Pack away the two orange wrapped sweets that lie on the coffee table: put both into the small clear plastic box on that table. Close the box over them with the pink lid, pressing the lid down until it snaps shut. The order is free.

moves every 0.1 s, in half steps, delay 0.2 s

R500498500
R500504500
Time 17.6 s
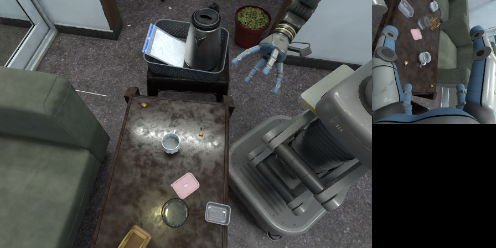C563 R557626352444540427417470547126t500427623i572500623m500572623r428500623e596538375

R500518500e500518500
R500534500e500536500
R501546498e500546500
R501548498e499548502
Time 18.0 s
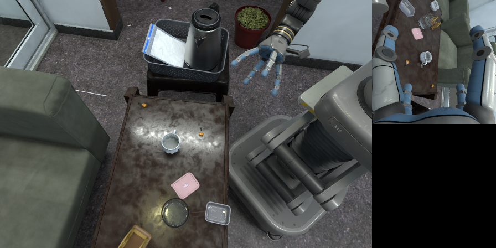C563 R557630352444540427417470547126t500427623i572500623m500572623r428500623e596542375

R500540500e500542500
R500536500e500538500
R501532498e501534498
R500520500e501524496
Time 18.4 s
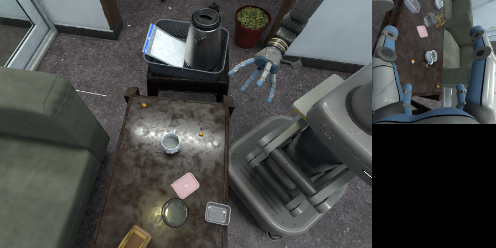C563 R557640352444540427417470547126t500427623i572500623m500572623r428500623e596552375

hold
R500498500
hold
hold
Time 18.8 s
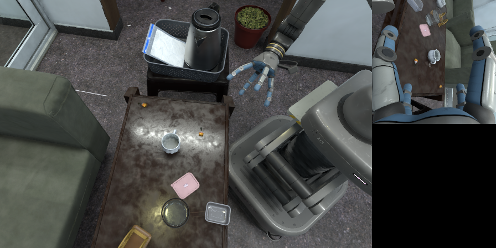C563 R557643352444540427417470547126t500427623i572500623m500572623r428500623e596555375

hold
R493506496498500493500
R481514492497502482500t500505500i495500500m500495500r505500500
R466526488495504469500
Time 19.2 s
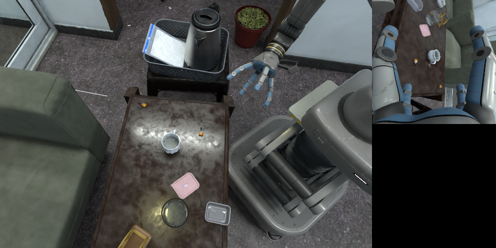C563 R557644352445540427416472547126t500427623i572500623m500572623r428500623e595555375

R453536484492506458500t500510500i491500500m500491500r509500500
R444542477492510450500t500510500i489500500m500489500r511500500
R439542473495512448500t500509500i489500500m500489500r511500500
R436540468497516449500t500507499i490500499m500490499r510500499
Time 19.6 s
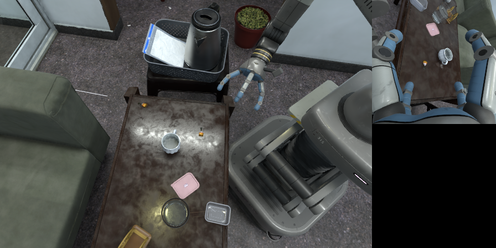C563 R547651348456552427415500552110t500438624i562500624m500562624r438500624e584558370

R436540464498520449500t500505500i489500500m500489500r511500500
R435540460500524450500t500505500i489500500m500489500r511500500
R434538455502526452500t500506500i495500500m500495500r505500500
R439532452504526457500t500508500i495500500m500495500r505500500
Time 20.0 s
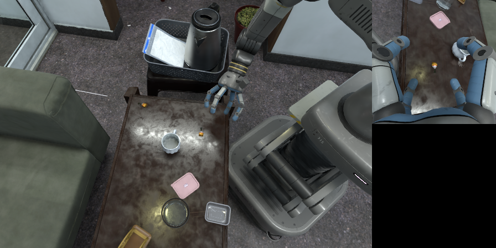C563 R532661340468565431429532563090t500446623i549500623m500549623r451500623e570561360

R447526455504524466500t500508500i496500500m500496500r504500500
R466516469502518478500t500501500i492500499m500492499r508500499
R482508484502510488500t500516497i470500492m500470492r530500492
R493502494t500507499i491500499m500491499r509500499
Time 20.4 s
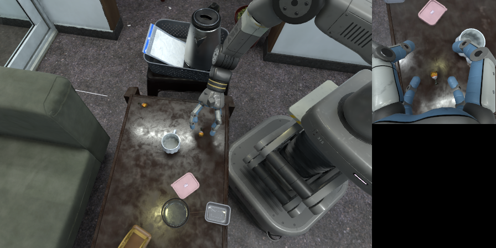C563 R521667331476574438451546574076t500454623i543500623m500543623r457500623e561564350

Rt500501500i508500501m500508501r492500501
Rt500494501
hold
hold
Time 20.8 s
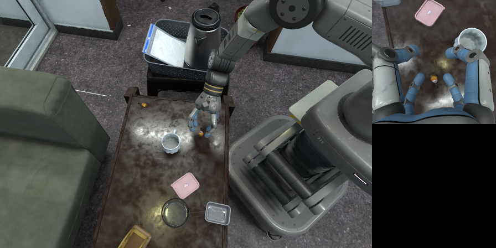C563 R520668330476575438454547575066t500459623i539500623m500539623r461500623e560564349

hold
R500496500
hold
R502496501
hold
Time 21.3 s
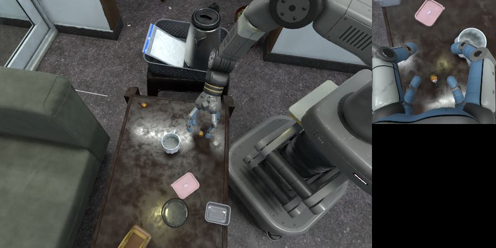C563 R520668330476575438453547575072t500457623i543500623m500543623r457500623e560564349

hold
hold
R502506501500496500500t500503500i496500500m500496500r504500500
R501514502500492500500t500511499i485500498m500485498r515500498
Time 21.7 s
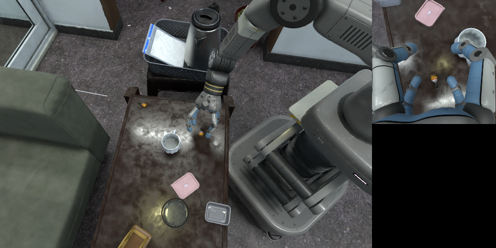C563 R520667330476575438453547575072t500457623i543500623m500543623r457500623e560563349

R503514505500488500500t500507499i490500499m500490499r510500499
R504512507500482500500t500521494i472500491m500472491r528500491
R504512507500480500500t500505500i494500500m500494500r506500500
R505512506500482500500t500512497i484500495m500484495r516500495
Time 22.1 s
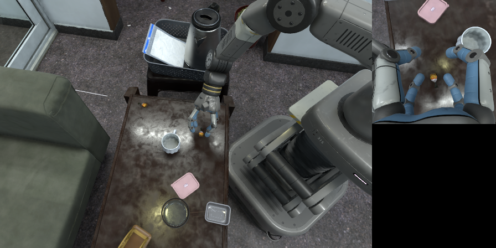C563 R521671331482575436446547570045t500469621i528500621m500528621r472500621e560568350

R505512506500482500500t500494503i511500504m500511504r489500504
R502512507500480500500t500495503i507500504m500507504r493500504
R502514507500480500500t500496503i509500504m500509504r491500504
R505520506500482500500t500499500i502500501m500502501r498500501
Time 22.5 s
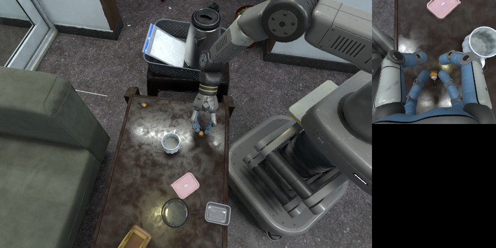C563 R522674332492575434437547561040t500472622i526500622m500526622r474500622e559575350

R503528503500488500500t500501500
R501534502
R500526500
R500514500
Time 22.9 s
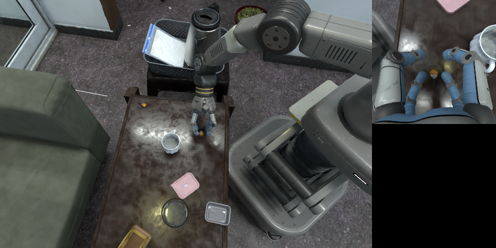C563 R522680333498575434431547555043t500472623i528500623m500528623r472500623e559584349

hold
hold
hold
R500500500
R500506500
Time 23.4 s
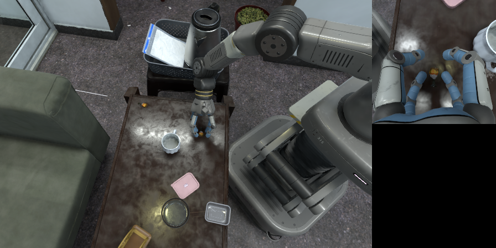C563 R522682333498575434431547555042t500472623i527500623m500527623r473500623e560586349

R502510501
R502510499
R500508500499498502500
R500508500
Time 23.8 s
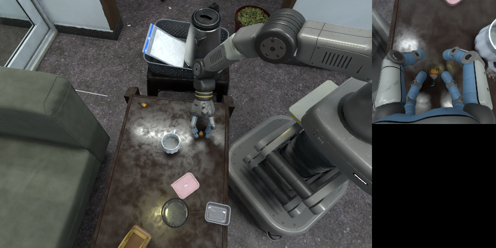C563 R522684333498575434431547555042t500472623i527500623m500527623r473500623e560588349

R502510501
R500510500
R500510500
R500508500
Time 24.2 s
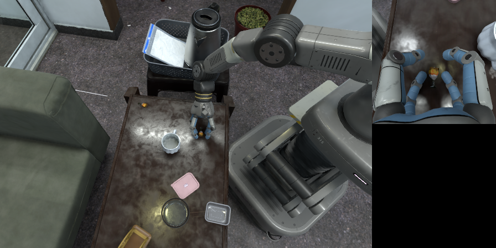C563 R522687333498575434431547555042t500472623i527500623m500527623r473500623e561591348

R502498501m500502501r499500501
R502496499r497500501
Rm500503501r498500501
Rm500503501
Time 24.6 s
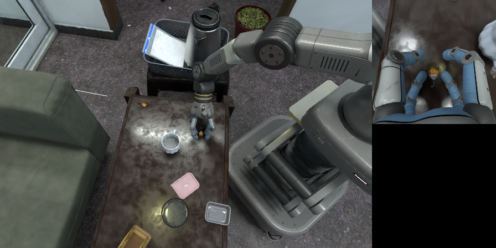C563 R522687333498575434431547555042t500472623i527500623m500527623r473500623e561592348

R500498500
hold
Rt500501500m500501500r501500500
R502500501502500501500t500504499i495500499m500494499r506500499
Rt500505498i493500498m500493498r507500498
R501500502t500505499i492500498m500492498r508500498
R501502504i496500499m500496499r505500499
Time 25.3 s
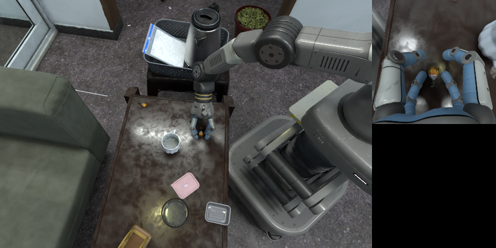C563 R522687333498575434431546555037t500474623i525500622m500525622r475500623e561591348

Rt500502502i499500502m500499502r501500502
R501500502t500502501i500500502m500504502r496500502
R501500504t500503500i499500501
R501500504t500505500i496500500
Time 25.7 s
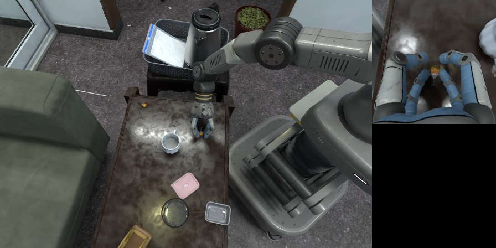C563 R522688334498575434430546555029t500478623i521500622m500521622r480500623e561592348

R501500504i496500500
Rt500504501i496500501
R501500502t500505500i496500500
R501500502t500501499i499500499m500500501r501500500
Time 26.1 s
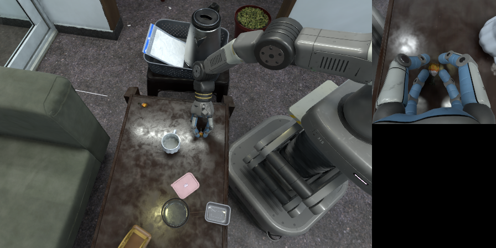C563 R522688335498575434430546555025t500483623i518500623m500521622r479500623e561593349

Rt500504498i493500497m500493498r507500498
R502500501t500505497i492500496m500491497r509500497
Ri493500497
hold
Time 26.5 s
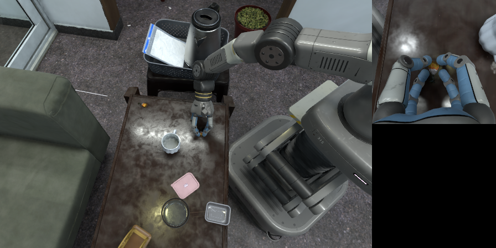C563 R522688335498575434430546555020t500486622i514500622m500520622r480500622e562593349

R500494500t500497503i504500504m500501503r499500503
R500490500i505500504r499500503
R502486501m500500502r500500502
R502482499t500502499i498500499m500498499r502500499
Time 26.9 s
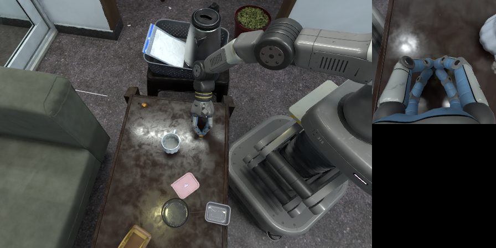C563 R522687336498575434430546555012t500489622i511500622m500514622r486500622e561592349

R500478500t500500499i501500500m500498500r501500500
R500476500t500499500i501500500
R500478500r500500501
R500482500
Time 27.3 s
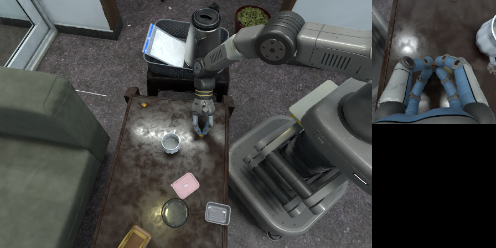C563 R523684336498575434430546555012t500488622i512500623m500513622r487500622e561587350

R502488499
R502492501
R500496500
hold
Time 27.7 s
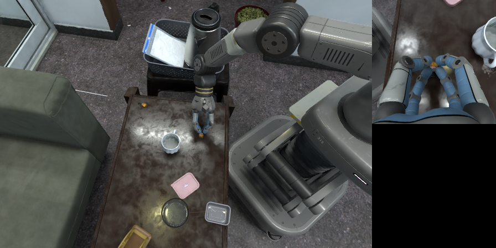C563 R523681335498575434430546555013t500487623i513500623m500513623r487500623e560584350

hold
Rt500499500i502500500m500502500r499500500
Rt500487500i513500500m500514500r487500500
Rt500484500i516500500m500516500r484500500
hold
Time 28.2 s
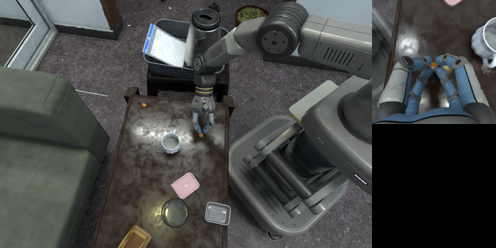C563 R522680335498575434430546555019t500483623i516500623m500516623r484500623e560584350

hold
hold
hold
hold
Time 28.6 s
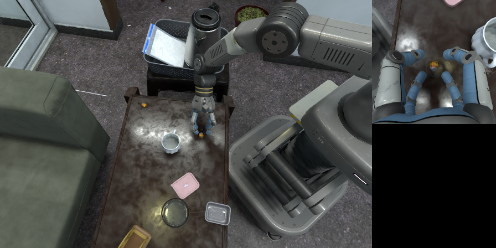C563 R522680335498575434430546555045t500471623i529500623m500529623r471500623e560584350

R504482499500498500500
R511470497502492499500
R531474495509474497500
R552486493514454494500
R561496498517444493500
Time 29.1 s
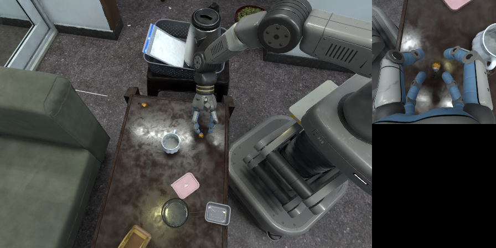C563 R526677335505577437426545550045t500471623i529500623m500529623r471500623e559578349

R561502504516440494500
R558502509516440494500
R552502514514440494500
R547500518512438493500
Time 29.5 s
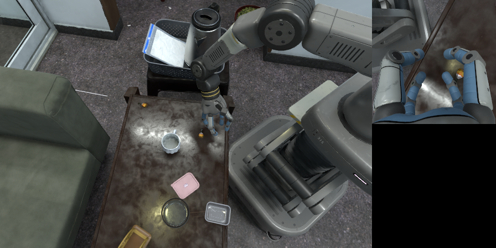C563 R540677336532584456413544520045t500471623i529500623m500529623r471500623e556573344

R539496522512438495500
R532494524510440495500
R527494527510438495500i501500500m500501500r499500500
R519492529508438494500
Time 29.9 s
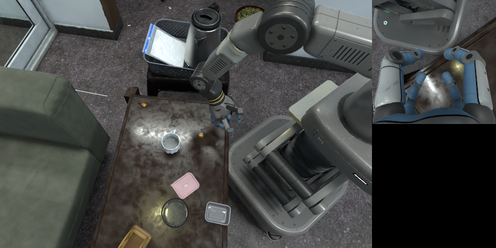C563 R549677341550585484414548483045t500471623i529500623m500529623r471500623e553570338

R512490529506438493500
R504490528506438495500
R500488527506438495500
R493488525504438493500
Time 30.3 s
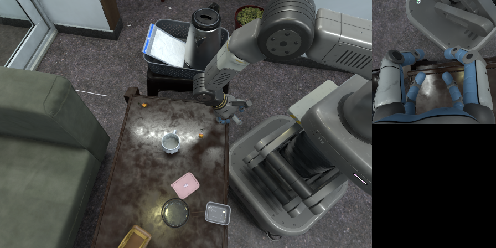C563 R552675348554583514433553448046t500471623i530500623m500530623r470500623e552567332

R487488523503438490500
R482488520502440492500
R476488516502440492500
R472488510501438490500
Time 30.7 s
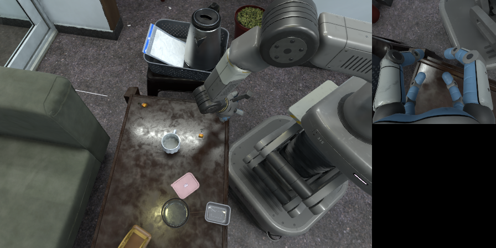C563 R549673353548580538462557427046t500471623i530500623m500530623r470500623e551566327

R469490505501438490500
R466490500501438490500
R462490495501440490500
R459492490499440489500
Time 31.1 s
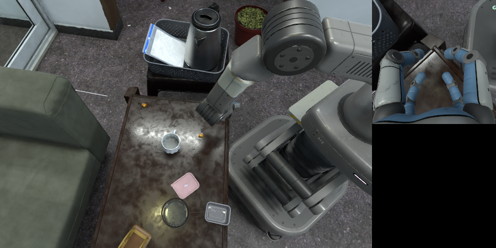C563 R541671356528576559510559420046t500471623i530500623m500530623r470500623e550564320

R461494484500440487500
R461496478500440487500
R462498472500440487500
R464502466500440487500
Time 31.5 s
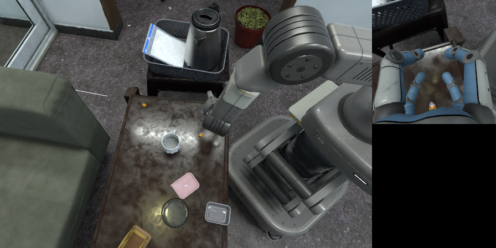C563 R531670352505574567550556434046t500471623i530500623m500530623r470500623e550562314

R463506462500440487500
R468514459500444485500
R475524459500450487500
R487526475500470494500
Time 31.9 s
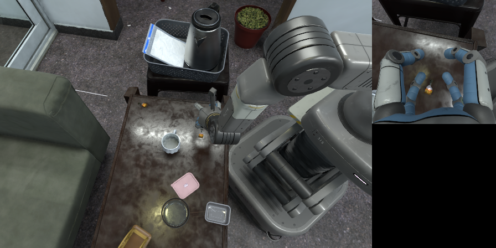C563 R523672343483574565579549465046t500471623i530500623m500530623r470500623e550563308

R496522493499488498500
R500512500
hold
hold
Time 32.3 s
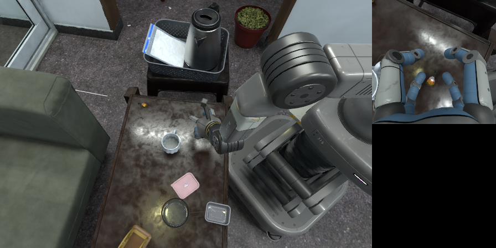C563 R521676340476575562585546477046t500471623i530500623m500530623r470500623e549567306

R502506499t500498500i501500500m500501500r499500500
R501516498t500497500i502500500m500502500r498500500
R501526496499500502500m500502500
R501530496
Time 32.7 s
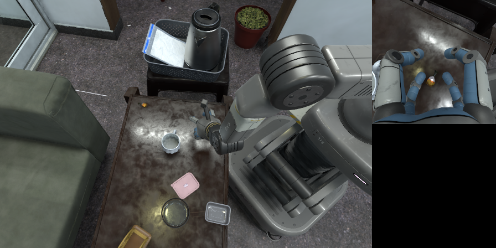C563 R521679339476575562585546476048t500469623i531500623m500531623r469500623e549569306

R501528498
R502522501
R502514501
R500508500
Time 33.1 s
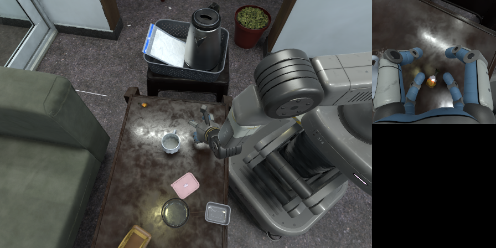C563 R521684339476575562585547476051t500468623i532500623m500532623r468500623e549574305

hold
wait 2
R502500501t500502499i497500499m500497499r504500499
R502500499t500505499i492500498m500493498r508500498
R502500499t500504500i496500500m500496500r504500500
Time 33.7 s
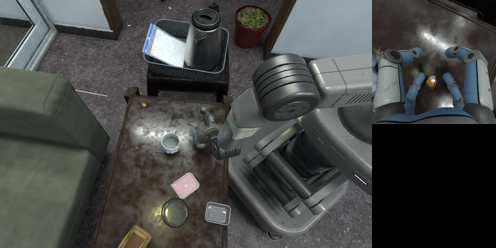C563 R521686339476575561585547476051t500468623i532500623m500532623r468500623e549576305

R502500499t500503501i497500501m500497501r504500501
R501502498t500503501i498500501m500498501r502500501
R501502498t500501500i498500500m500499500r502500500
R503500497t500505498i492500498m500492498r508500497
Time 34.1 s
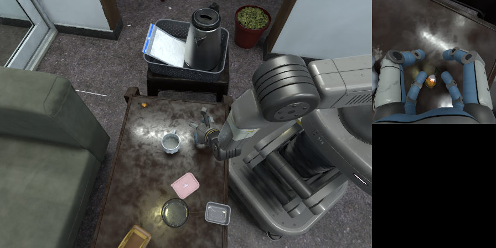C563 R522687338476575561585547476041t500472623i527500623m500527623r474500623e549577305

R503500497t500505498m500493498
R501500498t500505499i493500498m500493498r507500498
R501500498t500502500i497500499m500497499r503500500
R503502497t500501502i499500502m500500502r500500502
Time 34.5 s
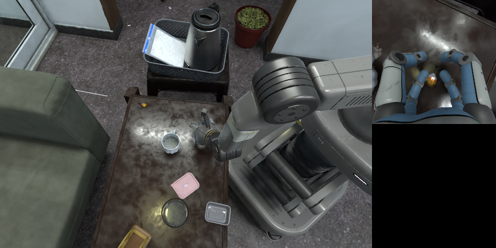C563 R522687338476575561585547476030t500478622i520500622m500521621r481500621e549577304

Rt500507501m500500502r500500502
R501500498t500503501i499500502m500499502r501500502
R501500498t500505500i496500500m500497501r503500501
R502502499t500504500i495500500m500496500r504500500
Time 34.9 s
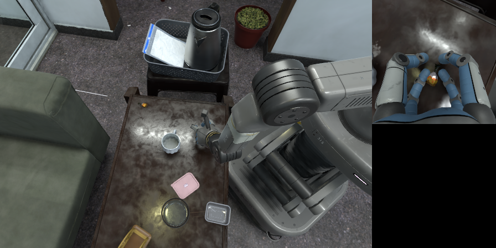C563 R522688337476575561585547476024t500482623i519500623m500520623r482500623e549578304

R503502497t500505500i495500500m500495500r505500500
Rt500505500i495500500m500496500r505500500
R501498498t500505500i495500500m500496500r505500500
R501498498t500505500i494500500m500495500r505500500
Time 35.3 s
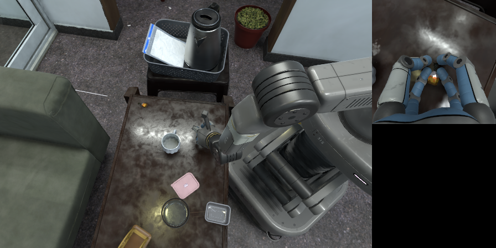C563 R522688336476575561585547476015t500486623i515500623m500515623r486500623e549578303

R503498497t500505500i494500500m500497500
R502498499t500505500i494500499m500500499r501500499
Rt500505500i494500499
Rt500503498i494500496m500492497r508500496
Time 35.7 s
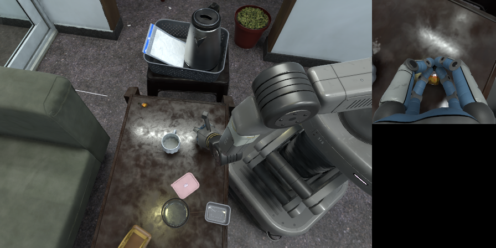C563 R523689336476575561585547476007t500492623i509500624m500513624r488500624e549578303

Ri494500496
R500494500t500503497i493500496m500491497r509500497
R500490500
R502488501
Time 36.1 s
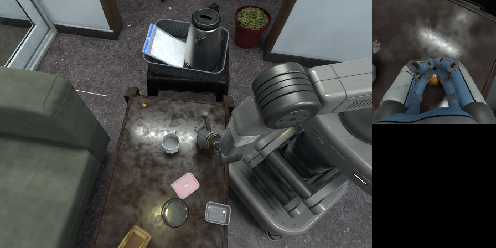C563 R523689336476575561585547476004t500494623i507500623m500511623r490500623e549578303

R502484501i494500497r507500497
R500478500
R500476500
R501478502t500503498
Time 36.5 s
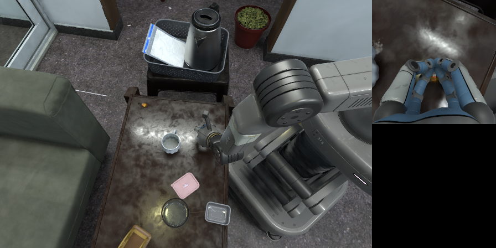C563 R523686335476575561585547476002t500494623i507500623m500510623r491500623e549575303

R501482502
R500488500i495500497
R500492500
Rt500503498
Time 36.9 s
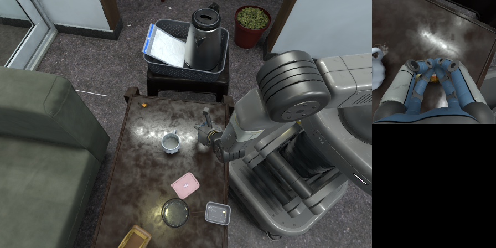C563 R523681336476575561585547476003t500494623i507500623m500510623r492500623e549571303

hold
hold
R500488492502494499500
R501478477502486499500t500502499
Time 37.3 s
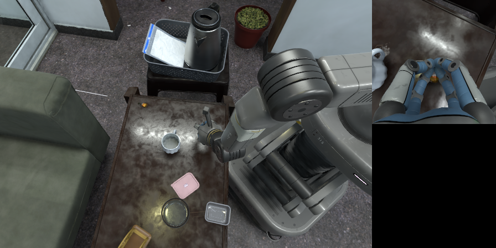C563 R522681336476575561585547476003t500494622i507500623m500510623r492500623e549571303

R502476451504472499500
R505478426507456498500i496500498
R507480412509448498500t500502498
R511486409506446500500
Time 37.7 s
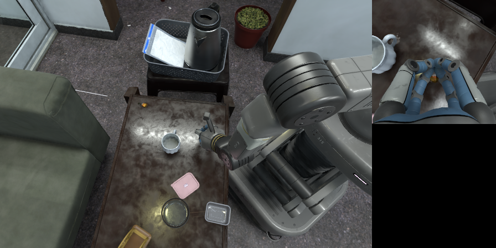C563 R523676325464573558589546497003t500493623i507500623m500510623r492500623e551567294

R517488407502446499500
R524490407502448499500
R530492409501450498500
R535494412499450498500
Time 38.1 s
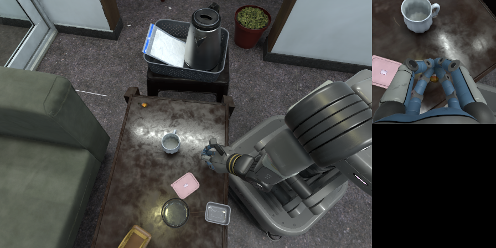C563 R526674303443571542582545534003t500493622i507500623m500510623r492500623e558565279

R540494416497452497500
R548496418495454496500
R553496422493454496500
R557496427493456494500
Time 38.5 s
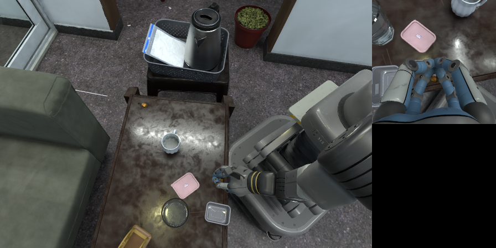C563 R535673283434573518565544562003t500493622i507500623m500510623r492500623e566564267

R556496438493460494500
R553496449493466494500
R539498466495476494500
R522498484497486495500
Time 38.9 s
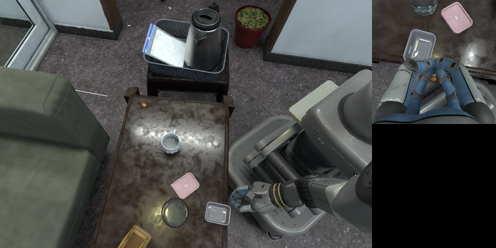C563 R548673268435576494545545577003t500493622i507500623m500510623r492500623e575563259

R508498494
hold
hold
hold
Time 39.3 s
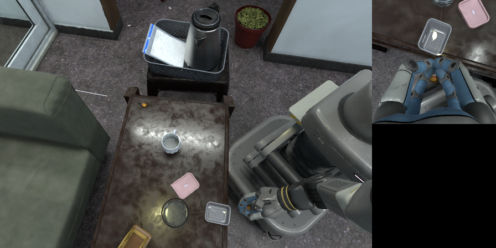C563 R551673265437577489541545579003t500493622i507500623m500510623r492500623e576563258

hold
Rt500502499
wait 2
R482498499499500502500i497500498
R461500492499500504500
R439504488498500506500
R427508484498500508500
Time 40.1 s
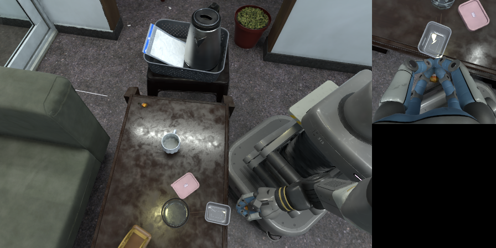C563 R548673265437576489541545579003t500493622i507500623m500510623r492500623e575562259

R439520486498500506500
R462530493499500504500
R482526497
R496516499499500502500
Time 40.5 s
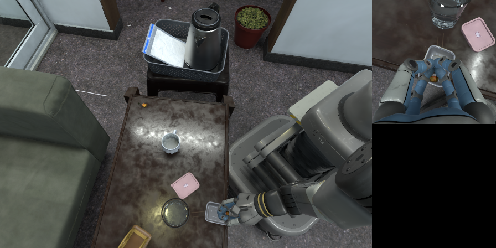C563 R534677262433573489539548579003t500493622i508500623m500510623r492500623e568567265

hold
R501500502
hold
hold
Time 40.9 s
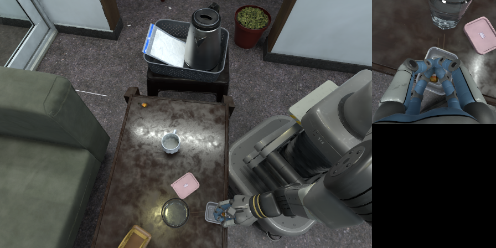C563 R533680261432573488539548579003t500493622i508500623m500510623r492500623e568570265

R500498500
Rt500498499i501500499m500498498r503500498
Rt500492500i508500500m500504499r496500499
Rt500488501i512500501m500507500r491500500
Rm500508501r490500500
Rr493500501
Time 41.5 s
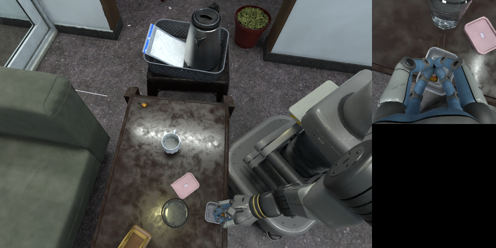C563 R533680261432573488539548579013t500486622i513500623m500512622r489500623e568570265

Rt500499500i502500500
R500496500m500501500r499500500
R500482500
R498466501
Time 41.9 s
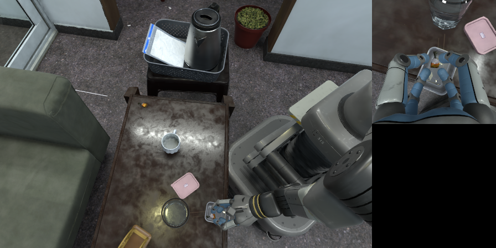C563 R533680261432573488539548578024t500481623i519500623m500518623r482500623e568570265

R478446510498504501500t500501500i499500500
R456434520497510503500
R436446533496514505500
R418466544497518510500t500496500i504500500m500505500r495500500
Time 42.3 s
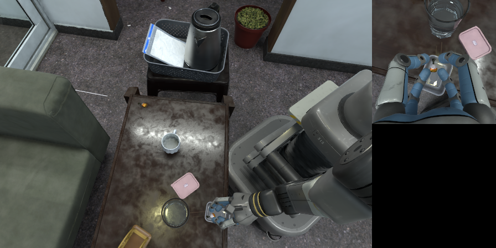C563 R530671262432572489540549577023t500481623i519500623m500518623r482500623e567563266

R411480555497520510500
R415486562497520510500t500494500i506500500m500506500r494500500
R419488568499520510500t500490500i510500500m500510500r490500500
R422490571499518510500t500494500i506500500m500506500r494500500
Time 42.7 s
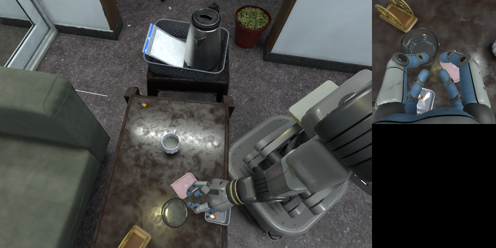C563 R511664273427568497547554570030t500478623i521500623m500522623r479500623e561557277

R428490574499518510500t500486500i514500500m500514500r485500500
R434490580501518511500t500495500i506500500m500506500r494500500
R439490584501518511500t500486500i516500500m500515500r485500500
R442490589502518509500t500495500i506500500m500506500r494500500
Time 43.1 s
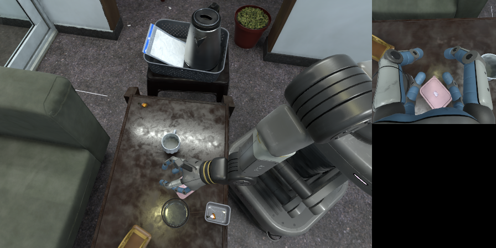C563 R492662292422561509553558562056t500465623i534500623m500534623r466500623e553560292

R448490591502518509500t500485500i515500500m500516500r485500500
R453490593503516509500t500496500i505500500m500506500r495500500
R459490596503516509500t500486500i515500500m500515500r485500500
R464488600503516509500t500492501i506500500m500506500r494500500
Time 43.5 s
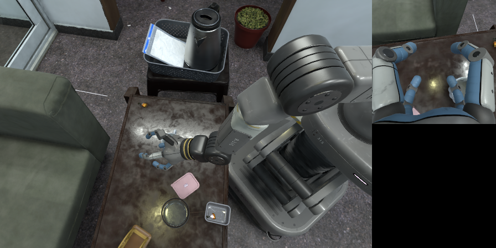C563 R480660312420556520557561555080t500453623i546500624m500547623r454500623e550564304

R470488602503516509500t500485500i516500499m500515500r484500500
R473488603504516507500t500491500i506500499m500505499r494500499
R480490602506516508500t500488499i515500499m500515499r485500499
R484492602506516508500t500489499i514500499m500514499r486500499
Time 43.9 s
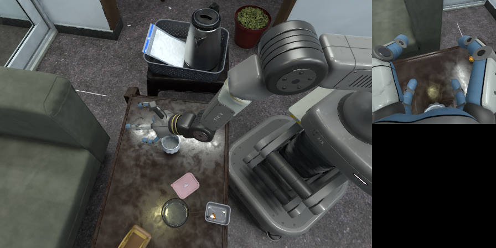C563 R472657335419550532559563550107t500439624i559500624m500559624r441500624e549568316

R490492603506516508500m500512500
R496492605507516506500t500496500i505500500
R502498605507516506500
R505508602507516506500
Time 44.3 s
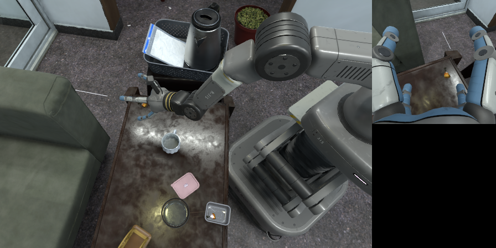C563 R469656359422544544562565545126t500428623i573500623m500573623r427500623e550573327

R506528583505512506500
R509546561503510503500
R507542531
R503526509
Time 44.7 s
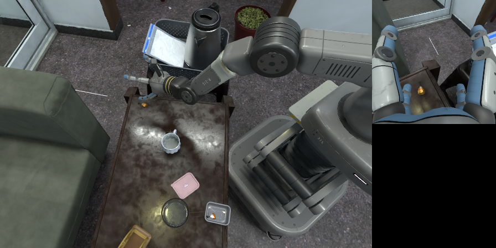C563 R470662378425540553564565541126t500427623i573500623m500573623r427500623e553585335

R502510501
hold
hold
hold
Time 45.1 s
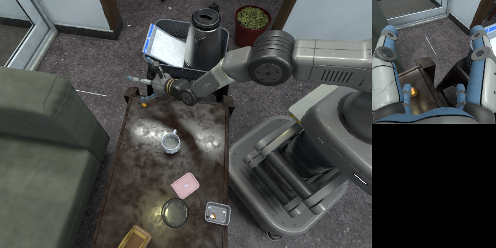C563 R471666379425540553564565541126t500427623i573500623m500573623r427500623e554590335

hold
R502496499
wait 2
R500498500
hold
R502500501
R502510501
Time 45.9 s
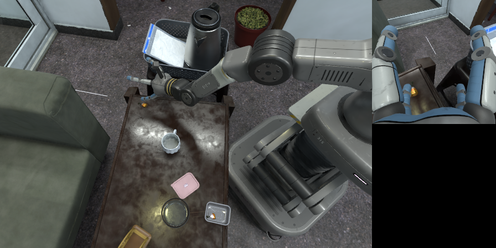C563 R471666379425540553564565541126t500427623i573500623m500573623r427500623e554590335

R503522503501500502500
R503532503
R501532502
R502524501
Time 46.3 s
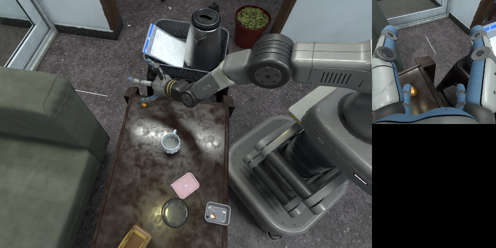C563 R471670379425539553563565542126t500427623i573500623m500573623r427500623e555596334

R502514501
hold
hold
R500498500
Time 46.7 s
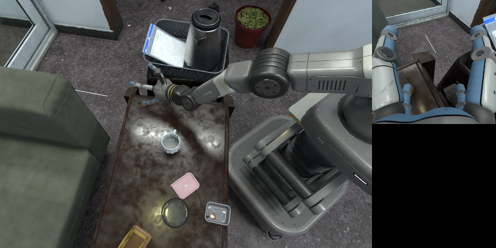C563 R471674379425539553563565542126t500427623i573500623m500573623r427500623e557602334

hold
hold
Rr499500500
hold
hold
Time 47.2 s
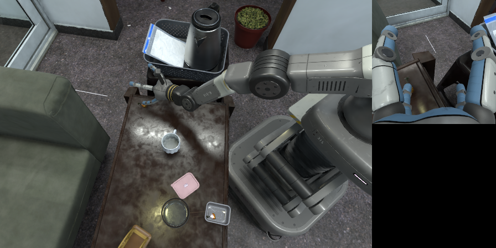C563 R471675379425539553563566542126t500427623i573500623m500573623r428500623e558602334

hold
R500502500
R500506500501502498500
R502510501
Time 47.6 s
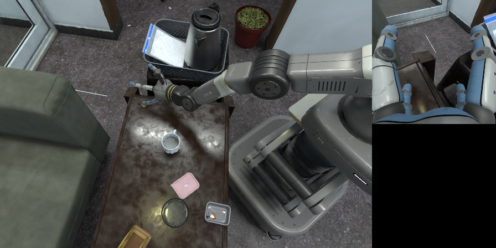C563 R471675379425539553563565542126t500427623i573500623m500573623r427500623e558603334

R502510501
hold
hold
R500498500
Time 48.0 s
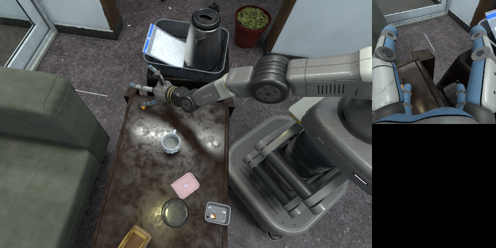C563 R471677379426539554564565541126t500427623i573500623m500573623r427500623e560607333

R498498501
R494500500
R490498497
R495498490
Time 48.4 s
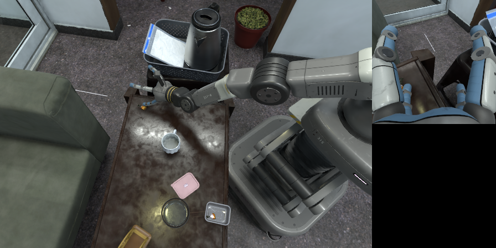C563 R470677379426539554564565541126t500427623i573500623m500573623r427500623e561609332

R500498485
R505498483
R508496480
R509496478
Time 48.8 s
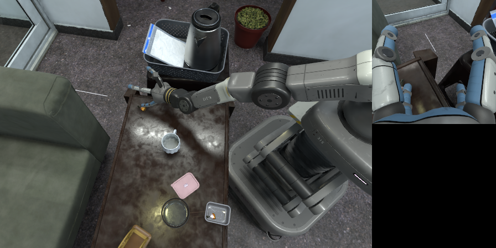C563 R469677378426539554564565541126t500427623i573500623m500573623r428500623e561610331

R509496476
R509498476
R509498476
R508496480
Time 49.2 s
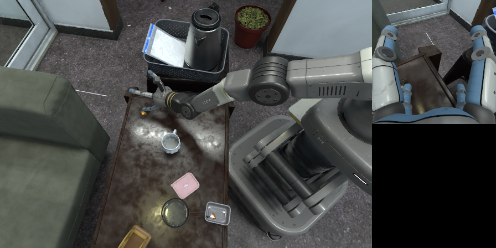C563 R471677372426539554564565541126t500427623i573500623m500573623r427500623e556602329

R506496487
R504498495
hold
hold
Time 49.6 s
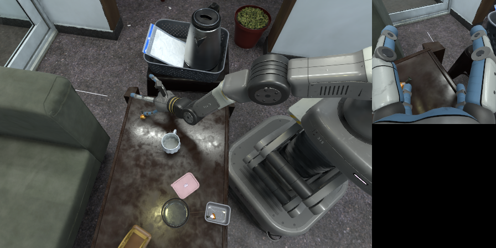C563 R473677368426539554564565541126t500427623i573500623m500573623r427500623e555600328

hold
hold
R502490501
R500484500500498500500
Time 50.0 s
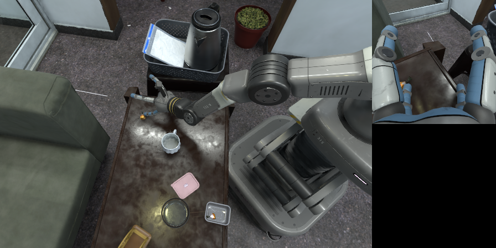C563 R473677368426539554564565541126t500427623i573500623m500573623r427500623e555600328

R494478498
R489474495500496500500
R484480491498494499500
R478488489498494499500
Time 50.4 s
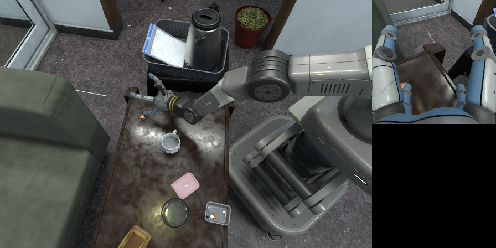C563 R472674368425539553564565542126t500427623i573500623m500573623r427500623e553595328

R475498486
R475504486501496498500
R480512490499494498500
R487520494498494499500
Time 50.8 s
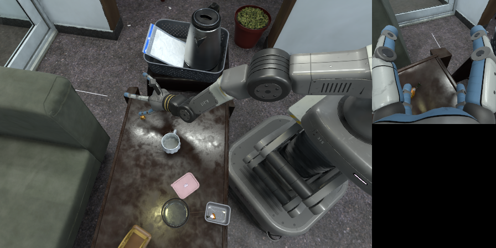C563 R467673365423540550563565544126t500427623i573500623m500573623r427500623e554598327

R494520498
R498514501
R503506503
R510500503500498500500
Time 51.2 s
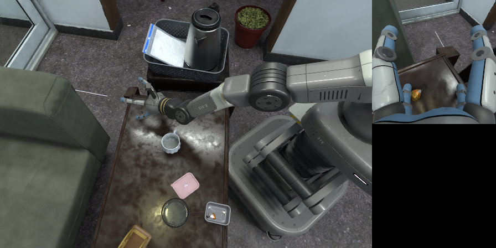C563 R464677364422541547562564545126t500427623i573500623m500573623r427500623e558607326

R513498506
R518498510
R521498513
R523496513
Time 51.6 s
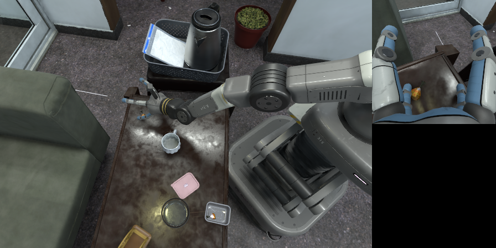C563 R466677365422541547561564546126t500427623i573500623m500573623r427500623e556604328

R524496511
R522498511
R519498512
R520498510
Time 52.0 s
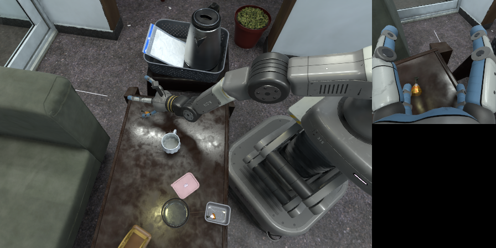C563 R471677367422541547561564546126t500427623i573500623m500573623r427500623e555599330

R517496507
R509496505
R505498504
hold
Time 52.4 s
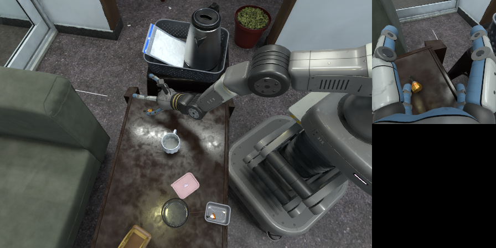C563 R475677369422541547561564546126t500427623i573500623m500573623r427500623e555596332

hold
hold
R497496497498500499500t500503501i495500501m500495501r504500501
R493496494499500498500t500506502i491500503m500491503r509500503
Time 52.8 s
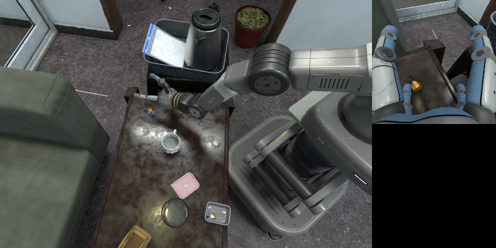C563 R475677370422541547561564546126t500427623i573500623m500573623r427500623e555596332

R488496490497498495500t500502500i499500500m500499500r501500500
R487494488495498494500t500503501i495500502m500495502r505500502
R487494488495498494500t500500499i500500498m500500498r500500498
R489496488497498495500t500502499i499500498m500494498r501500498
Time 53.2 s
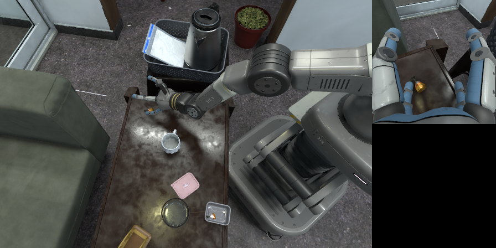C563 R473677368423545545563563545123t500431624i568500625m500568625r432500625e554595331

R489498488498498493500t500502499i500500498m500500498r500500498
R488500490496498493500t500506499i498500499m500498499r503500499
R490502491495500494500t500504500i496500500m500497500r504500500
R492504491495498494500t500509500i495500500m500496500r505500500
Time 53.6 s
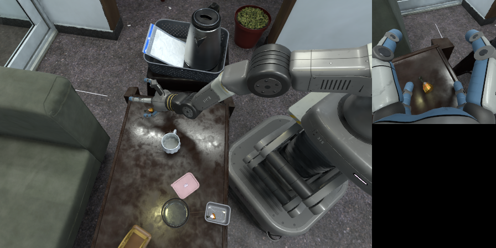C563 R470677365425550543565561544115t500435623i565500623m500564624r435500623e554595330

R494504492496498493500t500503500i495500500m500496500r505500500
R493502494498498493500t500507500i496500500m500496500r505500500
R493502494497498495500t500505500i495500500m500496500r505500500
R495502494495498494500t500506500i495500500m500496500r505500500
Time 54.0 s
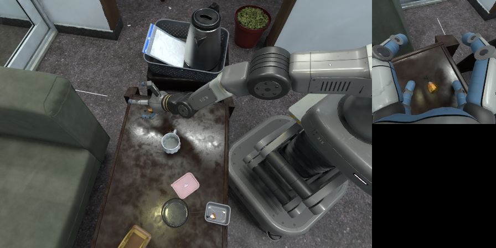C563 R468678363427554541568559543105t500441623i560500623m500560623r440500623e554596329

R497502495495498494500t500505500i495500500m500496500r505500500
R499502498495498494500t500505500i495500500m500490500r505500500
R499504498498498493500t500505500i495500500m500496500r505500500
R499504498498498493500t500506500i490500500m500496500r505500500
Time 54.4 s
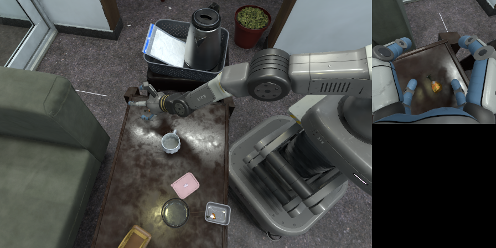C563 R467680362429559538570557543090t500449623i554500623m500553623r447500623e554597329

R501504498495498494500t500505500i495500500m500496500r505500500
R502502501495500494500t500506500i495500500m500490500r505500500
R502502501495498494500i495500500m500496500r505500500
R501502498497498495500t500504500m500495500r505500500
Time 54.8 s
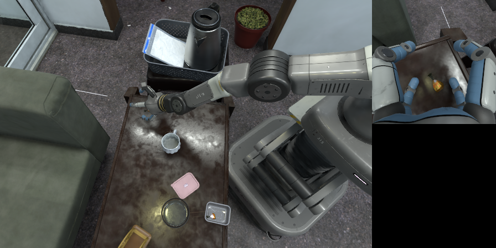C563 R467681361431563536572555543080t500455623i547500623m500548623r452500623e554598329

R502508501497500495500i495500500m500496500r505500500
R500512500i496500500r505500500
R501512498t500504499i495500499m500496499r505500499
R501508498500498500500t500507499i491500499m500491499r509500499
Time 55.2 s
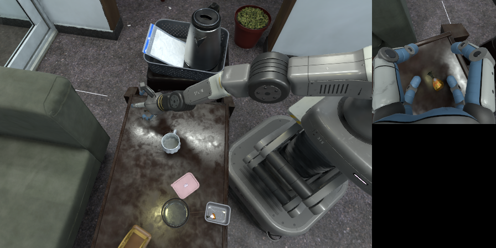C563 R467683361433566534574553542068t500460623i541500623m500541623r458500623e556601329

Rt500499500i499500500m500499500r501500500
Ri502500501
Rr496500501
Rt500499500i502500500m500504500r496500501
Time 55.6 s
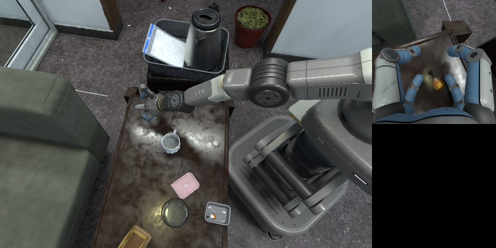C563 R467685361433566533573553542062t500461623i538500623m500537623r463500622e557604329

Rt500501500i498500500m500499500r499500501
R502500499t500505499i492500498m500493499r506500499
R504502499501500498500t500506499m500492499r507500499
R504502499t500506499i491500499m500491499r508500499
R504500499t500504499
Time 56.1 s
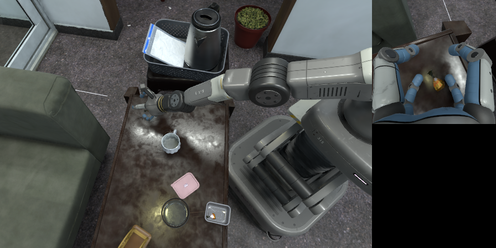C563 R467685361433567533574553542058t500463623i535500622m500534623r465500622e557603329

R504500499t500505499i494500499m500494499r506500499
R502500499t500500501i500500501m500500501r500500501
R502500499t500503500i496500499m500496499r505500499
R504500499t500502501i500500501m500500501r500500501
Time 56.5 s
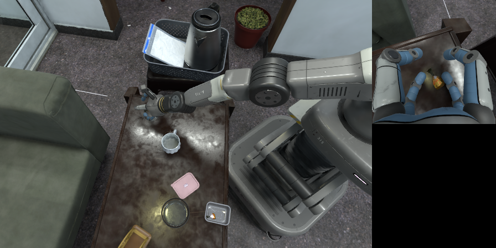C563 R468686361434567533574552542044t500469622i527500622m500527622r472500622e557603329

R504502499t500503501r500500501
Rt500503501i498500501m500499501r502500501
R504502499t500504500
Rt500502500m500497500r502500500
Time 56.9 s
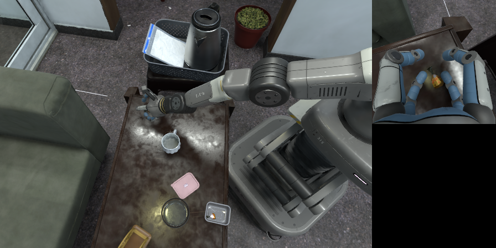C563 R468686360433567533574552542041t500471623i527500622m500526622r474500622e557603329

R504502499t500506498i492500498m500492498r507500498
R504504499t500504498i494500498m500494498r505500498
R504502499t500505499i493500498m500494498r505500499
R502500499t500502500i497500500m500498500r502500500
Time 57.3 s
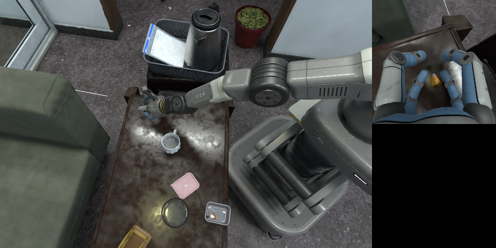C563 R469687360434567533574552542030t500477622i522500622m500520622r480500621e557603329

R502500499t500502500i497500500m500497500r502500500
R504502499m500498500
R504502499t500503500i497500499m500497499r502500500
R504502499t500502500i499500500m500499500
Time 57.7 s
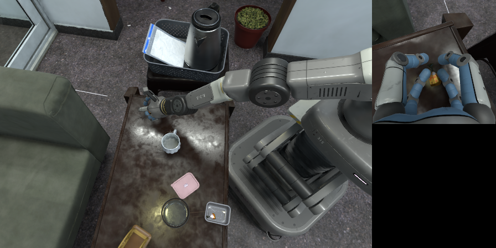C563 R470687360434567533574552542023t500480621i517500621m500517621r484500620e557603328

R504502499t500503499i497500499m500497499r502500500
R505502497t500501500i499500500m500499501r500500501
Rt500502500i498500499m500498500r501500500
R505500497t500501500i499500500m500500501r499500501
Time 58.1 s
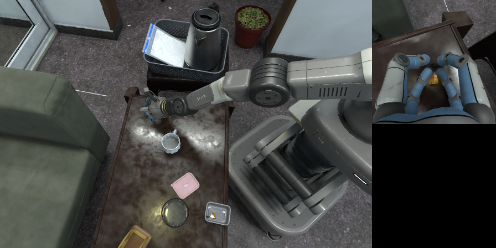C563 R470688360434567533574552542017t500483621i515500621m500513620r487500620e556603328

R507500498t500502500i498500500m500498500r501500500
Rt500502500i497500500m500498499r501500500
Rm500497499r502500500
Rt500502499i497500499m500497499
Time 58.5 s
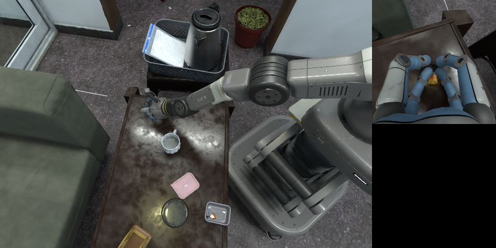C563 R471688359434567533574552542015t500484621i513500620m500512621r488500620e556601329

Rm500496499r503500499
Rt500502500
R502496501i499500500
R502492501i499500500r503500499
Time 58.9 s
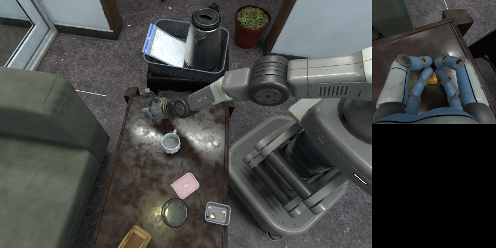C563 R471688359434567533574552542012t500486621i511500620m500512621r489500620e556601329

R502486501t500501500i498500500m500496499r504500499
R500480500
R500478500t500501500m500495499
R500476500t500501500i499500500m500495498r505500498
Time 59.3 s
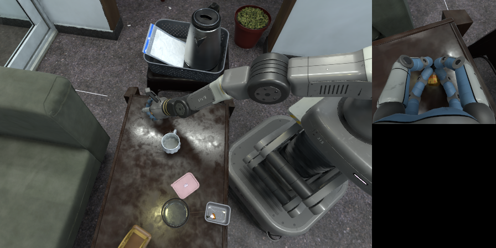C563 R471687359434567533574552542010t500488621i509500620m500512621r489500621e555599329

R502478501t500501500i499500500
R502480501t500501500i499500500m500494498
R502486501t500501500i499500500r505500498
R500492500t500501500i499500500r506500498
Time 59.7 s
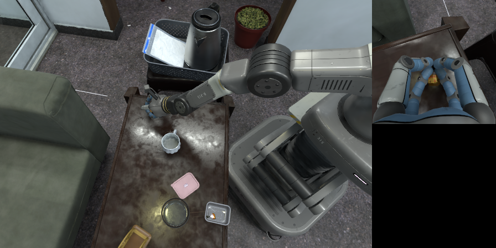C563 R471682359434567533574552543008t500489621i508500620m500511622r489500621e553592329

R500494500t500501500i498500500m500494497
Rt500502500
R502498501i498500499r506500497
Rt500502499m500493497r507500497
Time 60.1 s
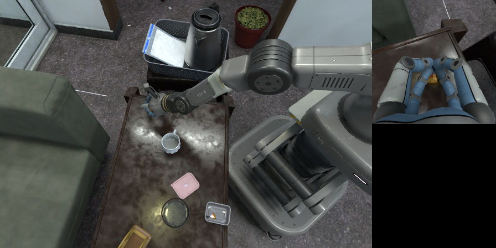C563 R471681359434567533574552542007t500490621i507500620m500511622r489500622e552591329

Ri498500499
hold
Rt500499501i501500501m500496499r503500499
hold
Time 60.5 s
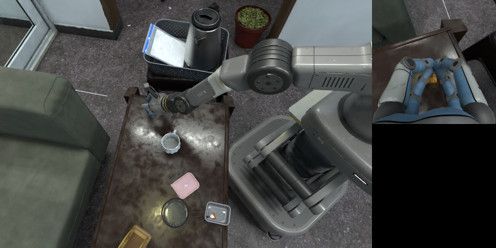C563 R471681359434567533574552542006t500491621i506500620m500510622r490500622e552591329

Rr504500499
Rt500503498i497500498m500492496r508500496
Ri496500498r508500496
Rt500503499
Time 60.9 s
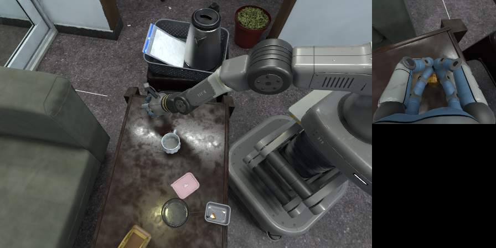C563 R471681359434567533574552542007t500490622i507500621m500511623r489500623e552591329

Rt500500501i501500501m500497499r503500499
Ri501500501
hold
Rt500502499i497500499m500494497r506500497
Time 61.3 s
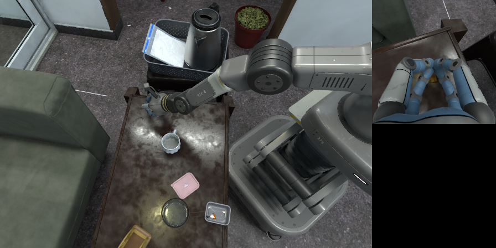C563 R471681359434567533574552542005t500491622i507500621m500509622r491500622e552591329

Rt500503498i496500498m500493496
hold
Rt500499500i501500500m500497498r503500498
Rt500499500i501500500
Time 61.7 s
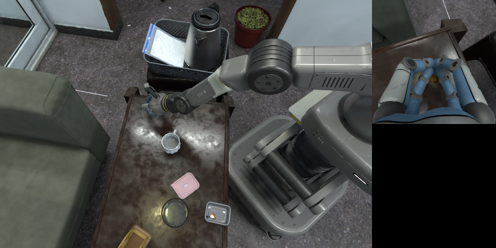C563 R471681359434567533574552542004t500491621i506500621m500509622r491500622e552591329

hold
Rt500503499i496500498m500493497r506500497
hold
hold
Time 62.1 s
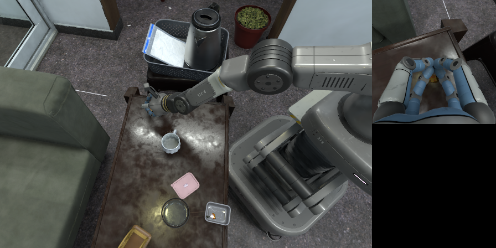C563 R471681359434567533574552542005t500491622i507500621m500509622r491500622e552591329

Rt500499500i501500500m500497498r503500499
hold
hold
Rt500503499i496500499m500493497r506500497
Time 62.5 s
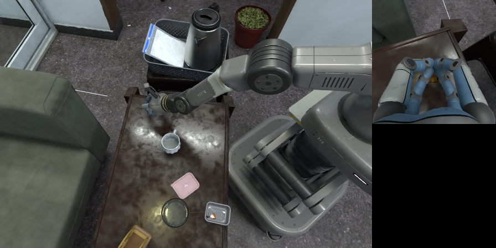C563 R471681359434567533574552542006t500490622i507500621m500509622r491500622e552591329

hold
R502490501
R501476502500502500500t500499500i501500500m500497498r503500498
R504452501496506499500i501500500
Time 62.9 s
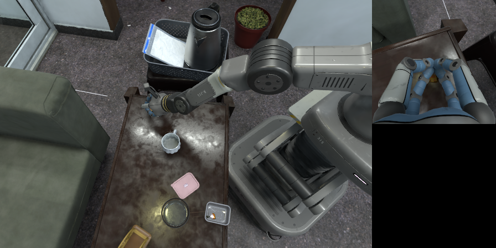C563 R471681359434567533574552542005t500491622i506500621m500509623r491500622e552591329

R509426497490510499500
R520426489478520498500t500503499i496500498m500493497r506500497
R534454479465532498500
R542482471459538498500t500503499m500493496
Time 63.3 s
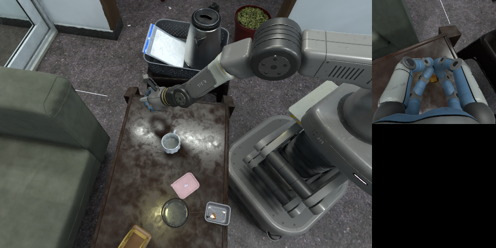C563 R473668358437571533578555531006t500491622i507500621m500509622r491500622e551574329

R543500469457540498500t500499500i501500500m500497498r503500499
R541506466457542498500t500499500
R540510464457542498500
R541512462457542498500t500503498i496500498m500493496r506500496
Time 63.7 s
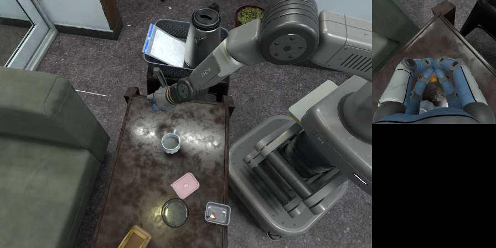C563 R481666352446580527582557494006t500491622i507500621m500509622r491500622e551566328

R541512462459544496500
R543512463462546495500t500503499r506500497
R543510463462546493500t500500501i501500501m500496499r503500499
R544510463464546493500
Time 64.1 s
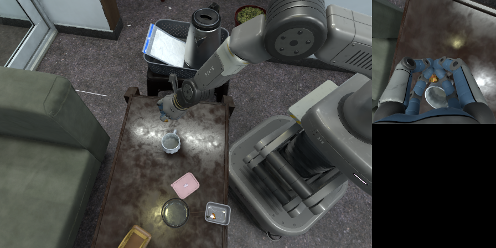C563 R491670342457589515571544445005t500491621i506500620m500509622r491500622e551561327

R546512464465548492500m500496498
R544510463466548488500t500502499i498500499m500495497r505500498
R546508464469548486500t500503498i496500498m500493496r506500497
R544506463471548485500
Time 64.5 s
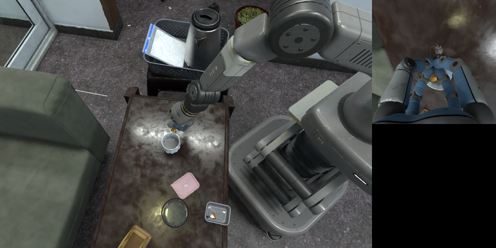C563 R501673334466594503547520414005t500491622i508500621m500509623r491500622e551559326

R549510462472548481500t500499500i500500499m500497498r503500498
R546504464472550481500t500499500i501500500
R544502463474552482500
R541500462474552482500t500503498i496500498m500493496r506500496
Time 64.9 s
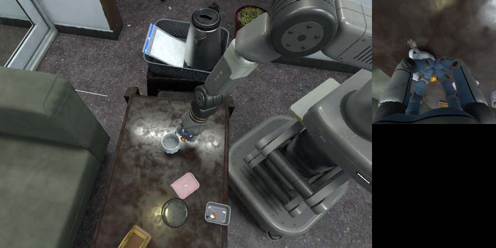C563 R511675326478597493513495401006t500490622i507500621m500510622r491500622e551557325

R541498462474550482500t500503499r506500497
R539496461474550482500
R537494461477552480500t500500501i500500501m500496499r503500499
R535494460477552479500
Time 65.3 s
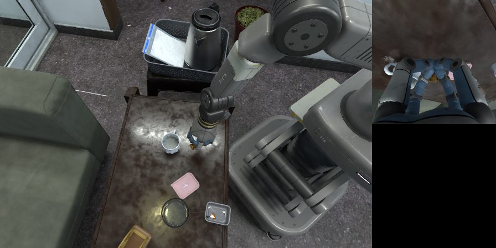C563 R520675317486597480473477407005t500491621i507500620m500509622r491500622e552556324

R533492460477550479500m500496498
R531490459477550479500t500502499i498500499m500495497r505500498
R529490461479550479500t500503498i496500497m500493496r506500496
R526490462480550477500
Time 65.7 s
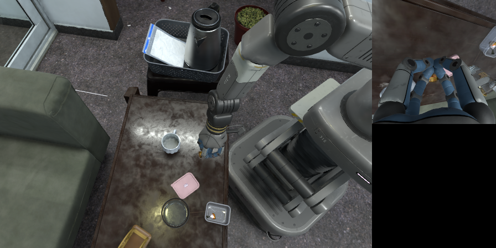C563 R527674307492594468435470430005t500491622i507500622m500509623r491500622e552554323

R524488463478550475500t500499500i500500499m500497498r503500499
R523488465480550475500t500499500i501500500
R520486466480550475500r503500499
R519486466480550475500t500502499i498500499m500494497r505500497
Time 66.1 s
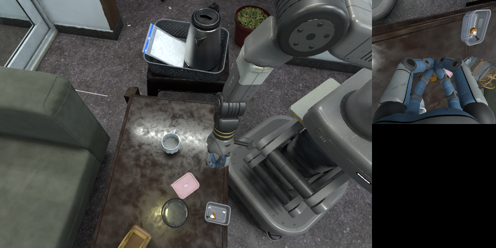C563 R533672299494590456409477465006t500490622i507500621m500510622r491500622e552554322

R516486467480550475500t500503498i496500498m500493496r506500496
R514484469481550473500
R513484470481550473500t500499500i500500501m500496498r502500498
R511486472481548473500t500499501i500500501r502500499
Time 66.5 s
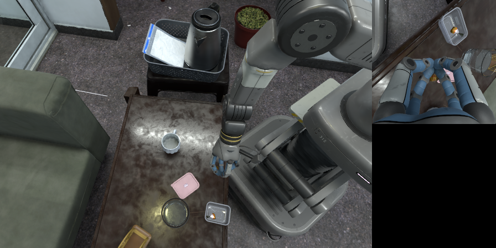C563 R536669292492584447400491500005t500491621i507500620m500510622r491500622e552554321

R508486473481548473500
R507486477481548471500t500503499i496500498m500493497r506500497
R506488479481550471500
R504492480481550471500
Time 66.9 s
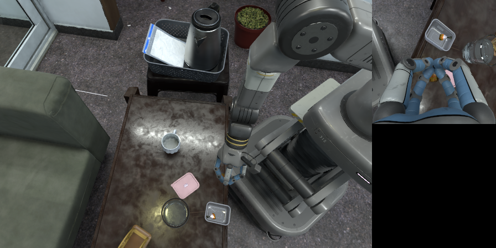C563 R538666285487577438410518541005t500491622i507500621m500509622r491500622e551554320

R501496482479548473500t500499500i501500500m500497498r503500499
R500508485481544473500
R498528491484540476500
R498536493488530484500t500503499i496500498m500493497r506500497
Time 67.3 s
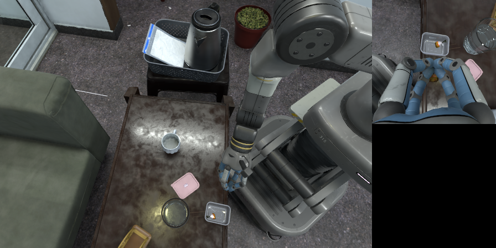C563 R538666281480571433437543565006t500490622i507500621m500510622r491500622e551557319

R499532498495514494500
R500518500
R501506502t500499500i501500500m500497498r502500499
R502500501500500500500
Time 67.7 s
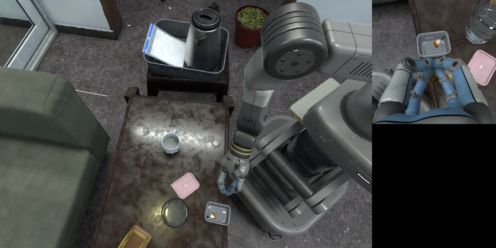C563 R538673280475569432450551570004t500491622i506500621m500509623r492500622e549565319

R502498501
Rt500503498i496500498m500493496r506500497
hold
Rt500503499
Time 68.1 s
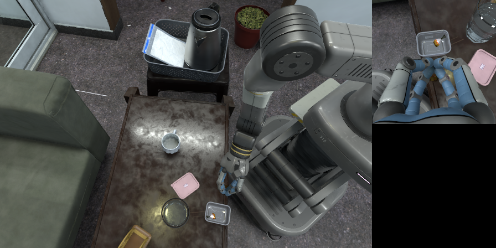C563 R538673280475569432450551570006t500490621i507500621m500509622r492500622e549565319

Rt500500501i500500501m500497499r502500499
hold
Rm500496498
Rt500502498i497500498m500494496r505500497
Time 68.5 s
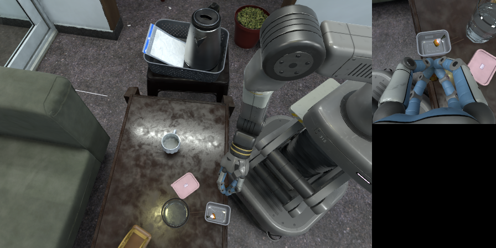C563 R538673280475569432450551570006t500491622i507500621m500509623r492500622e549565319

Rt500503498i496500497m500493496r506500497
hold
Rt500499500i501500500m500497498r502500499
hold
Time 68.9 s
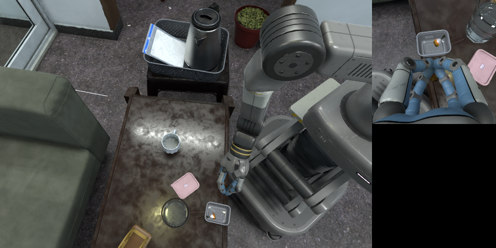C563 R538673280475569432450551570005t500491621i506500620m500509622r492500622e549565319

hold
Rt500502500i498500499m500494498r504500498
Rt500503499i496500498m500493497r506500497
hold
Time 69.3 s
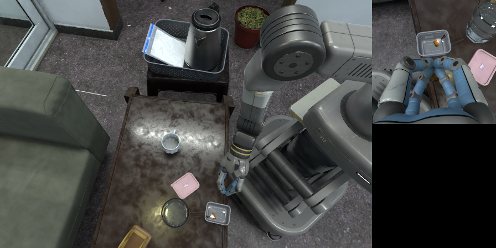C563 R538673280475569432450551570006t500490621i507500621m500510622r492500622e549565319

Rt500499500i500500501m500497498r502500499
Rt500499500i500500501
hold
Rt500503499i496500498m500493497r506500497
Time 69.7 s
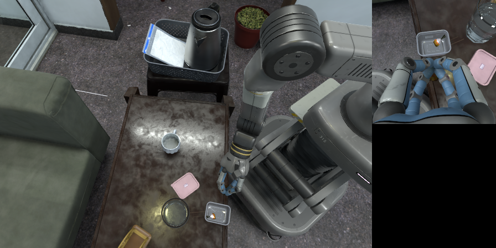C563 R538673280475569432450551570006t500490622i507500621m500509622r492500622e549565319

hold
hold
Rt500499500i500500499m500497498r502500499
Rt500499500
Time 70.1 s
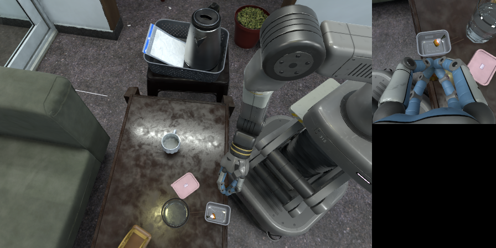C563 R538673280475569432450551570004t500491621i507500621m500509623r492500622e549565319

hold
Rt500502499i497500499m500494497r505500497
Rt500503499i496500499m500493497r506500497
hold
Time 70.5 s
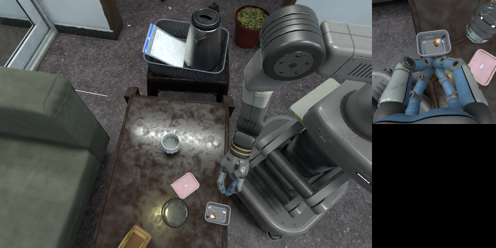C563 R538673280475569432450551570006t500490622i507500621m500509622r492500622e549565319

Rt500500501i501500500m500497498r502500499
Rt500499500i501500500
Rt500500499
Rt500502499i497500499m500495498r504500498
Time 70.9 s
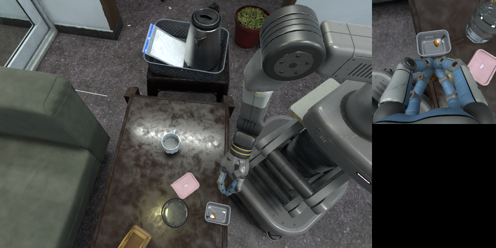C563 R538673280475569432450551570006t500490622i508500621m500509622r492500622e549565319

R498498493t500503499i496500498m500493497r506500497
R493500475500496500500
R487502454500492500500t500500499i500500499m500496498r502500499
R480504434500488500500t500499500i501500500m500497498
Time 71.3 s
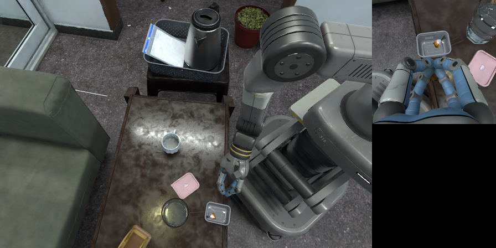C563 R537673277476569432449551569004t500491621i507500621m500509622r492500622e549565316

R480512429500488500500i501500500
R484526447500490500500t500501500i498500500m500495498r504500498
R492532470500494500500t500503499i496500498m500493497r506500497
R497524489
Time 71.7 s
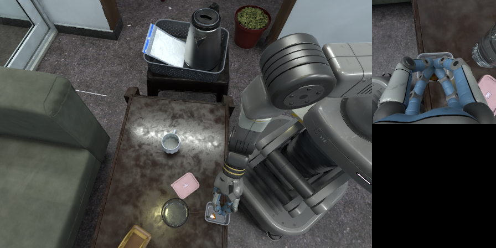C563 R533677263483570430443551565006t500490622i508500621m500509622r492500622e549569304

R500512500m500493496
Rt500499500i501500500m500497498r502500498
Ri501500500
Rr502500499
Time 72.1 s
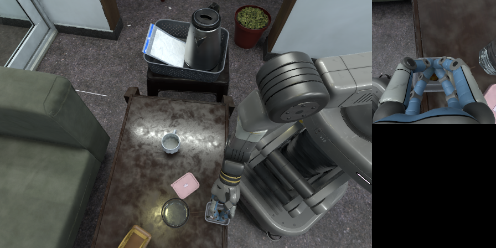C563 R533680262483570430443551564005t500491621i507500621m500509622r492500622e549573303

Rt500503498i496500498m500493496r506500497
Rt500503499m500493497
hold
Rt500500501i500500501m500497499r502500499
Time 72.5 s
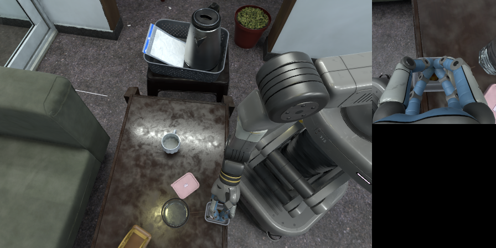C563 R533680262483570430443551564004t500491621i507500620m500509622r491500622e549573303

Rm500497498
hold
Rt500502499i497500498m500495497r504500498
Rt500503498i496500497m500493496r506500497
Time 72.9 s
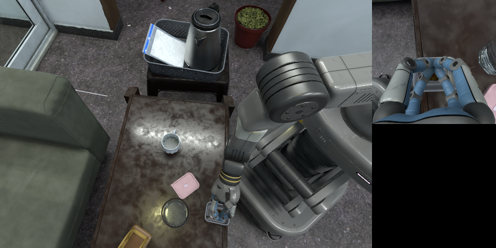C563 R533680262483570430443551564005t500491622i508500622m500509622r491500622e549573303

hold
Rt500499500i499500500m500497499r502500499
Rt500499500i500500501
hold
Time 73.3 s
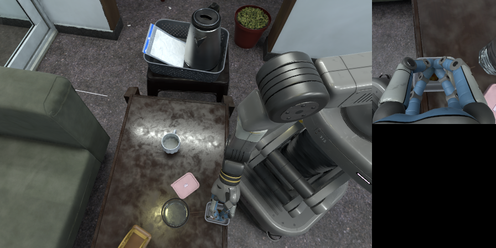C563 R533680262483570430443551564005t500491621i507500621m500509622r491500622e549573303

Rt500502499i498500499m500495497r504500498
Rt500503499i496500497m500493496r506500497
hold
Rt500499500i500500499m500497498r502500499
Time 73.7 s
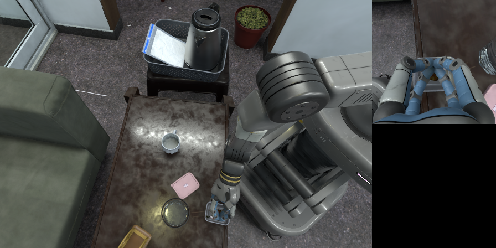C563 R533680262483570430443551564004t500491621i507500621m500509622r491500622e549573303

Rt500499500i501500500
hold
Rt500503499i496500499m500493497r506500497
hold
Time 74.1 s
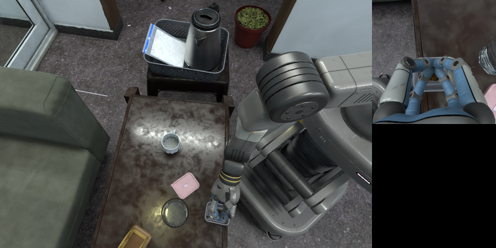C563 R533680262483570430443551564006t500490622i508500621m500509622r491500622e549573303

hold
Rt500499500i500500499m500497498r502500499
Ri500500499
Ri500500499
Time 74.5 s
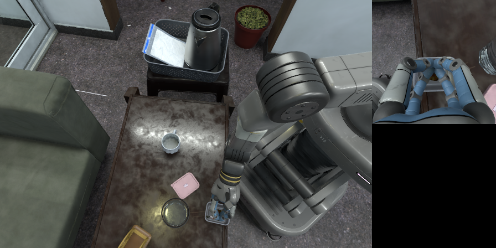C563 R533680262483570430443551564004t500491622i507500621m500509622r491500622e549573303

Rt500502499i498500499m500495497r504500497
Rt500503499i496500499m500493497r506500497
hold
Rt500500501i500500501m500497498r502500499
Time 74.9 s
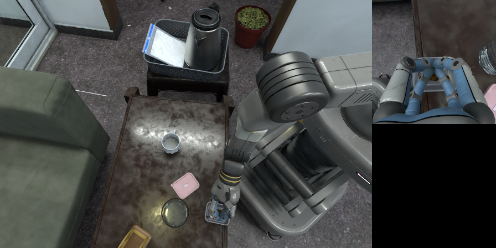C563 R533680262483570430443551564005t500491621i507500620m500509622r491500622e549573303

Ri501500500m500497498
Ri500500499
Rt500503498i496500498m500493497r506500497
Ri496500498
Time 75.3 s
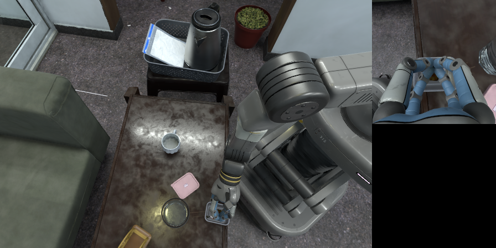C563 R533680262483570430443551564005t500491622i508500621m500509622r491500622e549573303

hold
Rt500499500i500500501m500497498r502500499
Ri500500501
Ri499500500
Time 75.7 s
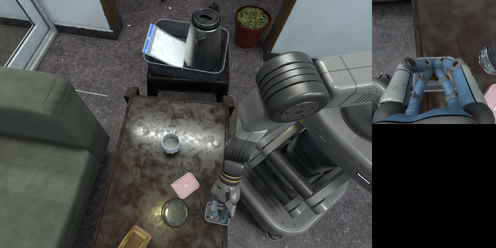C563 R533680262483570430443551564004t500491622i507500621m500509622r491500622e549573303

Rt500503498i496500497m500493496r506500497
hold
hold
Rt500500501i501500500m500497499r502500499
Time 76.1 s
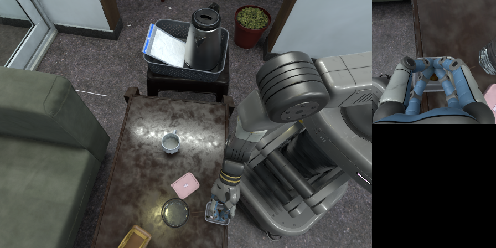C563 R533680262483570430443551564004t500491621i507500621m500509622r491500622e549573303

hold
hold
Rt500502499i497500499m500495497r504500498
Rt500503498i496500498m500493496r506500497
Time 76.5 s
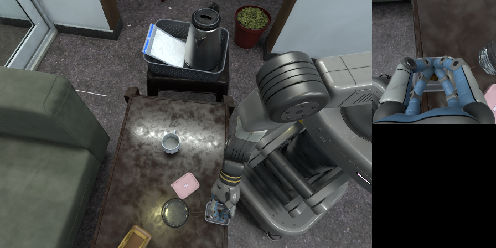C563 R533680262483570430443551564005t500491622i508500621m500509622r491500622e549573303

Rt500502498i496500498
Rt500499500i499500500m500497498r502500499
Ri500500501
Ri499500500
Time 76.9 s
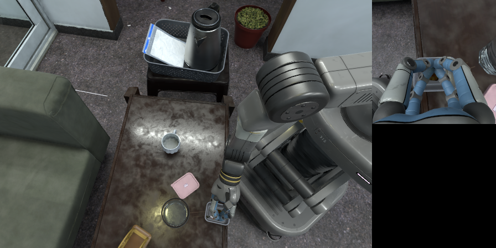C563 R533680262483570430443551564004t500491621i507500621m500509622r491500622e549573303

Rt500503499i496500498m500493497r506500497
hold
hold
Rt500499500i500500499m500497498r502500499
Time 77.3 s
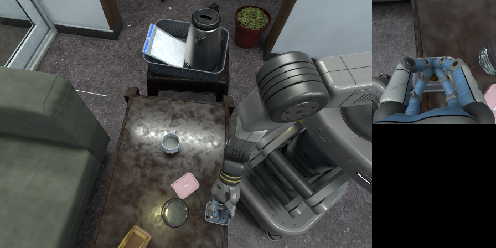C563 R533680262483570430443551564004t500491621i507500621m500509622r491500622e549573303

hold
hold
Rt500503499i496500499m500493497r506500497
hold
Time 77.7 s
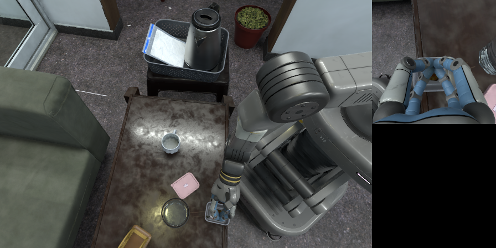C563 R533680262483570430443551564005t500490622i508500621m500509622r491500622e549573303

hold
Rt500499500i500500499m500497498r502500499
hold
hold
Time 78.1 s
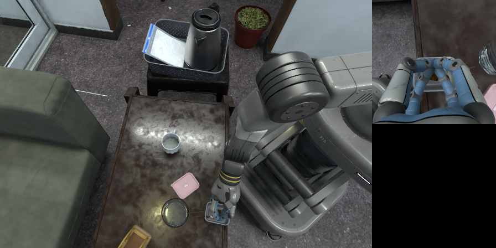C563 R533680262483570430443551564004t500491622i507500621m500509622r491500622e549573303

Rt500503499i496500499m500494497r506500497
Ri496500499
hold
Rt500499500i500500499m500497499r502500499
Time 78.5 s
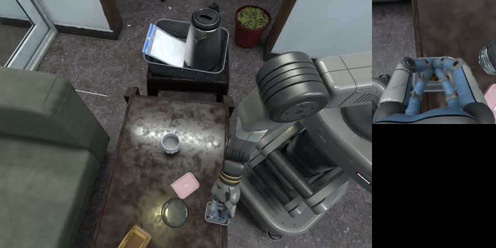C563 R533680262483570430443551564004t500491622i507500621m500509622r491500622e549573303

Ri500500499
hold
Rt500503498i496500498m500494496r506500496
Rt500503499r506500497
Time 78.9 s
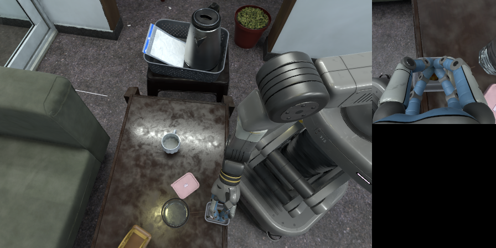C563 R533680262483570430443551564005t500490622i508500621m500509623r491500622e549573303

hold
Rt500500501i500500501m500497499r502500499
hold
hold
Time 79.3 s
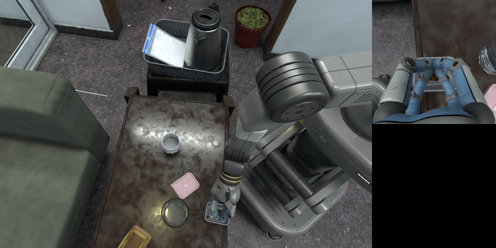C563 R533680262483570430443551564004t500491622i507500621m500509622r491500622e549573303

Rt500503498i496500497m500493496r506500497
Ri496500497
Rt500501499i498500499m500496498r504500498
Rt500499500i500500501m500497498r502500499
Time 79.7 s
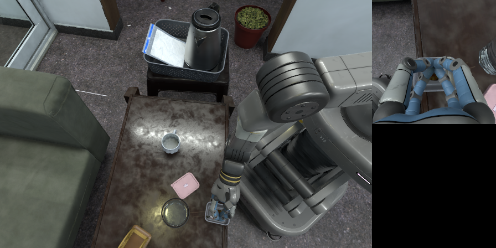C563 R533680262483570430443551564004t500492621i507500620m500509622r491500622e549573303

hold
hold
Rt500503499i496500498m500493497r506500497
Ri496500497
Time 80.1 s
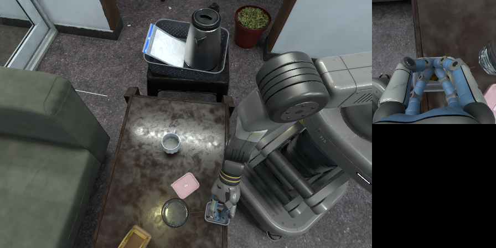C563 R533680262483570430443551564005t500490622i508500622m500509622r491500622e549573303

hold
Rt500499500i500500499m500497498r502500499
Rt500499500
hold
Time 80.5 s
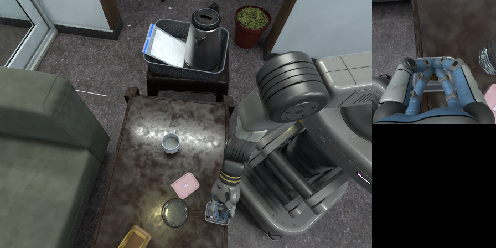C563 R533680262483570430443551564004t500491622i507500621m500509622r491500622e549573303

Rt500503499i496500499m500494497r506500497
hold
hold
Rt500499500i500500499m500497499r502500499
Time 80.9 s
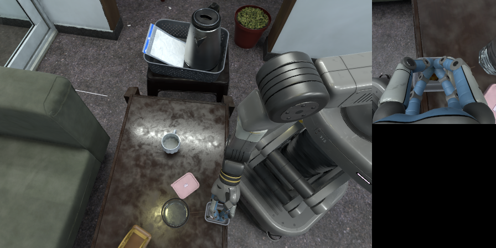C563 R533680262483570430443551564004t500491622i507500621m500509622r491500622e549573303

Ri500500499
hold
Ri499500500m500497498
Rt500503498i496500498m500494496r506500496
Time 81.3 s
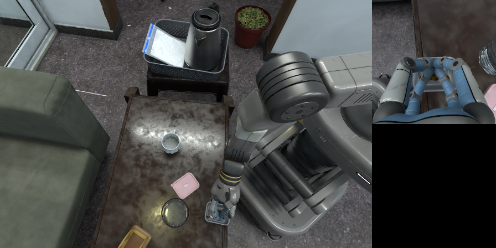C563 R533680262483570430443551564005t500490622i508500621m500509623r491500622e549573303

Rr506500496
Rt500502499r506500497
Rt500499500i500500499m500497498r502500498
Rt500495501i506500501m500504500r496500500
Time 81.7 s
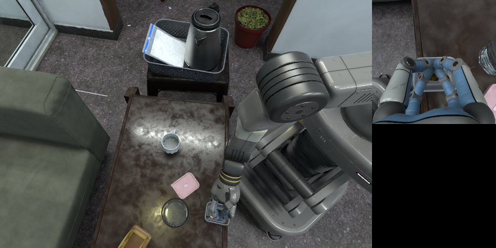C563 R533680262483570430443551564004t500491621i507500620m500509622r491500622e549573303

R502498501t500492502i510500503m500508501r492500501
Rt500493502i509500503m500509502r491500502
Ri506500502m500506501
R500498500r497500501
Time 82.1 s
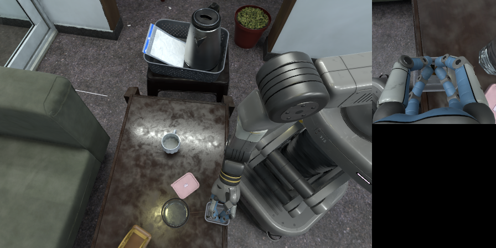C563 R533680262483570430443551564017t500484623i515500622m500515623r485500622e549573303

hold
R500496500i501500500
R502482501
R499468502498502501500t500496500i504500500m500504500r496500500
R488452507493510502500i504500500
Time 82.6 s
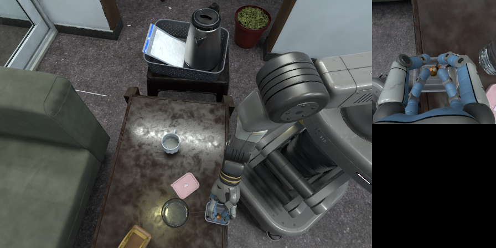C563 R533680262483570430443551564022t500483623i517500623m500518623r482500623e549571303

R477444514489520503500t500495500i506500500m500505500r495500500
R470454522486526504500t500488500i513500500m500513500r487500500
R465468527484530504500t500495500i506500500m500505500r495500500
R463478533484530506500t500486500i514500500m500514500r486500500
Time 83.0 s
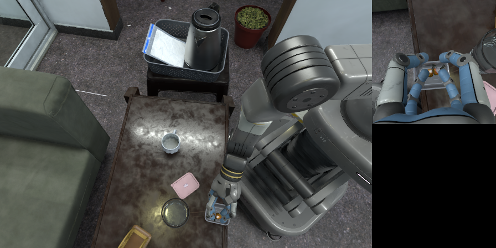C563 R529670264474565428449554567031t500477623i522500623m500522623r478500623e549564306

R464482537485532508500t500495500i505500500m500505500r495500500
R465484542487532509500t500485500i515500500m500516500r485500500
R463486545489532509500t500496500i505500500m500505500r495500500
R464490550490532512500t500487500i515500500m500515500r485500500
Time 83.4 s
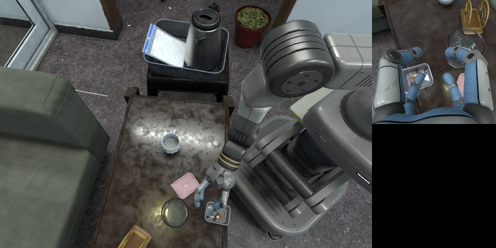C563 R521665271455555430463560571055t500465624i534500623m500534623r466500623e549565313

R467494553490532512500t500478500i523500500m500523500r477500500
R472510550493530510500r478500500
R478524546495526509500r486500499
R488526528496516505500t500496499
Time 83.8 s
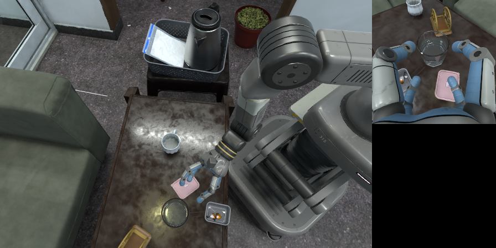C563 R512663283435545439476563573095t500445624i554500624m500554624r446500624e549570318

R497520510
R502510501
hold
hold
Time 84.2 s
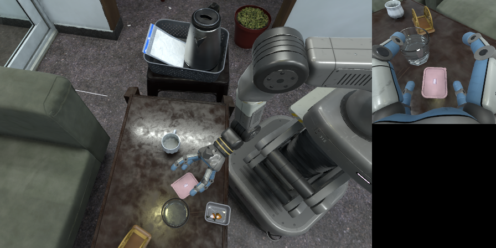C563 R510669288428542445481564574111t500438623i562500624m500562623r437500623e549577320

R500498500
R500500500
R500512500502502501500
R499524502
R499532502500502500500
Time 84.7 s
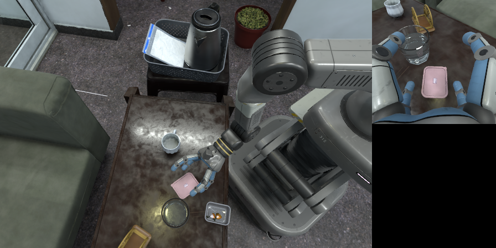C563 R510670288428542445481564575111t500438623i562500623m500562623r437500623e549578319

R498534501500504500500
R499530502
R501522502
R502514501
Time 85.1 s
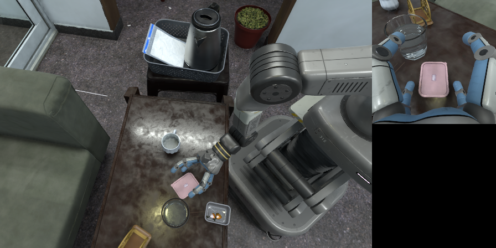C563 R509678288427542447482564575111t500438623i562500623m500562623r437500623e550585319

R500508500
hold
hold
R499500502
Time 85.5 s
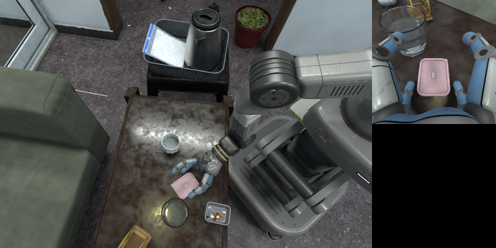C563 R509680288427542447482564575111t500438623i562500623m500562623r438500623e550588318

R499502502t500502500
R502504501t500506501i494500501m500494501r506500501
R502504501500500500500t500507501i491500501m500491501r509500501
R502504501t500507501i490500501m500490501r510500501
R501504502t500504500i495500500m500495500r505500500
R503502503t500505500i494500500m500494500r506500500
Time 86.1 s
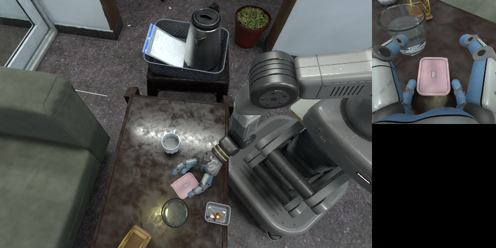C563 R509681288427542447483564575096t500445624i554500624m500554624r446500624e551588319

R504502501i496500500m500496500r504500500
R502502501t500506500i494500500m500493500r507500500
R502502501t500504499i496500499m500494499r506500499
R504504501t500505499i494500499m500491499r509500499
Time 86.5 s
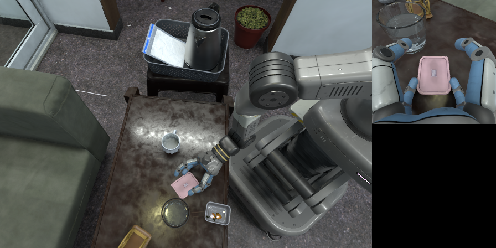C563 R510682288427542447482564575088t500450624i549500624m500551624r449500624e551589319

Ri496500499m500492499r508500499
R503504503t500506499i494500499m500489499r511500499
R505506504t500506499i495500499m500489499
Rt500507499i493500499m500487499r513500499
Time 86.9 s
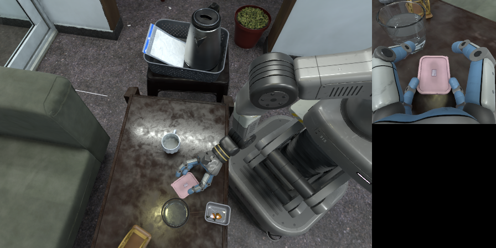C563 R510682288427542447482564575079t500456623i543500623m500548623r452500623e551590319

R506508502t500503500i497500500m500490500r511500500
R508508502t500502500i496500500m500487499r513500499
R508508502t500501500r514500499
R508508502t500497501i504500501m500493500r508500500
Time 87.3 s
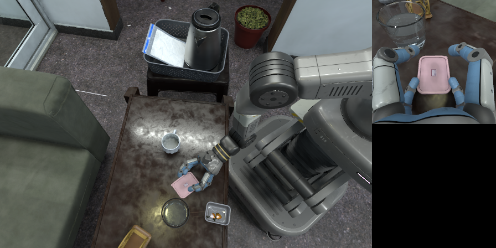C563 R510682289426541447482564575072t500462622i537500623m500548623r452500623e551590320

Rm500491500r510500500
Rm500490500r511500500
R506506502i502500500m500489499r513500499
R506504502m500488499r514500499
R506500502m500486499r515500499
R504494501m500485499r517500499
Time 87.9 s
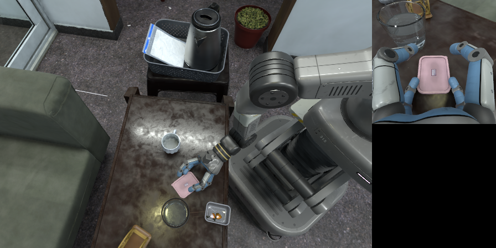C563 R510682289426542447482564575075t500459623i541500623m500548623r452500623e551590320

R502486501m500484498r518500498
R500476500m500483498r519500498
R502474501m500481498r520500497
R500476500m500480497r521500497
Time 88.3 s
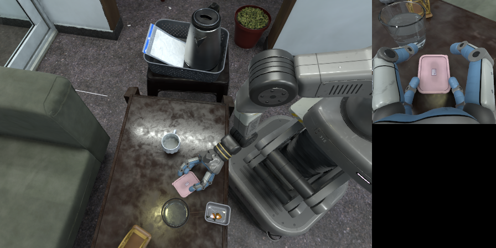C563 R511680289427543447483564575075t500459623i541500623m500548624r453500624e550587320

R500480500m500479497r522500496
R500486500m500478497r523500496
R500492500m500476496r524500495
Rm500475496r525500495
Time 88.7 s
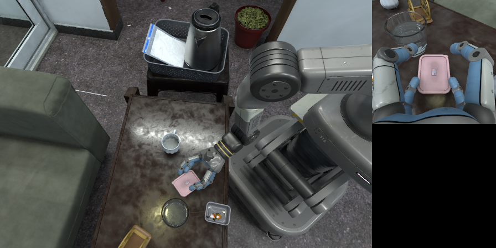C563 R511676289427543447483564575075t500459623i541500623m500548624r453500624e550583320

R502496501m500474495r526500495
Rm500473495r527500494
Rm500472494r528500494
Rm500471494r529500493
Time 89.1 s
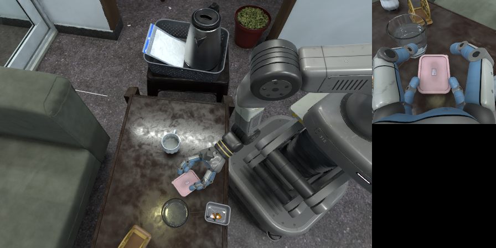C563 R511675289427542447483564575075t500459623i541500623m500548624r453500624e550582320

Rm500470493r530500493
Rm500469492r531500492
R502500501m500467492r532500492
Rm500466491r533500491
Rm500465490r534500490
Rm500464490r535500490
Rm500463489r536500489
R499490504
R500476508m500462488r537500488
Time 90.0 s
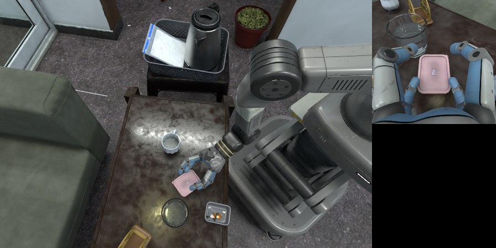C563 R511675289427542447483564575075t500459623i541500623m500548624r453500624e550583320

R500454513498502499500m500461488r538500488
R499428518m500460488
R493418508501506498500r539500488
R486422485504516493500m500459487r540500487
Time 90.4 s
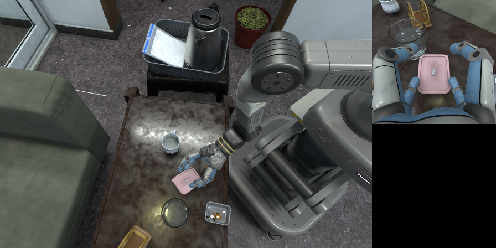C563 R511668291426542447483564575075t500459623i541500623m500548624r453500624e549573323

R485446460507524490500m500458487
R489478440507530490500r541500487
R502500430507534492500
R517508428508534494500m500457486r542500486
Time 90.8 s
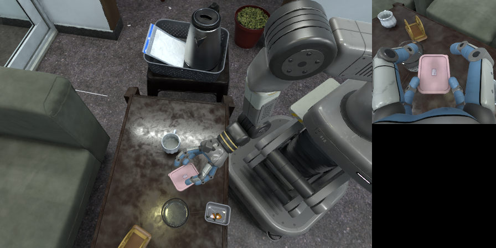C563 R508654286423549459498562578075t500459623i541500623m500548624r453500624e550558306

R535510433507536498500
R549508440504536499500
R567508445504536499500
R579508453504536501500
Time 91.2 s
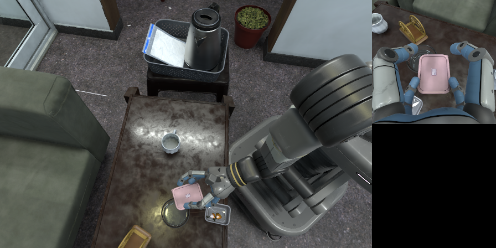C563 R513657271417553482521559578075t500459623i541500623m500548624r453500624e560558276

R590506464501534504500
R595506476498532506500
R594510486500530506500
R587518495498526506500
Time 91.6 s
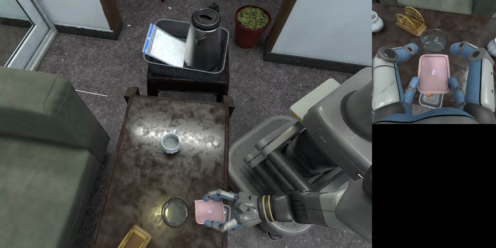C563 R532659261415552505540559570075t500459623i541500623m500548624r453500624e581561254

R567524499498520506500
R530524503
R508516502
R499506502
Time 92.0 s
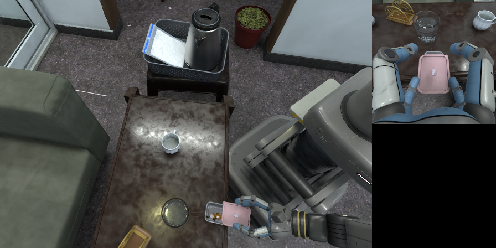C563 R549664260415549518548561562075t500459623i541500623m500548624r453500624e596568247

R499500502
hold
hold
hold
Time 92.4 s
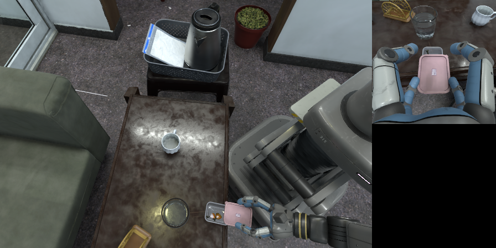C563 R549665260415549519549561562075t500459623i541500623m500548624r453500624e596569247

R484498504
R465502506498502499500
R447510509499502498500
R443516510
R458524506498502499500
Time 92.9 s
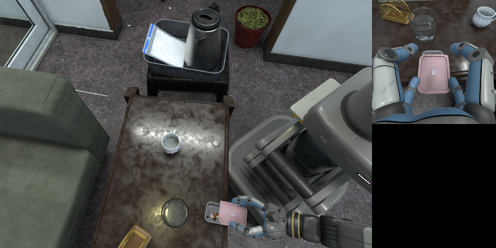C563 R542667261415550520550561562075t500459623i541500623m500548624r453500624e589570249

R480528502
R493522502
R499512502
R501506502
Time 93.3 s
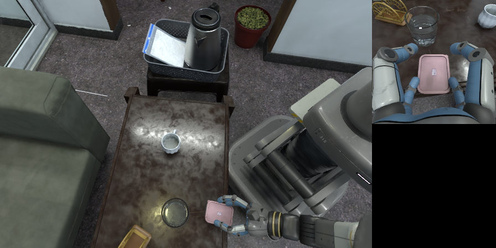C563 R536672262416550520551561561075t500459623i541500623m500548624r453500624e584575252

R501500502
hold
hold
hold
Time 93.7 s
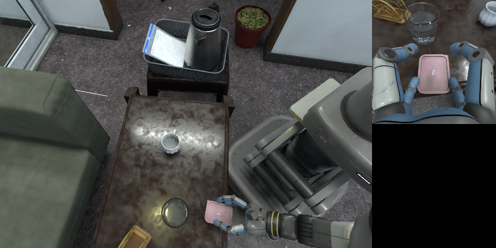C563 R536673262416550520551561561075t500459623i541500623m500548624r453500624e584576252

R500500500
R500502500502498499500
R500502500
R499502502500500500500
R501502502
R501502502
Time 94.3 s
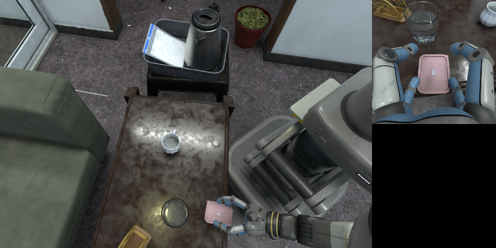C563 R536674262416550520550560562075t500459623i541500623m500548624r453500624e584577252

R501504502
R499498502
hold
hold
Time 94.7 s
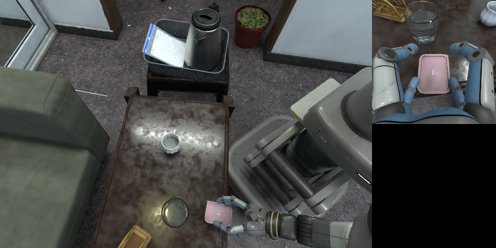C563 R536674262416550520550561562075t500459623i541500623m500548624r453500624e584577252

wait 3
R500496500
Rt500492500i508500500m500464490r536500490
Rt500480500i520500500m500474497r525500497
R499496502m500476498r523500498
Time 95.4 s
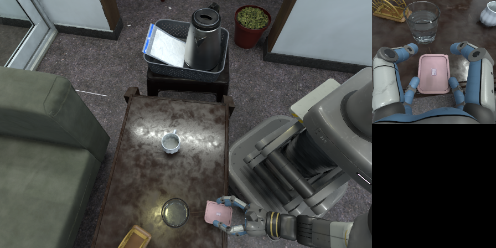C563 R536674262416550520551560562077t500457623i543500623m500548624r453500624e584577252

Rm500479499r520500499
Rm500482499r518500499
Rm500484499r515500499
Rm500487500r513500500
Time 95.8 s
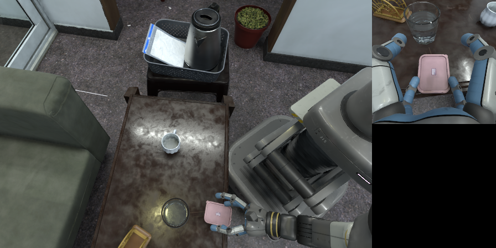C563 R535674262416550520551560562094t500439623i561500623m500547625r453500625e584577252

Rm500490500r510500500
Rm500493500r508500500
Rm500496499r505500499
Rm500498499r502500499
Rm500501499r499500499
Rm500503500r497500500
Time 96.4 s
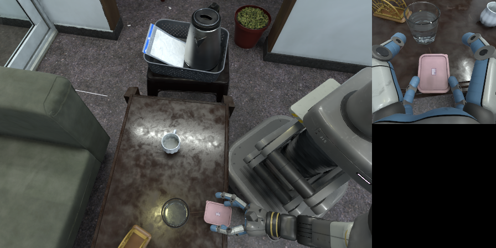C563 R535674262416550520550560562095t500439623i561500623m500547625r453500625e584577252

Rm500506500r494500500
Rm500510499r490500499
Rm500511498r488500498
Rm500509498
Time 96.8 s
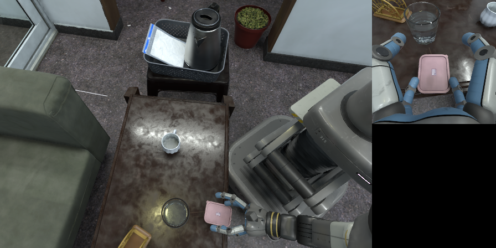C563 R535674262416550520550560562100t500439623i561500623m500552625r448500625e584577252

Rm500505499r495500499
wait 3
R502496501
hold
R499494502
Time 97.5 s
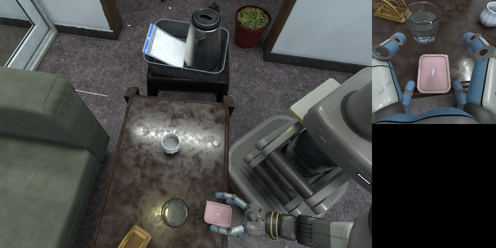C563 R535674262416550520551560562108t500439623i561500623m500561623r439500623e584576252

R499492502
R499490502
R501490502
R501488502
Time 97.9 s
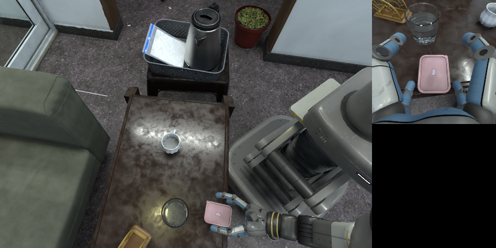C563 R535673262416550520550560562108t500439623i561500623m500561623r439500623e584575252

R499486502t500503500i497500500m500497500r503500500
R499488502t500506500i495500501m500494501r506500501
R501494502499500498500i496500500m500496500r505500500
R499500502i496500500m500496500r504500500
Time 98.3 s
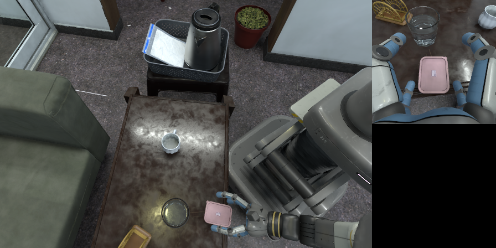C563 R535670262416550520550561562105t500441623i559500623m500559623r440500623e584573252

R497502503499500498500m500496500r504500500
R495502503497500495500t500501500i497500500m500496500r505500500
R495502503498500493500t500507500i496500500m500496500r505500500
R493504504498500491500t500503500m500496500r505500500
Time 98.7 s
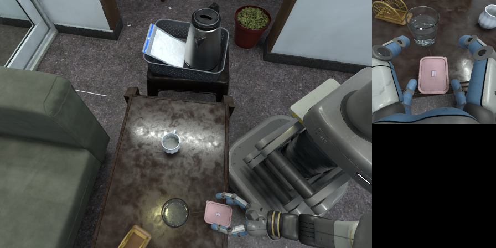C563 R535671262417552519552560561096t500445623i555500624m500554623r446500623e583572253

R493504504497500491500t500508500i491500500m500496500r505500500
R493502504496502493500t500507500i496500500m500495500r505500500
R493502504496502493500t500507500i491500500m500495500r505500500
R493502504497500491500t500506500i496500500m500495500r505500500
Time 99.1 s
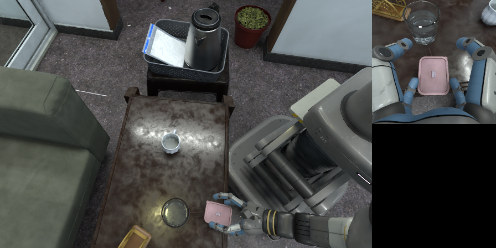C563 R534672262420557519555558560086t500450623i550500624m500550623r451500623e581571254

R494502505498500491500i496500500m500490500r505500500
R495504503498500493500t500504500i495500500m500495500r505500500
R495504503498500493500t500505500i494500500m500495500r505500500
R497504503498500493500t500505500m500495500r505500500
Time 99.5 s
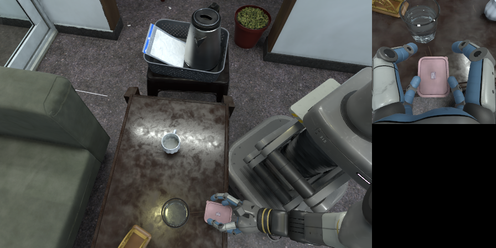C563 R532673263424563518559555559069t500459623i544500624m500542623r458500623e577569256

R497504503497500495500t500505500i494500500m500495500r505500500
R499504502t500506500i494500500m500495500r505500500
R501504502499500498500i494500500m500494500r505500500
Ri495500500m500495500r505500500
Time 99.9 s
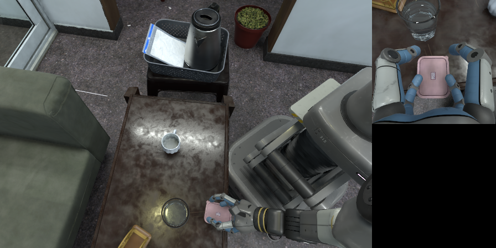C563 R531675263427566517562553558058t500465623i537500624m500537623r463500623e576569258

R499500502t500504499i494500499m500494499r506500499
Rt500501500i498500500m500498500r503500500
Ri499500500r501500500
Rt500499500
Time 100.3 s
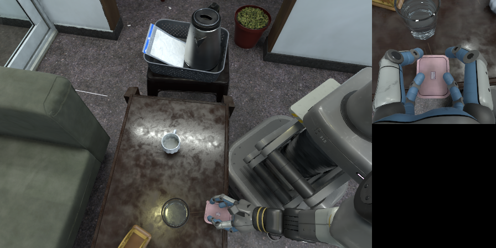C563 R531675263428567517562553558047t500470623i531500623m500530623r469500623e575569258

R502500501
R502504501
R500504500
R500504500
R499504502
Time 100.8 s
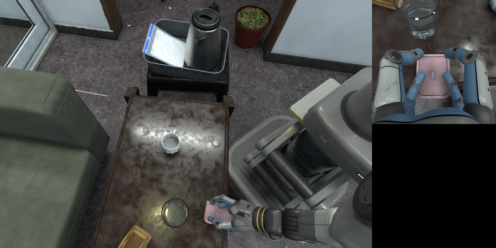C563 R531676263428567517562553558048t500470623i531500623m500531623r469500623e575570258

R499504502
R501506502
R501508504m500503500
R501508504m500505501r497500501
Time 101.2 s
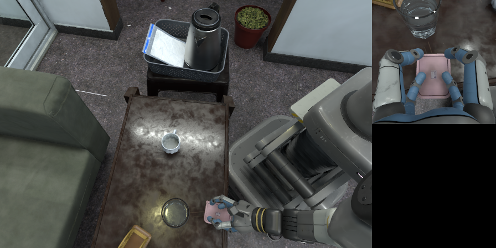C563 R531677263428567517562553558045t500469623i531500623m500528622r472500622e575571257

R503510505r496500501
R503510505m500506502r495500502
R502512507r494500502
R504514507m500507502r493500502
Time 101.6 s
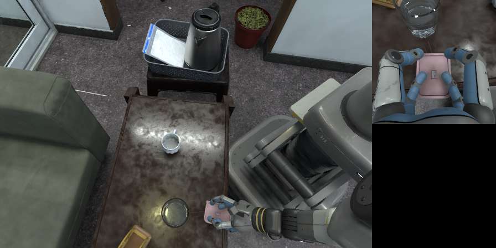C563 R532677263427567516562553558044t500470623i531500623m500527622r473500622e575571257

R504516507m500508502r492500502
R504518507502500499500m500509502r491500502
R504520507m500510503r490500503
R500500500500500500500m500512503r489500504
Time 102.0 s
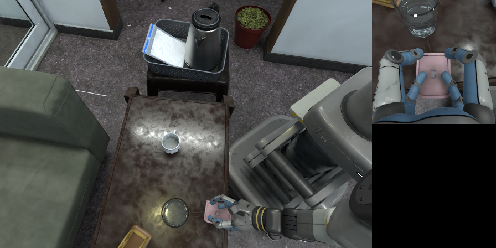C563 R532678263427566516562554557043t500470623i531500623m500526622r474500621e575572257

R498498499m500513503r487500504
Rm500513503r487500503
hold
Rm500511502r488500502
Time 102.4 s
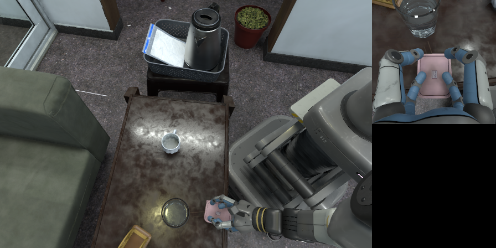C563 R532677263427566517562554558047t500470623i531500623m500530623r471500623e576571257

Rr488500502
R499504502501500498500m500511502
R498496499r488500502
R496486499m500511502r487500502
R496484499r490500501
R498484499m500501500r496500500
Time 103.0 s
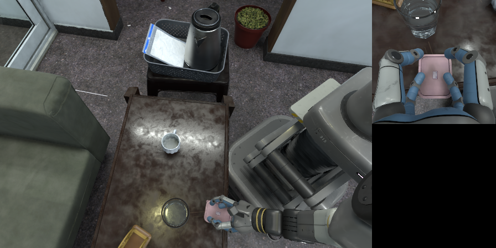C563 R531676263428567517562553558054t500470623i531500623m500537625r464500625e575569258

R502474501m500493498r506500498
R504458499t500493500i507500500m500498498r503500498
R513442498t500490500i510500500m500503499r499500499
R522432496t500495500i505500499m500502499r499500499
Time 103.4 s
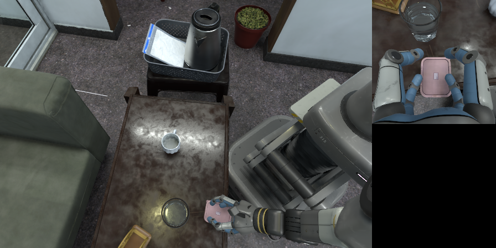C563 R531670262428567517562553558054t500468623i532500623m500535624r463500624e576564258

R533430493t500487500i514500500m500512500r488500500
R540434491502502501500t500496500i505500500m500504500r496500500
R547444491t500489500i512500500m500512500r488500500
R549452490
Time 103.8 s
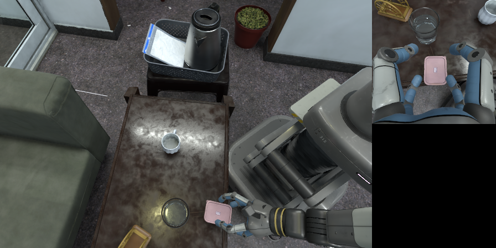C563 R538656260428567517562553558074t500456623i544500624m500544623r456500623e583549257

R540466491
R528478496
R513490498t500499500
R504496501
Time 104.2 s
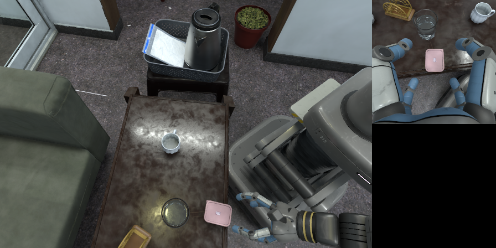C563 R547648258428567517563553558089t500449623i551500623m500551623r449500623e592542256

hold
hold
hold
hold
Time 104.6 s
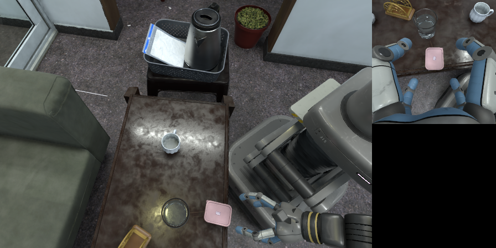C563 R548648258428567518563552558090t500449623i551500623m500552623r448500623e592542256

hold
hold
hold
hold
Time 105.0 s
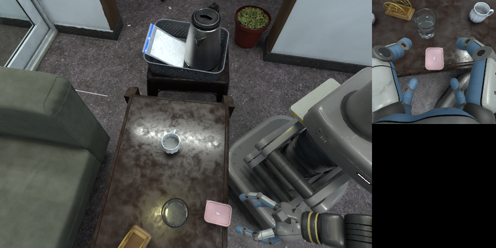C563 R548648258428567518563552558090t500449623i551500623m500552623r448500623e592542256

done
